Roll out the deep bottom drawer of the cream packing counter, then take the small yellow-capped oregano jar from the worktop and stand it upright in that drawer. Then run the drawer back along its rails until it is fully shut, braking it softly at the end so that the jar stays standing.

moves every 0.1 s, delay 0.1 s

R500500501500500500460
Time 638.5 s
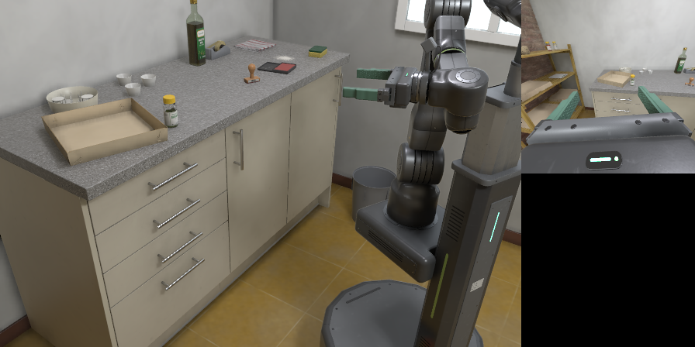C530 R551588503408507540539496592110e619562566

R497504504502501500460
R493511508504503500460
R488519512508504499500
R484527515513505498460
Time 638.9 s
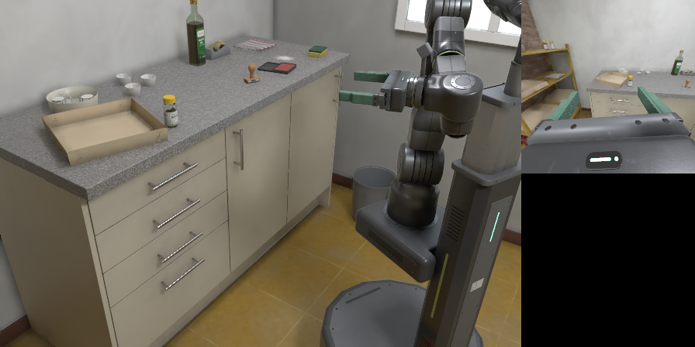C530 R549591505410505542542493591098e619562565

R481531517516505498460
R480533517517504498463
R479534517518502497500
R479534517518500496500
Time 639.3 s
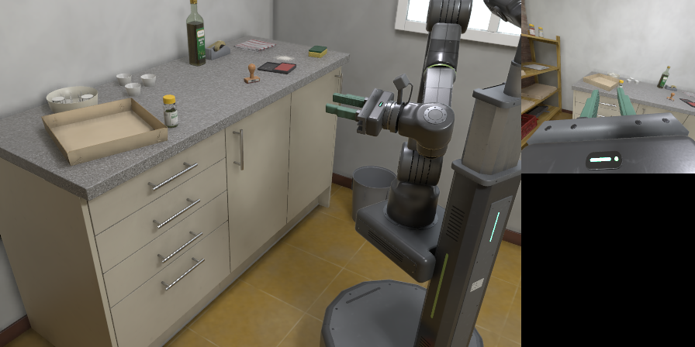C530 R540605511412497548547470583033e617562558

R479534517518499495500
R479535517518500494500
R478537518517500493500
R477538518516500491500
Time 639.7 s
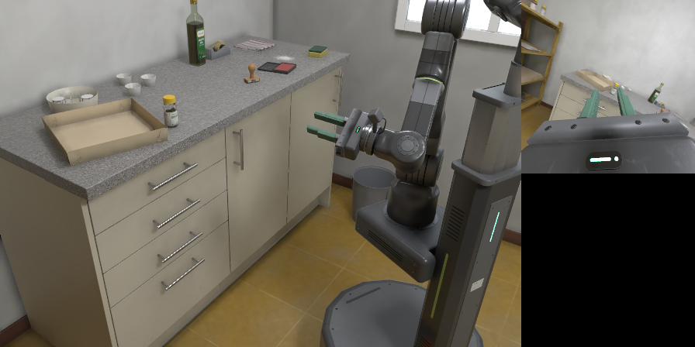C530 R531620518412490546544446572033e613562550

R477540519515500489500
R476541519515500488500
R475543520514500488500
R474545521512500487500
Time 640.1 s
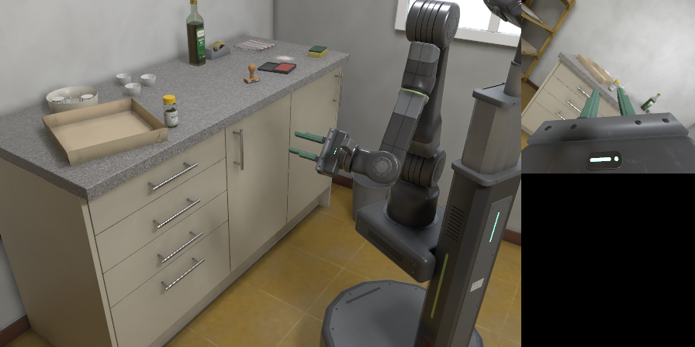C530 R520637526410493544534424556033e603565541

R474546521510500486500
R474546521509500485500
R475547522508500486500
R475547522506500486500
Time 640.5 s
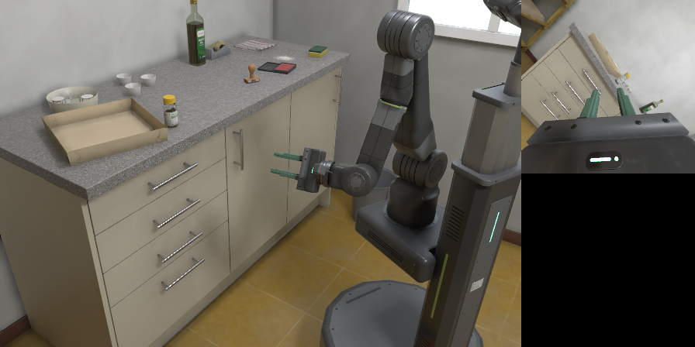C530 R509657534410505544517411543033e586570534

R475547521504500486500
R475546521503500487500
R474546521503499487500
R474546521502499487500
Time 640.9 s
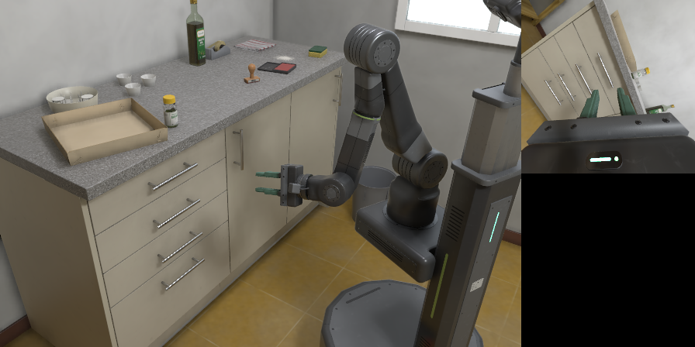C530 R498678543413519545499407537033e567578534

R475546520501498488500
R475547520500498489500
R475546520500498489500
R475546520500497490500
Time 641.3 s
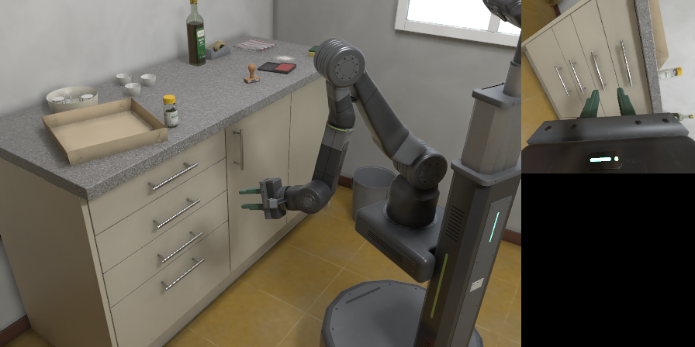C530 R486698551416533543482408535033e550588540

R475546520500497491500
R475546520499496491500
R475545519499496491500
R475545520499495492500
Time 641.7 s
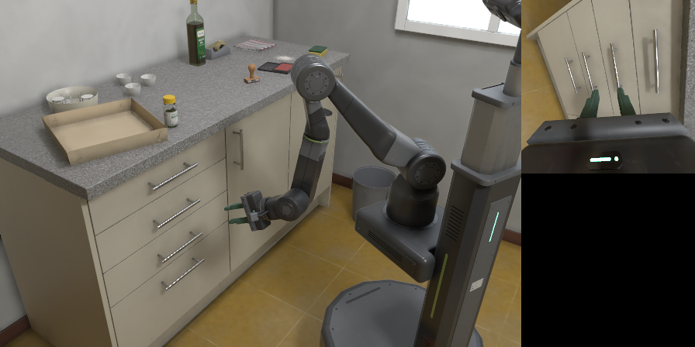C530 R475718560420544539468412534033e535601550

R475545519500495493500
R475544519500496494500
R476542518500497496500
R478539518500498498500
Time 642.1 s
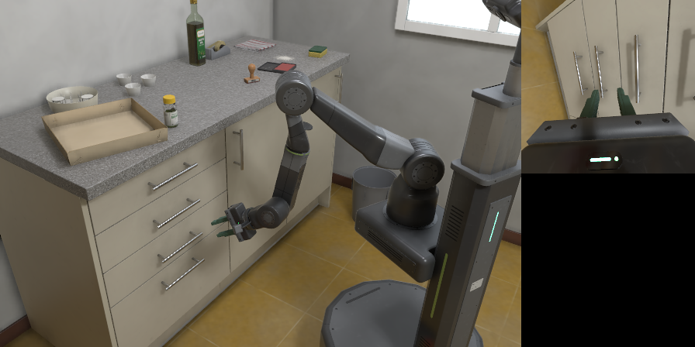C530 R463738568422552535457415531033e524616561

R482532514
R488522510
R493511506
R498503503500501500500
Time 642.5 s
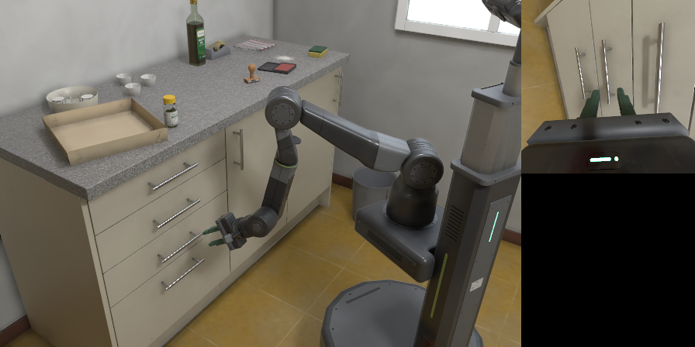C530 R456750573422553534456416531033e518629567

hold
R501499499
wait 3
R501498500
hold
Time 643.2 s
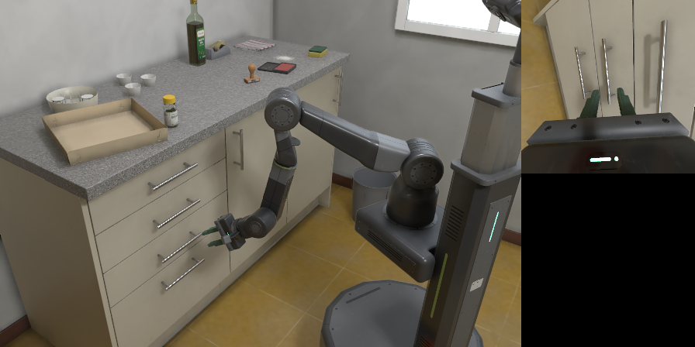C530 R456751574423553535456416531033e517630567

hold
hold
R501501500
R501507500e500508500
R501514500e500515500
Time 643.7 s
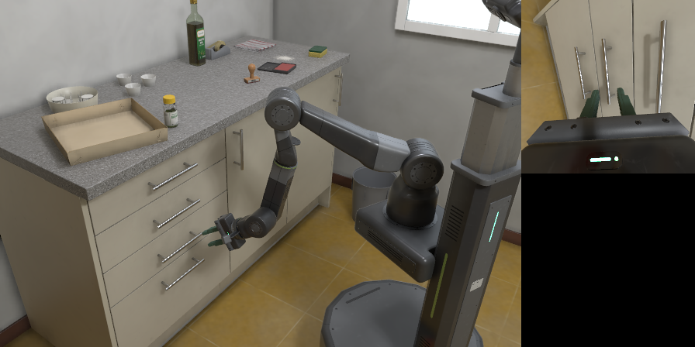C530 R456751574423553535456416531033e517630567

R501520500e500521500
R501525500e498526501
R501524500e498525500
R500519500e499521500
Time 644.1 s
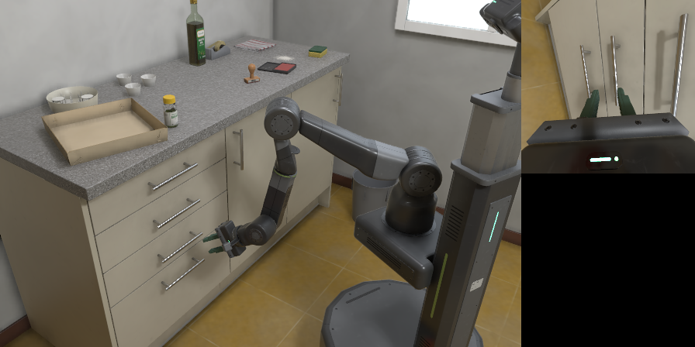C530 R456760574423553534456416531033e517639567

R500516500e500518500
R501518500e500519500
R501518500e500519500
R501518500e500519500
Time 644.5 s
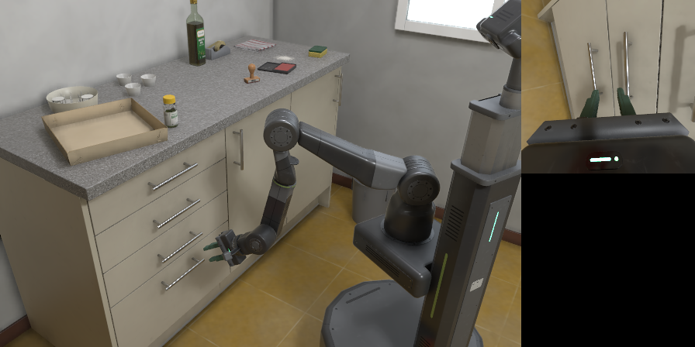C530 R456768574423553535456416531033e517647567

R500517500e500519500
R500517500e501518500
R500517500e501519500
R501514500e502516500
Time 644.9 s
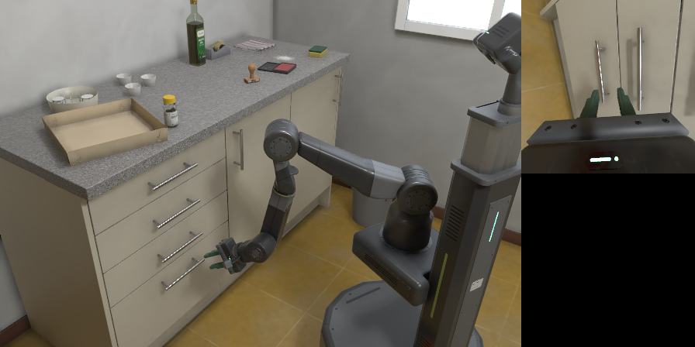C530 R456776574423553535456416531033e517656567

R501508500e502510500
hold
hold
hold
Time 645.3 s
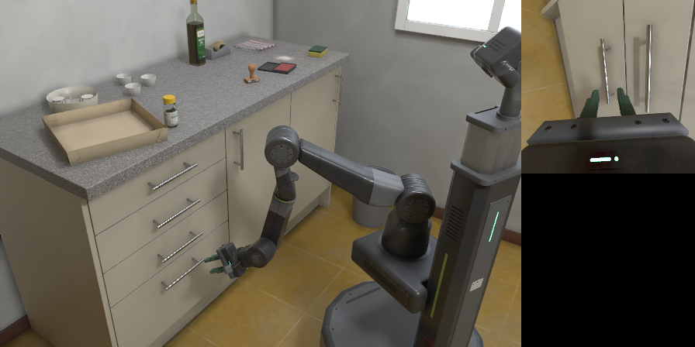C530 R456780574423553535456416531033e518660567

hold
hold
R493506503
R484513507
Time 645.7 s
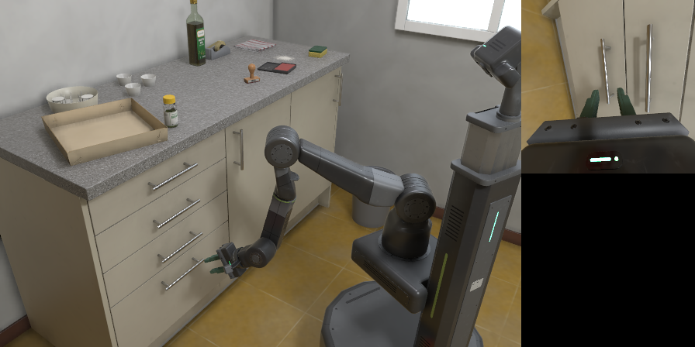C530 R456780574423553535456416531033e518660567

R474521512
R468525515
R466527516
R467525516
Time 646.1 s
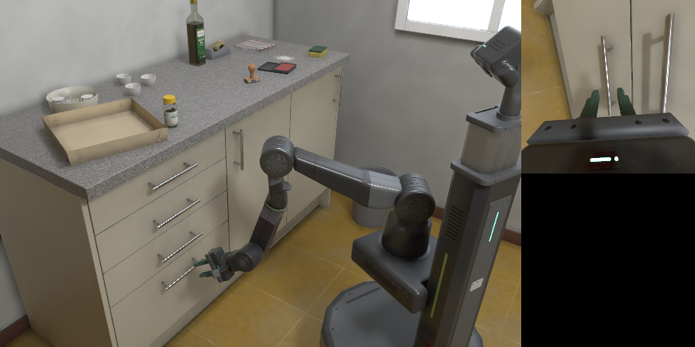C530 R444790579423553535456416531033e515670571

R473520513
R480514509
R486509506
R489507505
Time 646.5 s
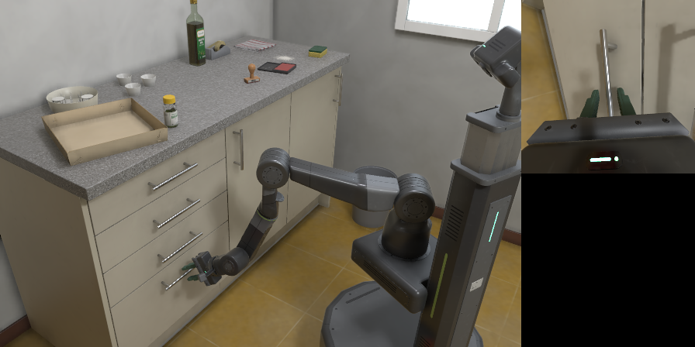C530 R433798584423553535456416531033e512682574

R494504503
hold
hold
R500499500500500500467
hold
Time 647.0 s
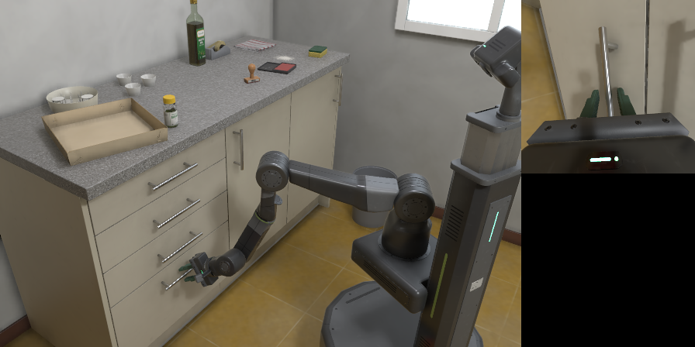C530 R431800585423553535456416531033e512685575

hold
hold
hold
hold
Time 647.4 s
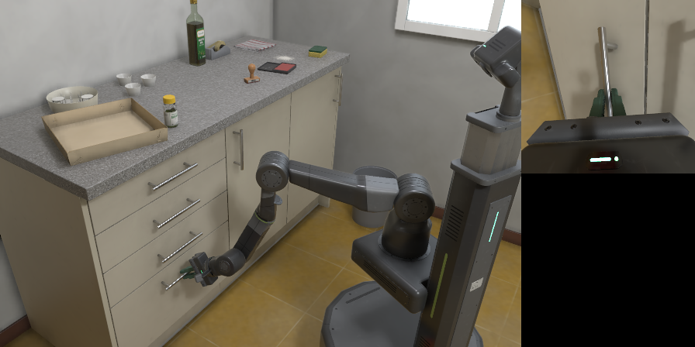C530 R430800585423553535456416531011e512685575

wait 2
R504499498
R508499495
R514499490
R520499486
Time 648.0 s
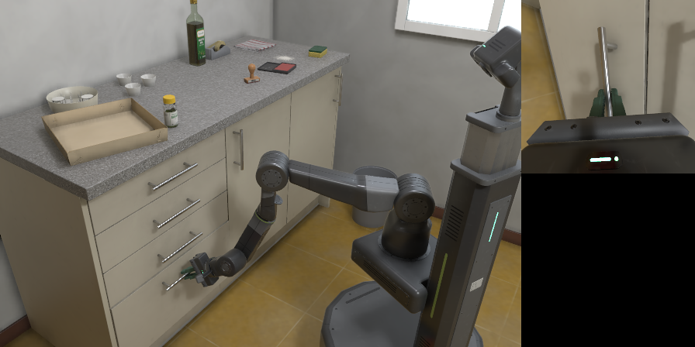C530 R432800584423553535456416531012e512684574

R526499482
R531499478
R536499475
R538499473
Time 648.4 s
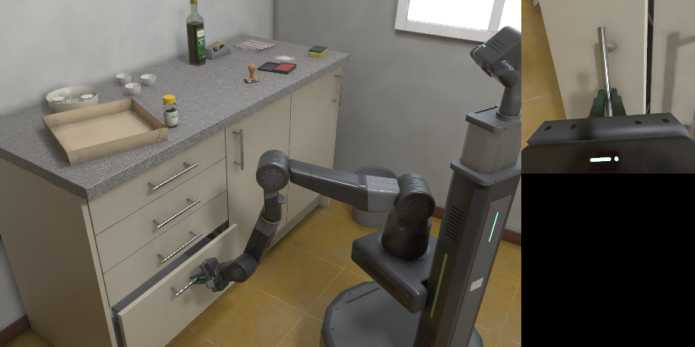C530 R442800577423553535456416531012e512681569

R539499472
R539499472
R539499472
R539499472
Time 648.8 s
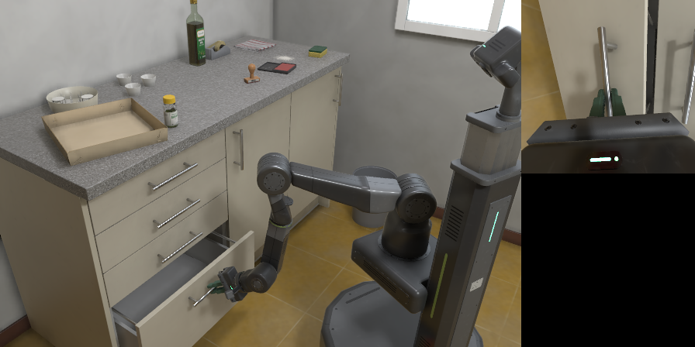C530 R459800565422553535456416531012e512679559

R540499472499499500500
R540499472
R540499472
R540499472
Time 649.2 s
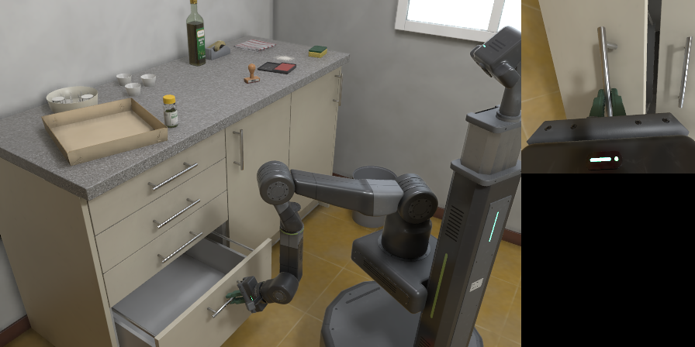C530 R476800553423553535456416531012e513679545

R540499472
R540499472
R539499472
R537499473
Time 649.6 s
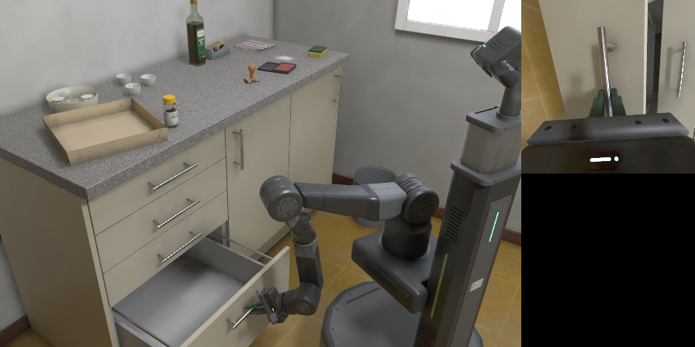C530 R494800541423553535456416531012e517681527

R533499477
R528499480
R522499485
R516499489
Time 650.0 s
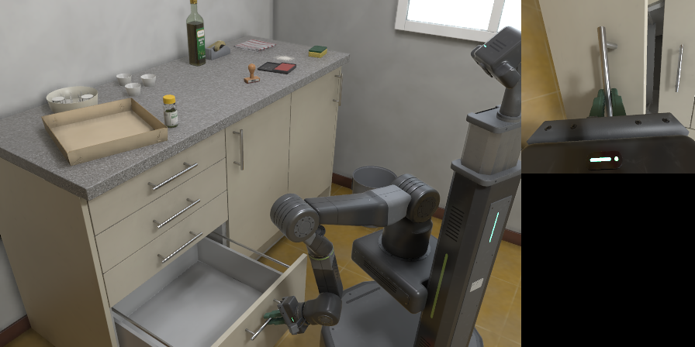C530 R508800531423553535456416531012e525683507

R509499494
R504499497
hold
hold
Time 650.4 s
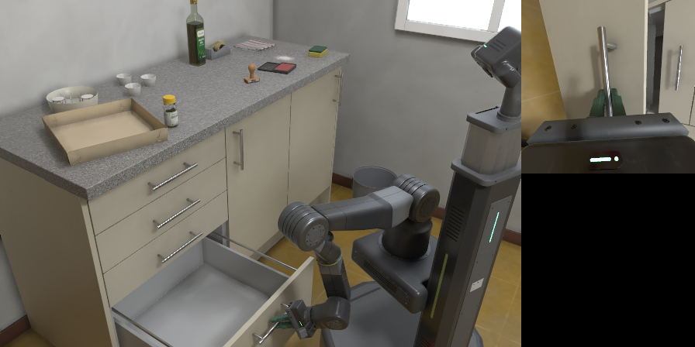C530 R513800528423553535456416531012e529683501

R500499500500500500521
hold
hold
hold
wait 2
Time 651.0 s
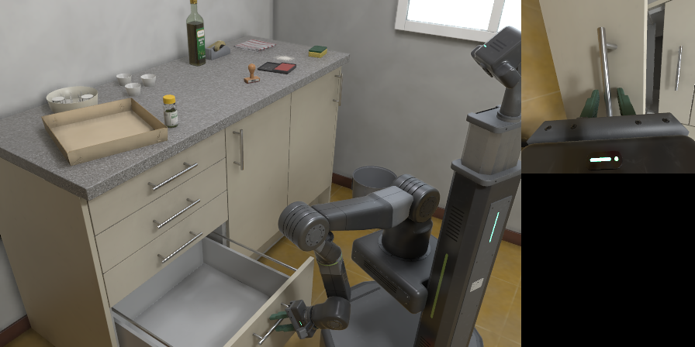C530 R513800528423553534456416531033e529683501

R502499500
R508494497
R516487494
R520475494500499499500
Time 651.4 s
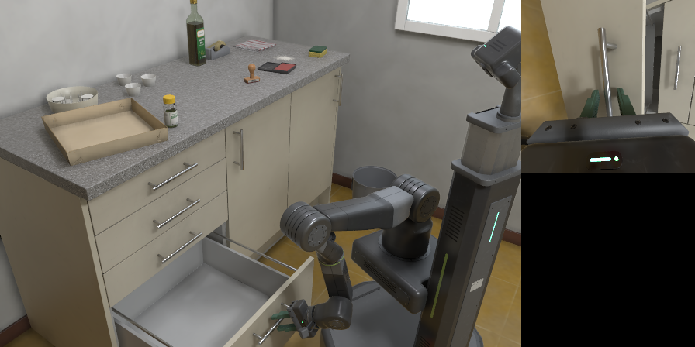C530 R515798527423553534456416531033e531682499

R519464499499499498500
R507456510496504498500
R494454519492510498500
R487456523489513497500
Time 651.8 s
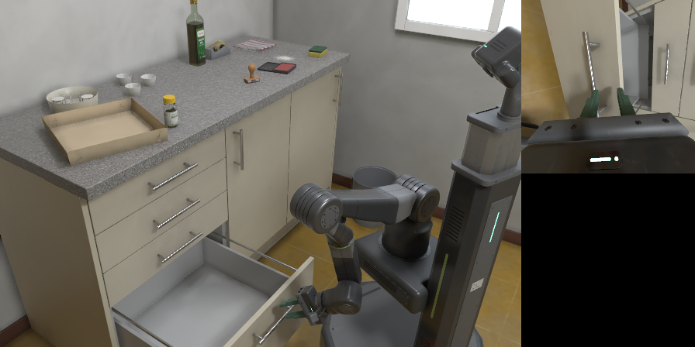C530 R520783528425557535455418536033e536667497

R487459522487513497540
R488461521486513498540
R488462521486513498540
R487461520486512499540
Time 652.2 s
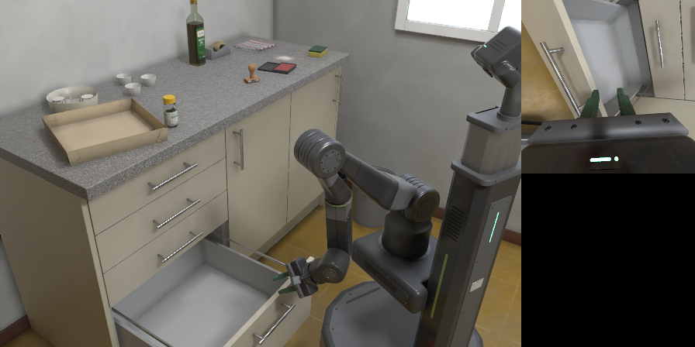C530 R514765537435566536461429559039e539640518

R487460520485511500536
R487459520484511501500
R486457521484511502500
R484455521484510503500
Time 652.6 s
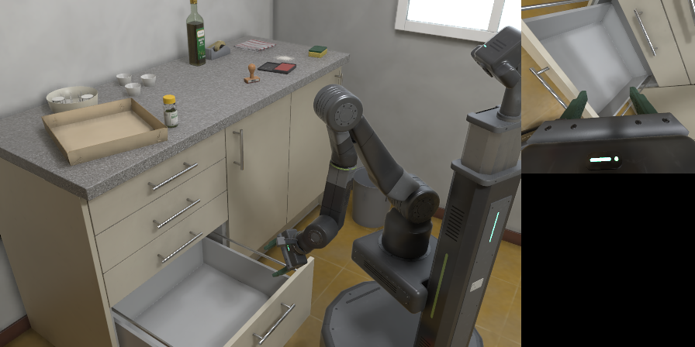C530 R508748546441574531472445579086e551618539

R484454522484509504500
R484453522485507505500
R483452522486506505500
R482451523486506505500
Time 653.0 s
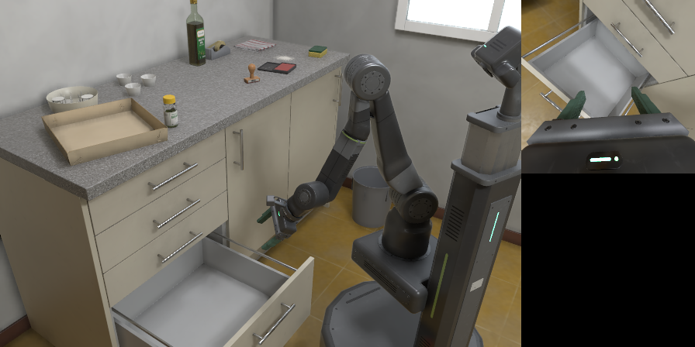C530 R501728555439577520485464592086e571603555

R483452522487505506500
R486458519489503506500
R488465516492501504500
R488467515493501504500
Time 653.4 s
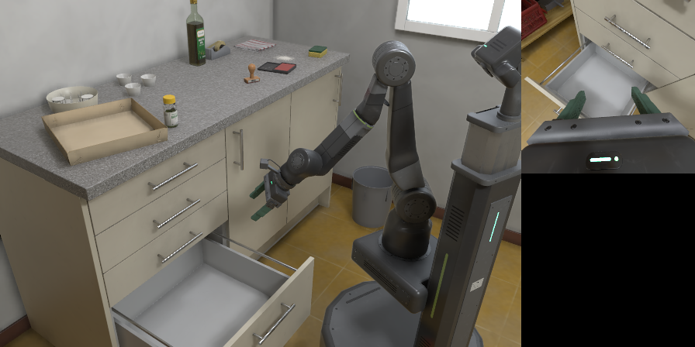C530 R494710563435575510493481598086e589596563

R486462517492501505500
R484455521491500505500
R483451522491498505500
R483450523492498505500
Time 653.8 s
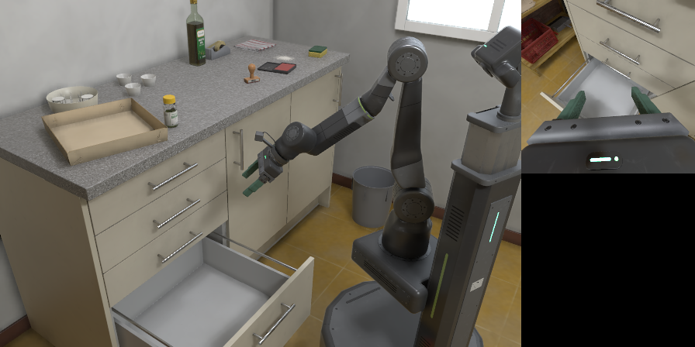C530 R488693571430572501494493600086e598594565

R483450522493497505500
R483450522494496505500
R482452523495495505500
R481453524495494504500
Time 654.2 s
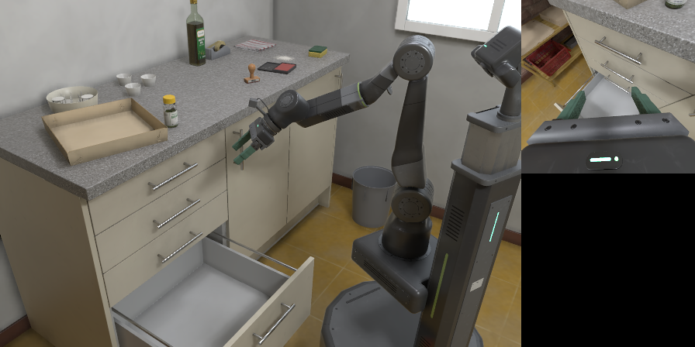C530 R480671580426566490489502599086e603593566

R480455525496494503500
R478457527497493503500
R474461530497492503500
R471465532497492502500
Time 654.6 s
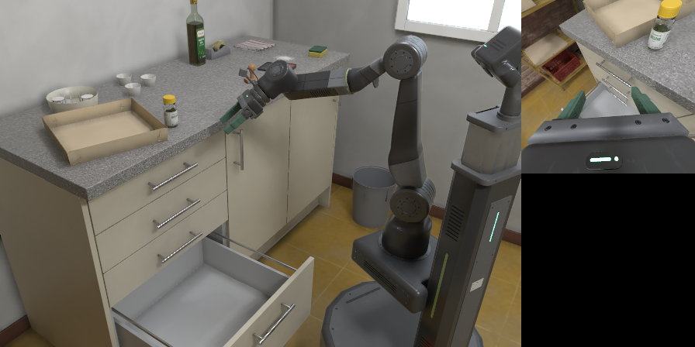C530 R471652591425562479479507597086e599594570

R469470533498491501500
R468475534500490501500
R465480537501491502500
R463484537501492503500
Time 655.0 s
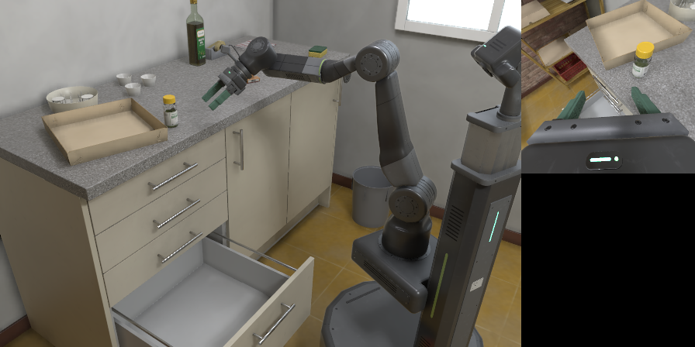C530 R457641606428561468465509593086e583600583

R464490535503494504500
R467494533504496505500
R474495526503498505500
R482497518502500504500
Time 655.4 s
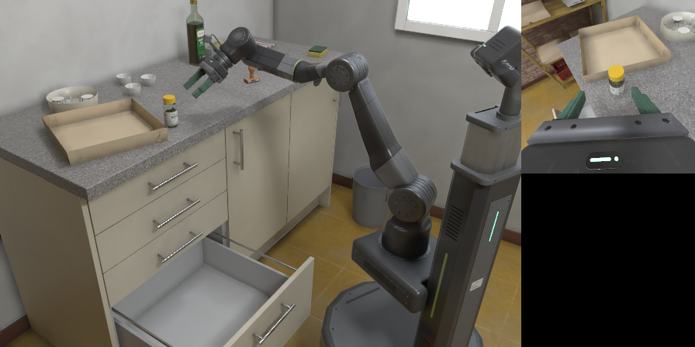C530 R442637621428559464457503590086e565613597

R491497508502500503500
hold
hold
hold
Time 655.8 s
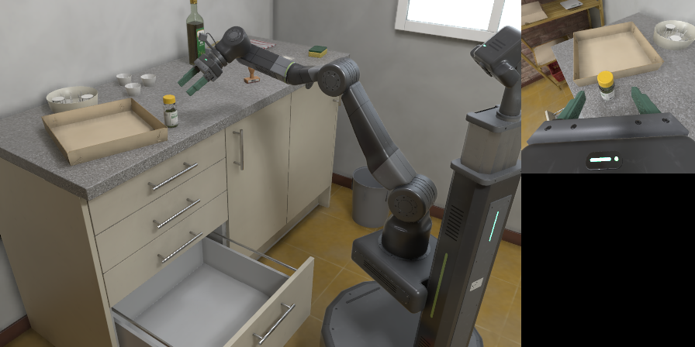C530 R438637624426557465457500590086e560618602

R495506496
R488515493
R480525489
R476529487
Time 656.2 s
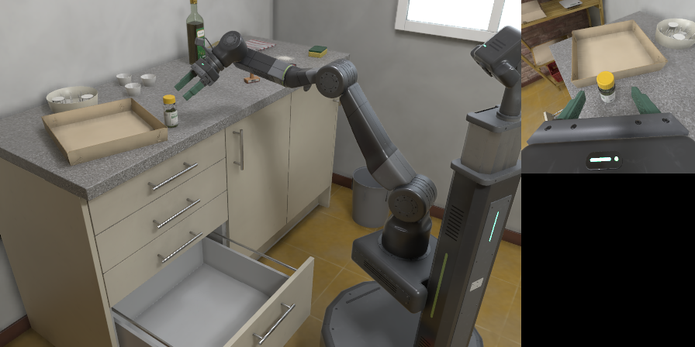C530 R434642622426557465457500590086e559619601

R476529486
R479525488
R485518491
R490511494
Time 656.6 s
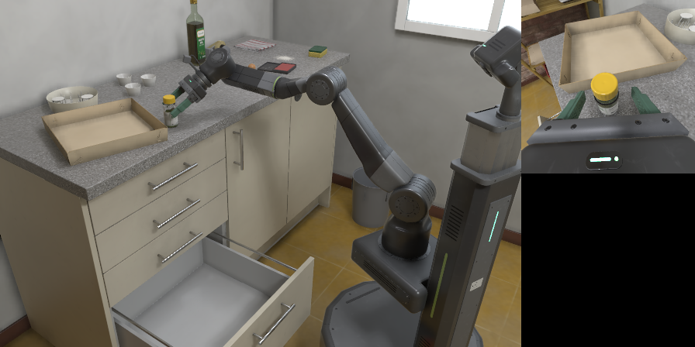C530 R424654617426558465457500590086e552625600

R496505497
hold
hold
R501498499500501500460
R501499499500501500460
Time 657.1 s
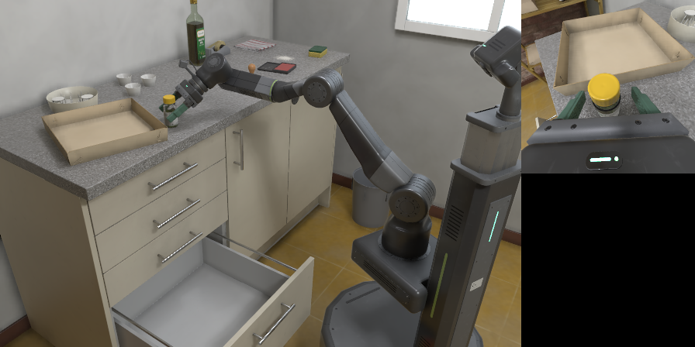C530 R422656616426557465457500590086e549626600

R501498499500500500460
hold
R502499500500500500463
hold
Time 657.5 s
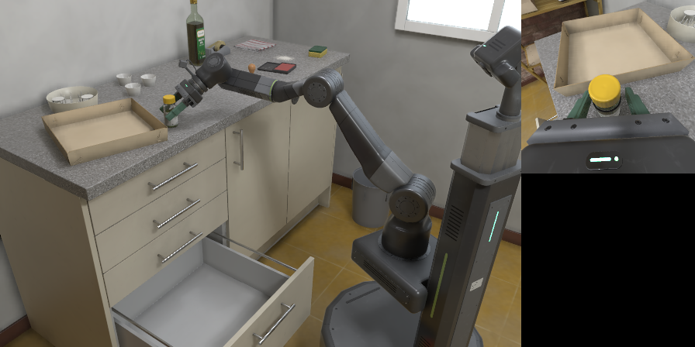C530 R422656615426557465458500591051e549626600

hold
hold
hold
hold
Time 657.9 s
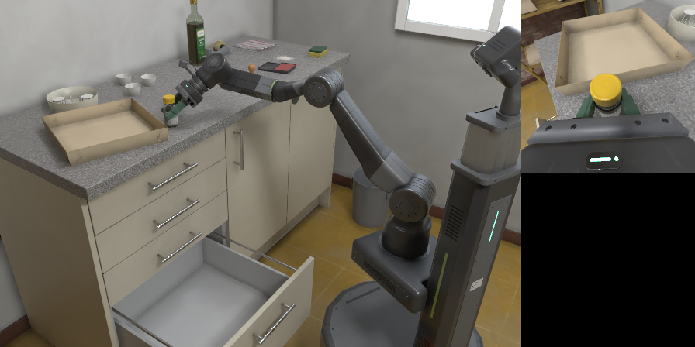C530 R422656615426558465458500591043e550626600

R501499500500500500492
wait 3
R501492500
R502484500
R507475501500500501500
R512471504
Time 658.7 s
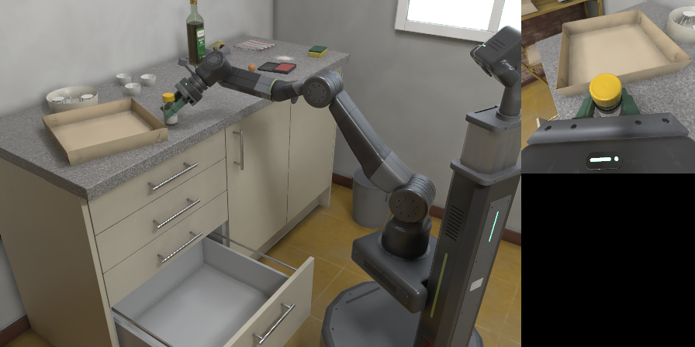C530 R422653616426558465458500591043e549627600

R517473507
R519479509
R518485507
R514490504
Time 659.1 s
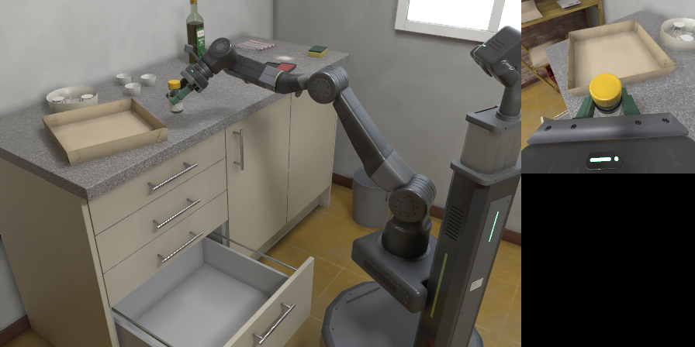C530 R428643618426557465458500591043e554623601

R507495502
hold
hold
hold
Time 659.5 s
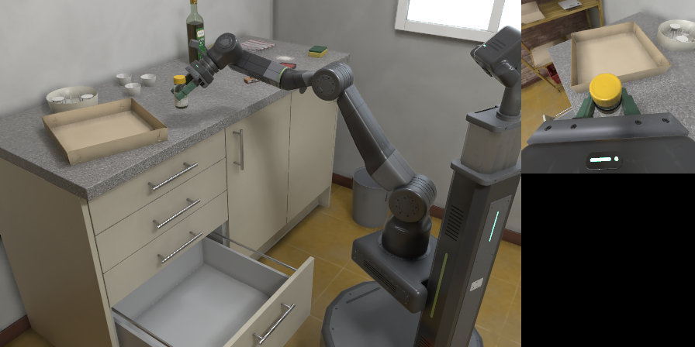C530 R431641620426557465458500591043e556621601

R502498500
hold
R503498500
hold
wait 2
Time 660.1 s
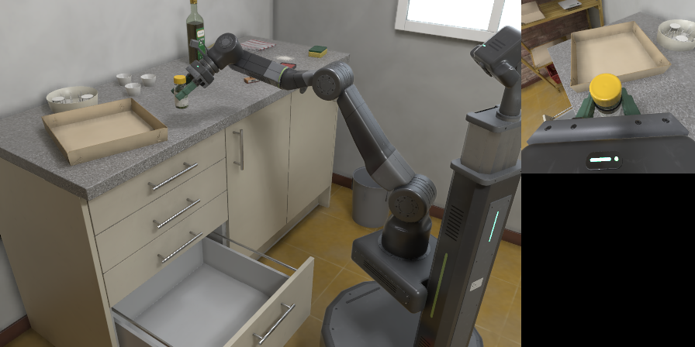C530 R431641620426557465458500591043e556621601

R507498491
R514498481
R521497468500499500500
R526499460500498500500
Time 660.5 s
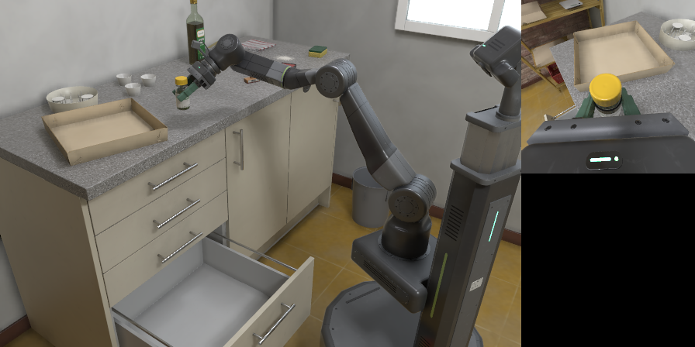C530 R434641616425557465458500591043e560617597

R528503454500498500500
R528509453500497500500
R526517453500496500500
R524524455500496499500
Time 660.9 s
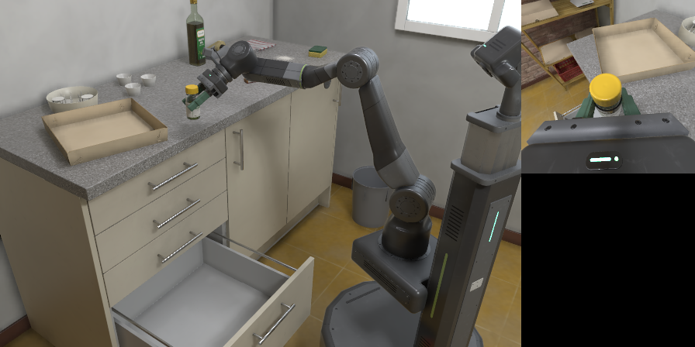C530 R445643598426557463455500589043e572605585

R519532459500497499500
R515539464500497500500
R509545471500496500500
R505549477500496500500
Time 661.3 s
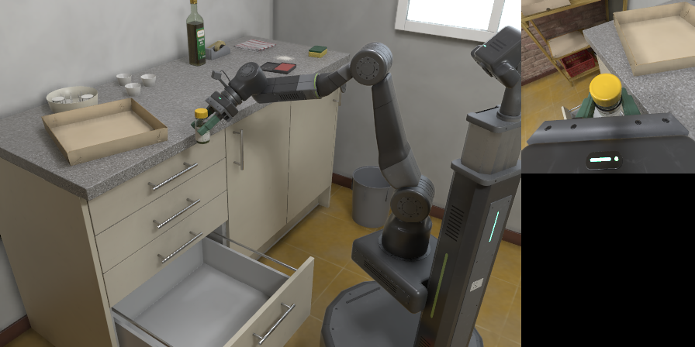C530 R453657580428557460451500587043e579601577

R501552483500496500500
R498553487500497500500
R496554489500497500500
R496554490500497500500
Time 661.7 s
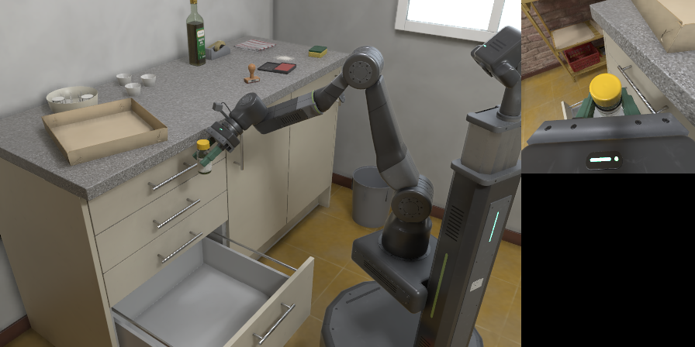C530 R453679572431557456446500584043e571604577

R496553490500497500500
R495553490500497500500
R495554490500496500500
R495554491500496500500
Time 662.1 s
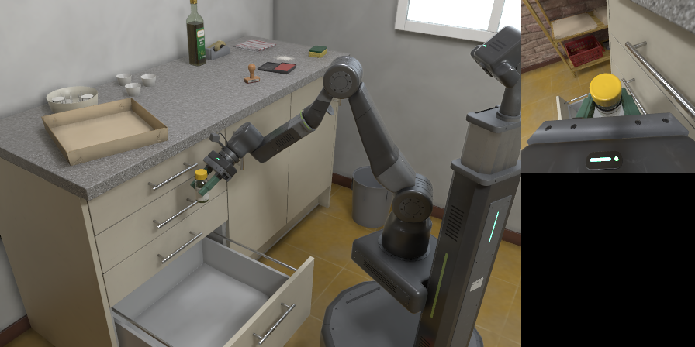C530 R451703568433557452442500582043e558612578

R496553491500497500500
R496553490500497500500
R495553490500497500500
R495553490500497500500
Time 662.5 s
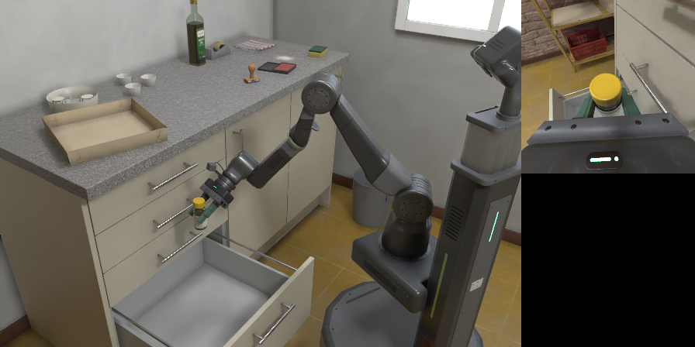C530 R448726564436557449438500578043e543624579

R495553491500497500500
R496554491500497501500
R496554491500497501500
R496554492501497500500
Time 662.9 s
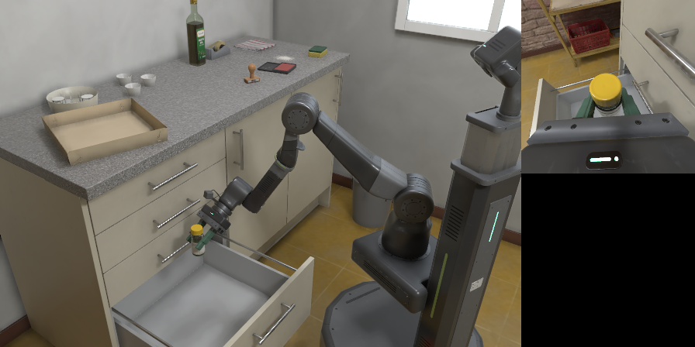C530 R446750560438557446434500575043e529640579

R496553493500497500500
R497553494500497500500
R498554495500497500500
R498554495500497500500
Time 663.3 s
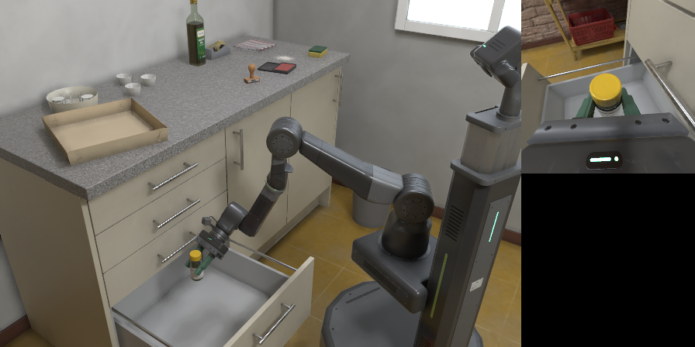C530 R444774557441557443431500572043e519660578

R499554496
R499554497
R499554498
R500554498
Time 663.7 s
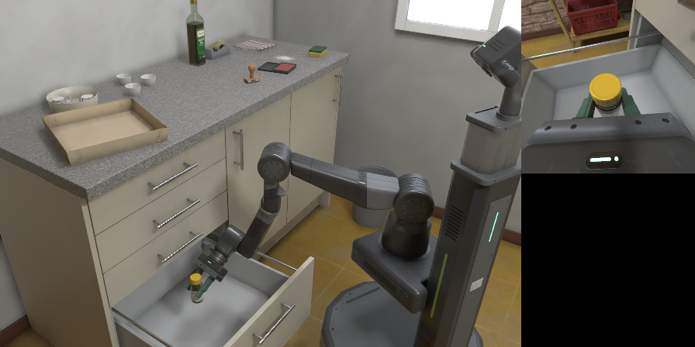C530 R443798555443557441429501570043e513682578

R501554499
R501552500
R500544501
R500535501
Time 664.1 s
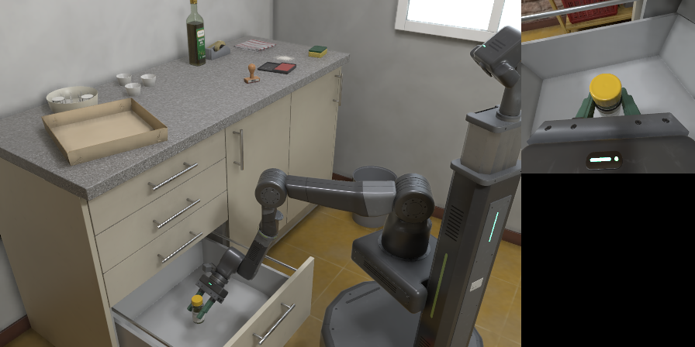C530 R443822554443557441429501570043e511705578

R500524501
R501516500
R501507500
hold
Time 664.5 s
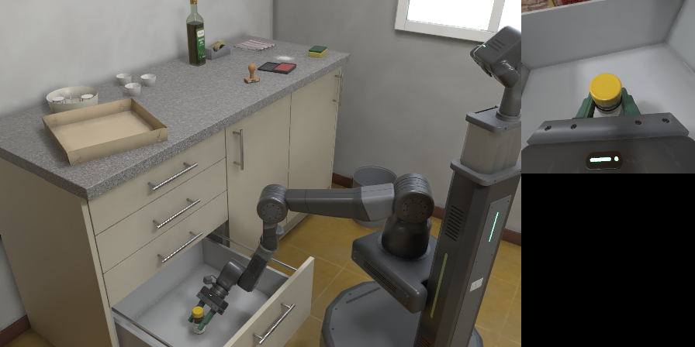C530 R443834554443557441429501570043e513718578

R500498500
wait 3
R500498500
R499498500
hold
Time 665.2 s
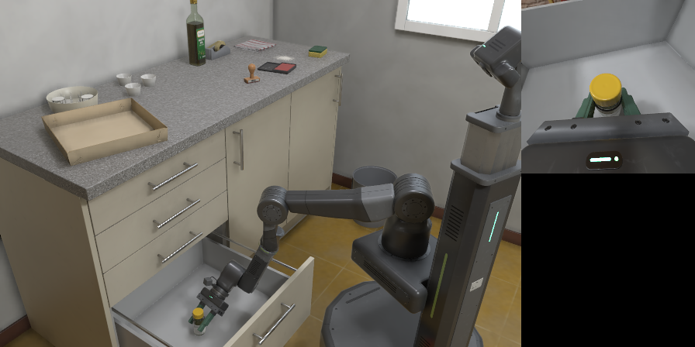C530 R443834554443557441429501570043e513719578

R500499500
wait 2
R501500500
R501502500
R500504500
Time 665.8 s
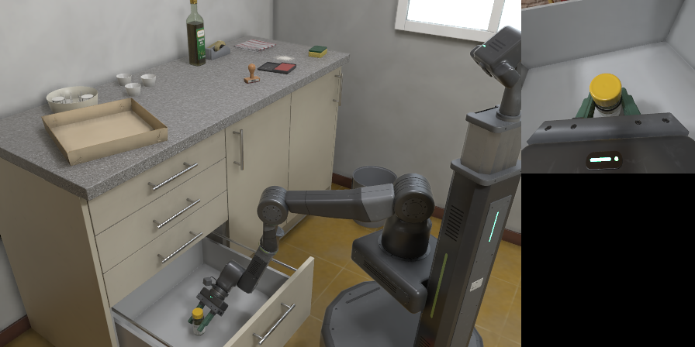C530 R442835554443557441429501570043e513719578

R500504500
R501504500
R501504500
R500504500
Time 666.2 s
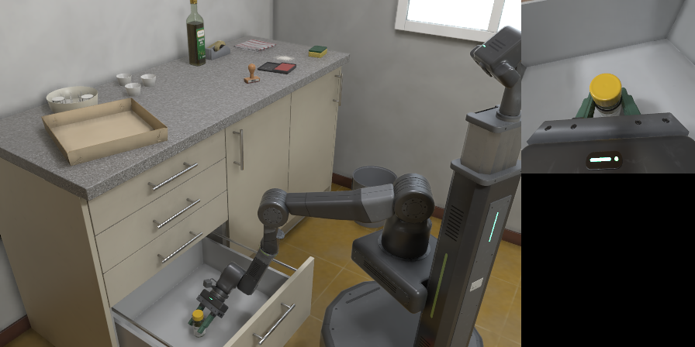C530 R442837554443557441429501570043e513722578

R500499500
hold
hold
hold
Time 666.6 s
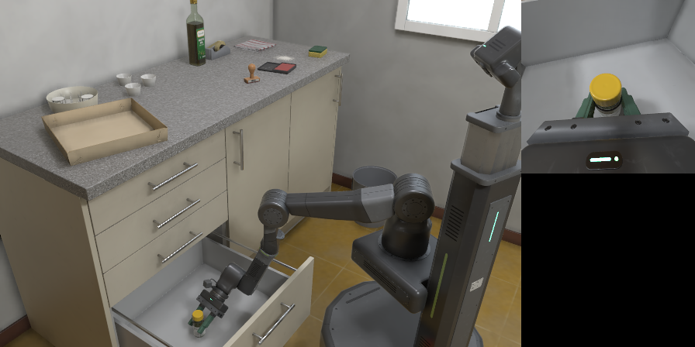C530 R442837554442557441429500570043e513722578

hold
hold
R501499499500500500537
hold
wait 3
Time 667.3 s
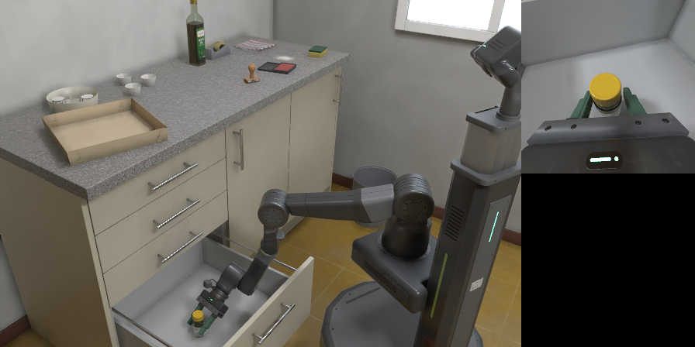C530 R442837554443557441429500570066e513722578

hold
hold
R501491500
R501481500
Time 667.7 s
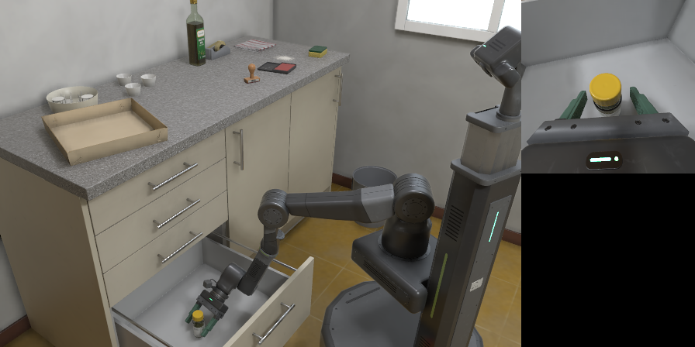C530 R442837554443557441429501570080e513722578

R501467499
R502457498
R503448498
R503445498
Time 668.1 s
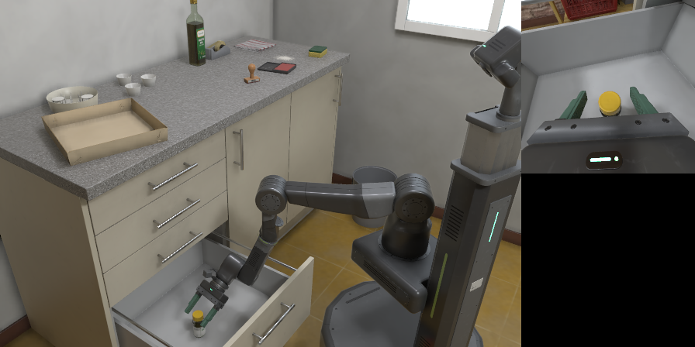C530 R443822554442557442429500570080e511708577

R504445498503501496500
R505447498506502492500
R507451498509504490500
R510457498511506488460
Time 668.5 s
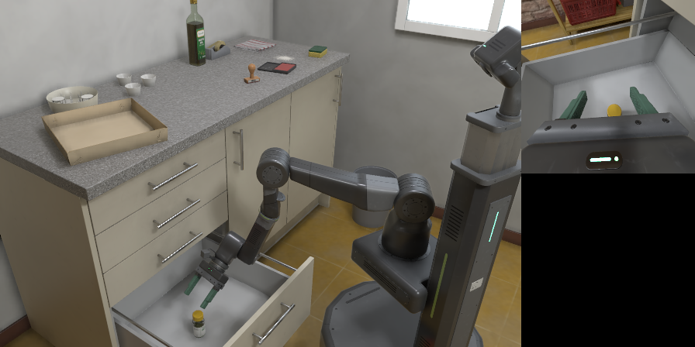C530 R445799553445565447431501572080e512682575

R514460497513507488460
R519462495514507489460
R524465493515507490500
R529469491515507491472
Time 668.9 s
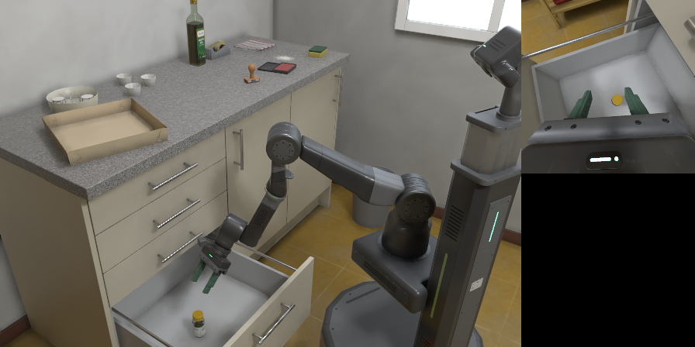C530 R451783552453582466439497579050e519657568

R533474489516507492500
R538479487516507493500
R541484486517506495500
R544489485518505496500
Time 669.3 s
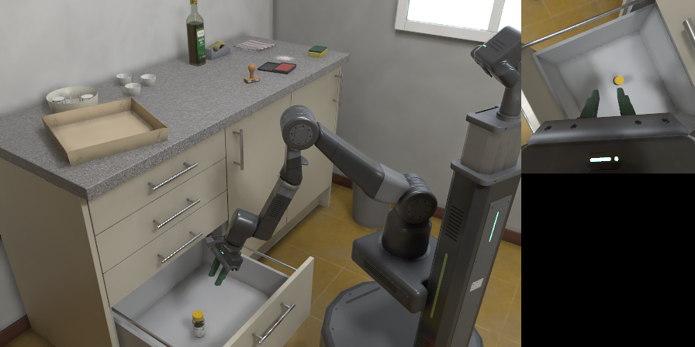C530 R466772547460591491446484583033e529639556

R546494485518504498500
R546498485518502500500
R545499485518500502500
R544499484518499503500
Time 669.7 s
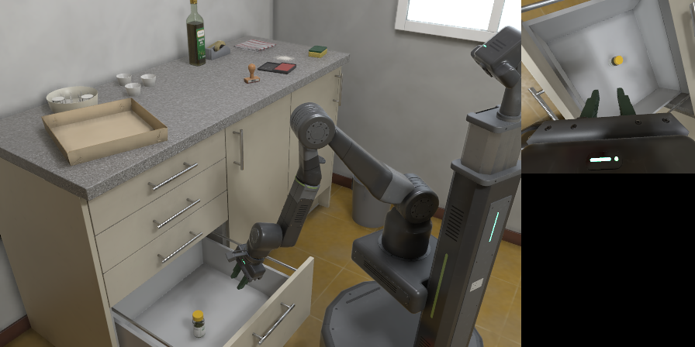C530 R485770541461590518450463578033e536632543

R543498483518497505500
R541498483517495507500
R539498483515493509500
R538498483513492510500
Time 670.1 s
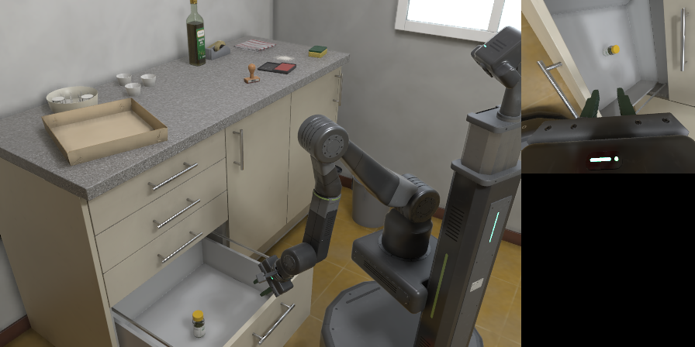C530 R503769534451579537451440563033e541633525

R537499483511490510500
R536501483510488510500
R533510484509487510500
R529521484508486510500
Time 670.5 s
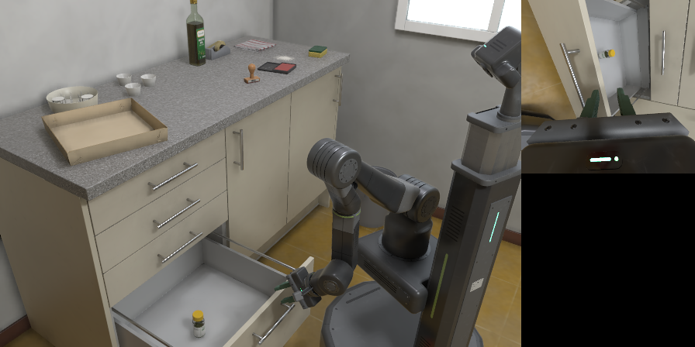C530 R518769526434564540453424544033e546640506

R521535489506489508500
R510546494504493505500
R496548502502497503500
R483544508500499501500
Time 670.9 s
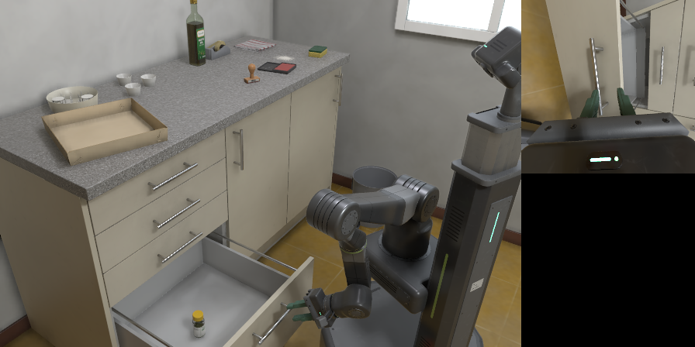C530 R525785522423553535456416531033e545665488

R477534511
R477523511
R481514509
R485509507
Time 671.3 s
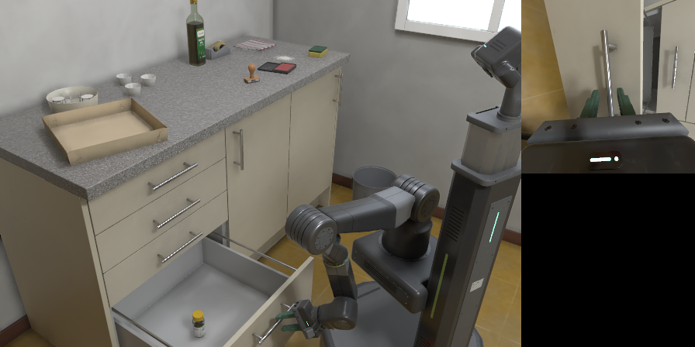C530 R516798526422553534456415531033e534681495

R492505505
R497502502
hold
R500499500500500500467
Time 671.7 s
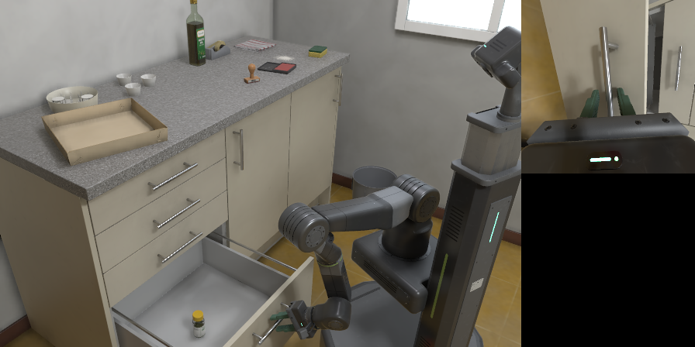C530 R513800527422553534456416531033e530684500

hold
hold
hold
hold
hold
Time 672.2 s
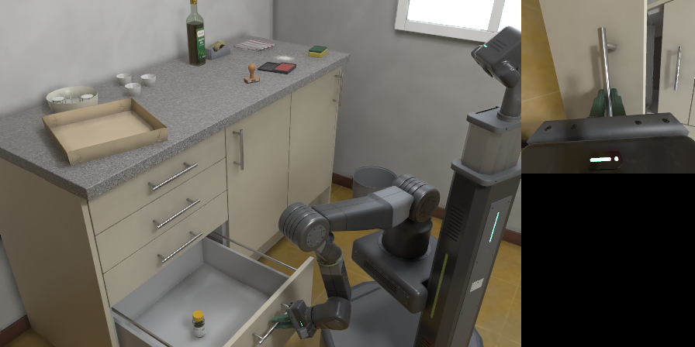C530 R513800527422553534456415531011e530683500

R501501501
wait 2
R500501501
R497501504
R492501507
R487501510
R483501513
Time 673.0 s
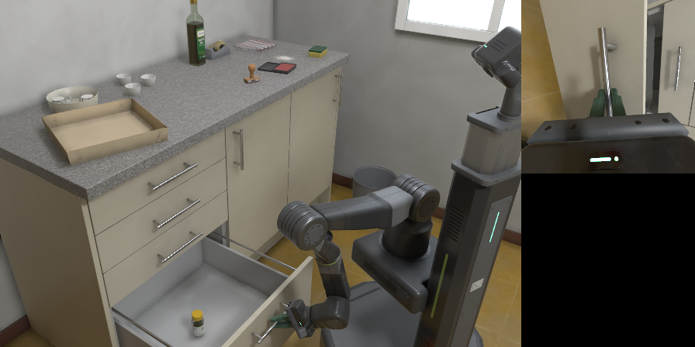C530 R511800528422553534456415531012e528683503

R478501517
R474501520
R470501523
R466501525
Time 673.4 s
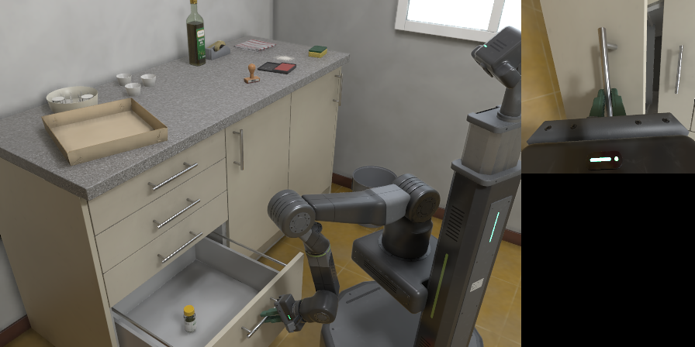C530 R502800535422553534456416531012e521682516

R463501527
R461501528
R461501529
R461501529
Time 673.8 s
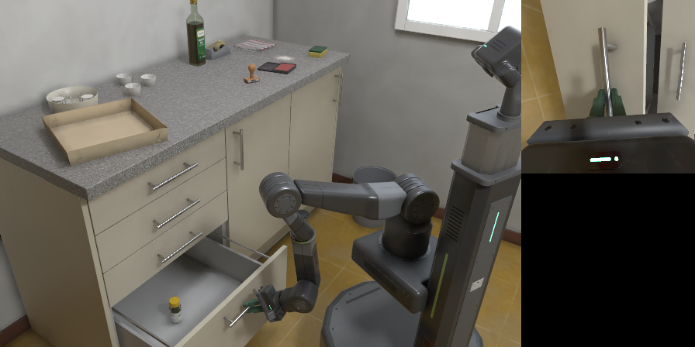C530 R487800546422553533456416531012e515680535

R462501528
R462500528
R462500528
R461500528
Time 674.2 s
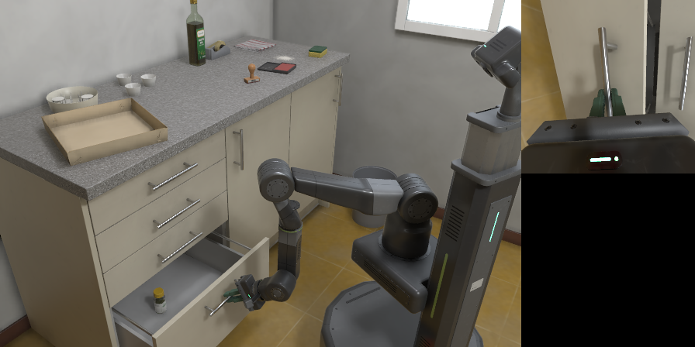C530 R470800557422553533456416531012e512678552

R462500527
R462500527
R463500527
R464500526
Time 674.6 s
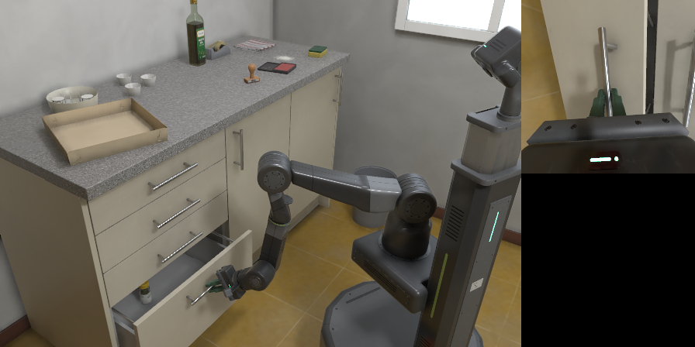C530 R453800569422553534456416531012e512679564

R468500523
R473500519
R478500516
R481500513
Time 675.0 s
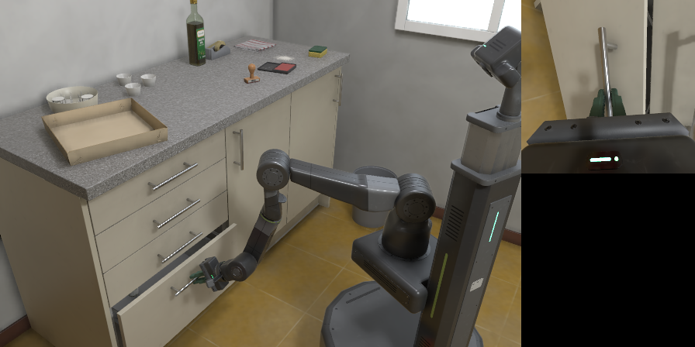C530 R439800579422553534456416531012e512682572

R486500510
R490500507
R493500504
R494500503
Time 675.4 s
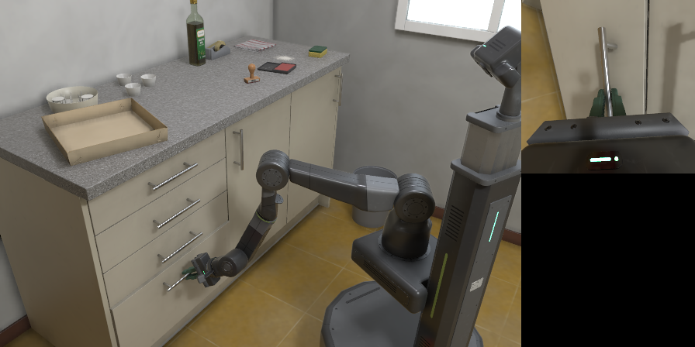C530 R432800584422553534456416531012e512684575

R495500503
R496500502
hold
hold
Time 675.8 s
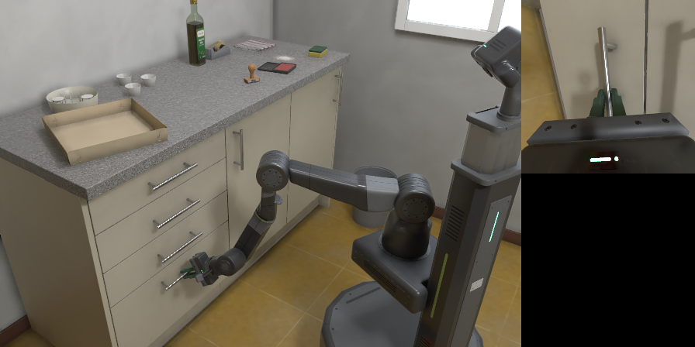C530 R431800585422553534456416531012e512685575

R500499500
hold
hold
hold
hold
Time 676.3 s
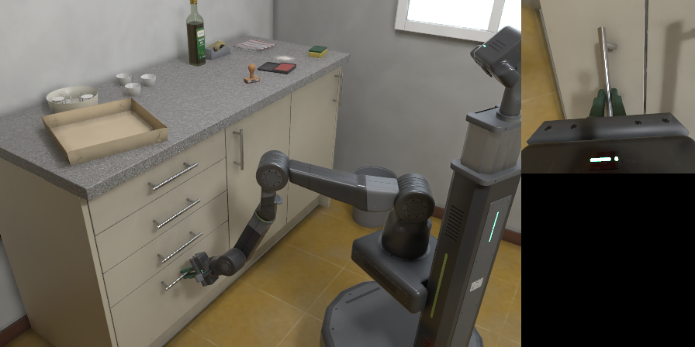C530 R431800585422553534456416531012e512685575

hold
hold
hold
R501499500500500500521
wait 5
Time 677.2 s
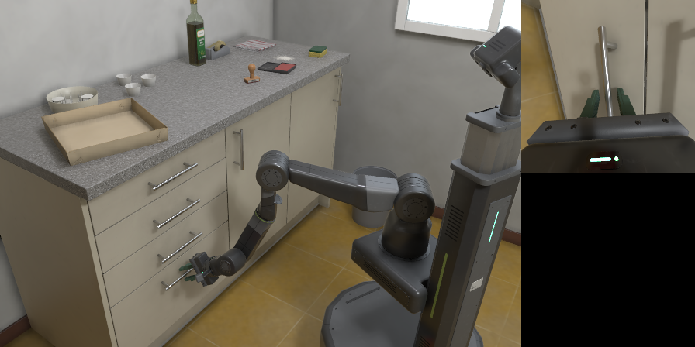C530 R431800585423553534456416531033e512685575

hold
R503496498
R507492496
R516485493
R524480490500500500527
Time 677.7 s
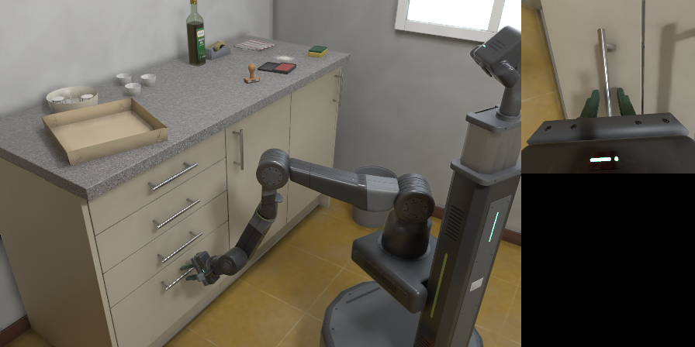C530 R433798584422553534456416531033e512683575

R528474488
R529470487
R526469488
R522471490
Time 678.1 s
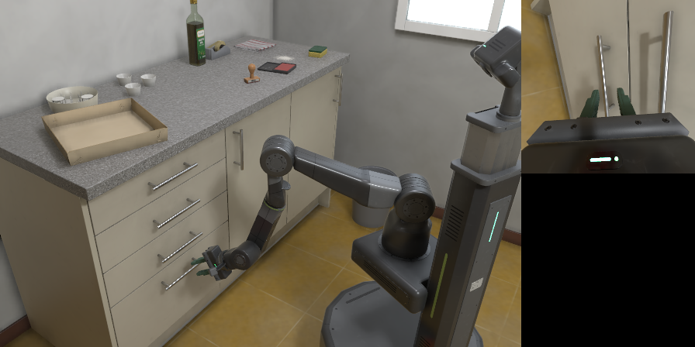C530 R445787579422553534456416531043e515670572

R516478493
R511484495
R506491497
hold
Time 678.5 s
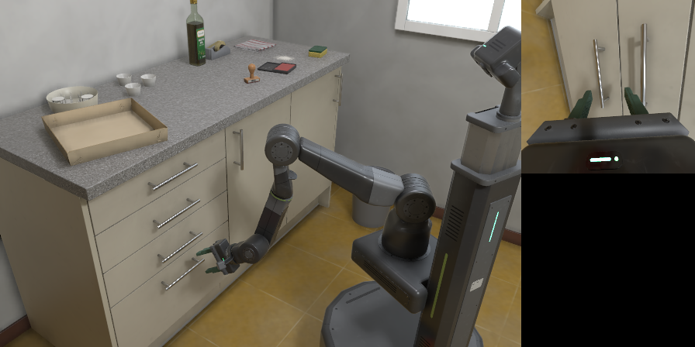C530 R451778576422553534456416531060e518659569

hold
hold
hold
hold
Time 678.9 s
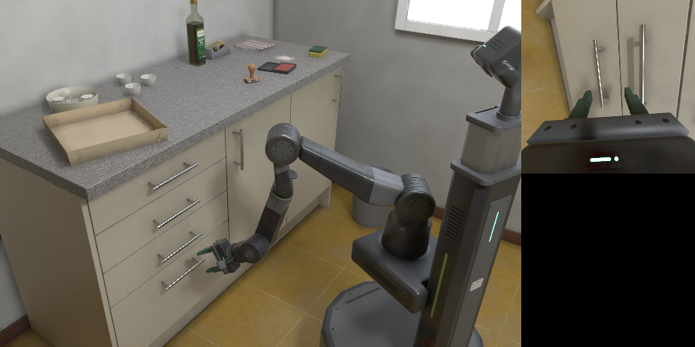C530 R451778576423553534456416531060e518659569

hold
hold
hold
hold
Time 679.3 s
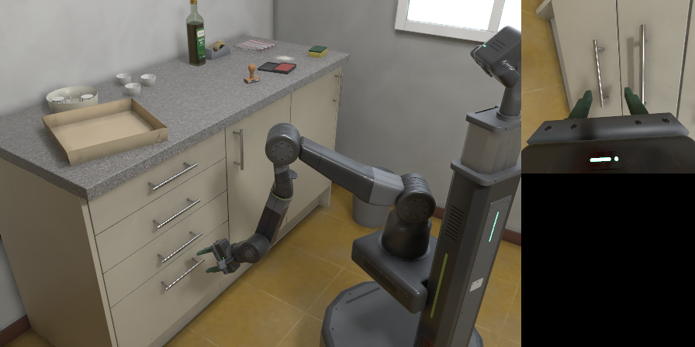C530 R451778576423553534456416531060e518659569

R501499500
done
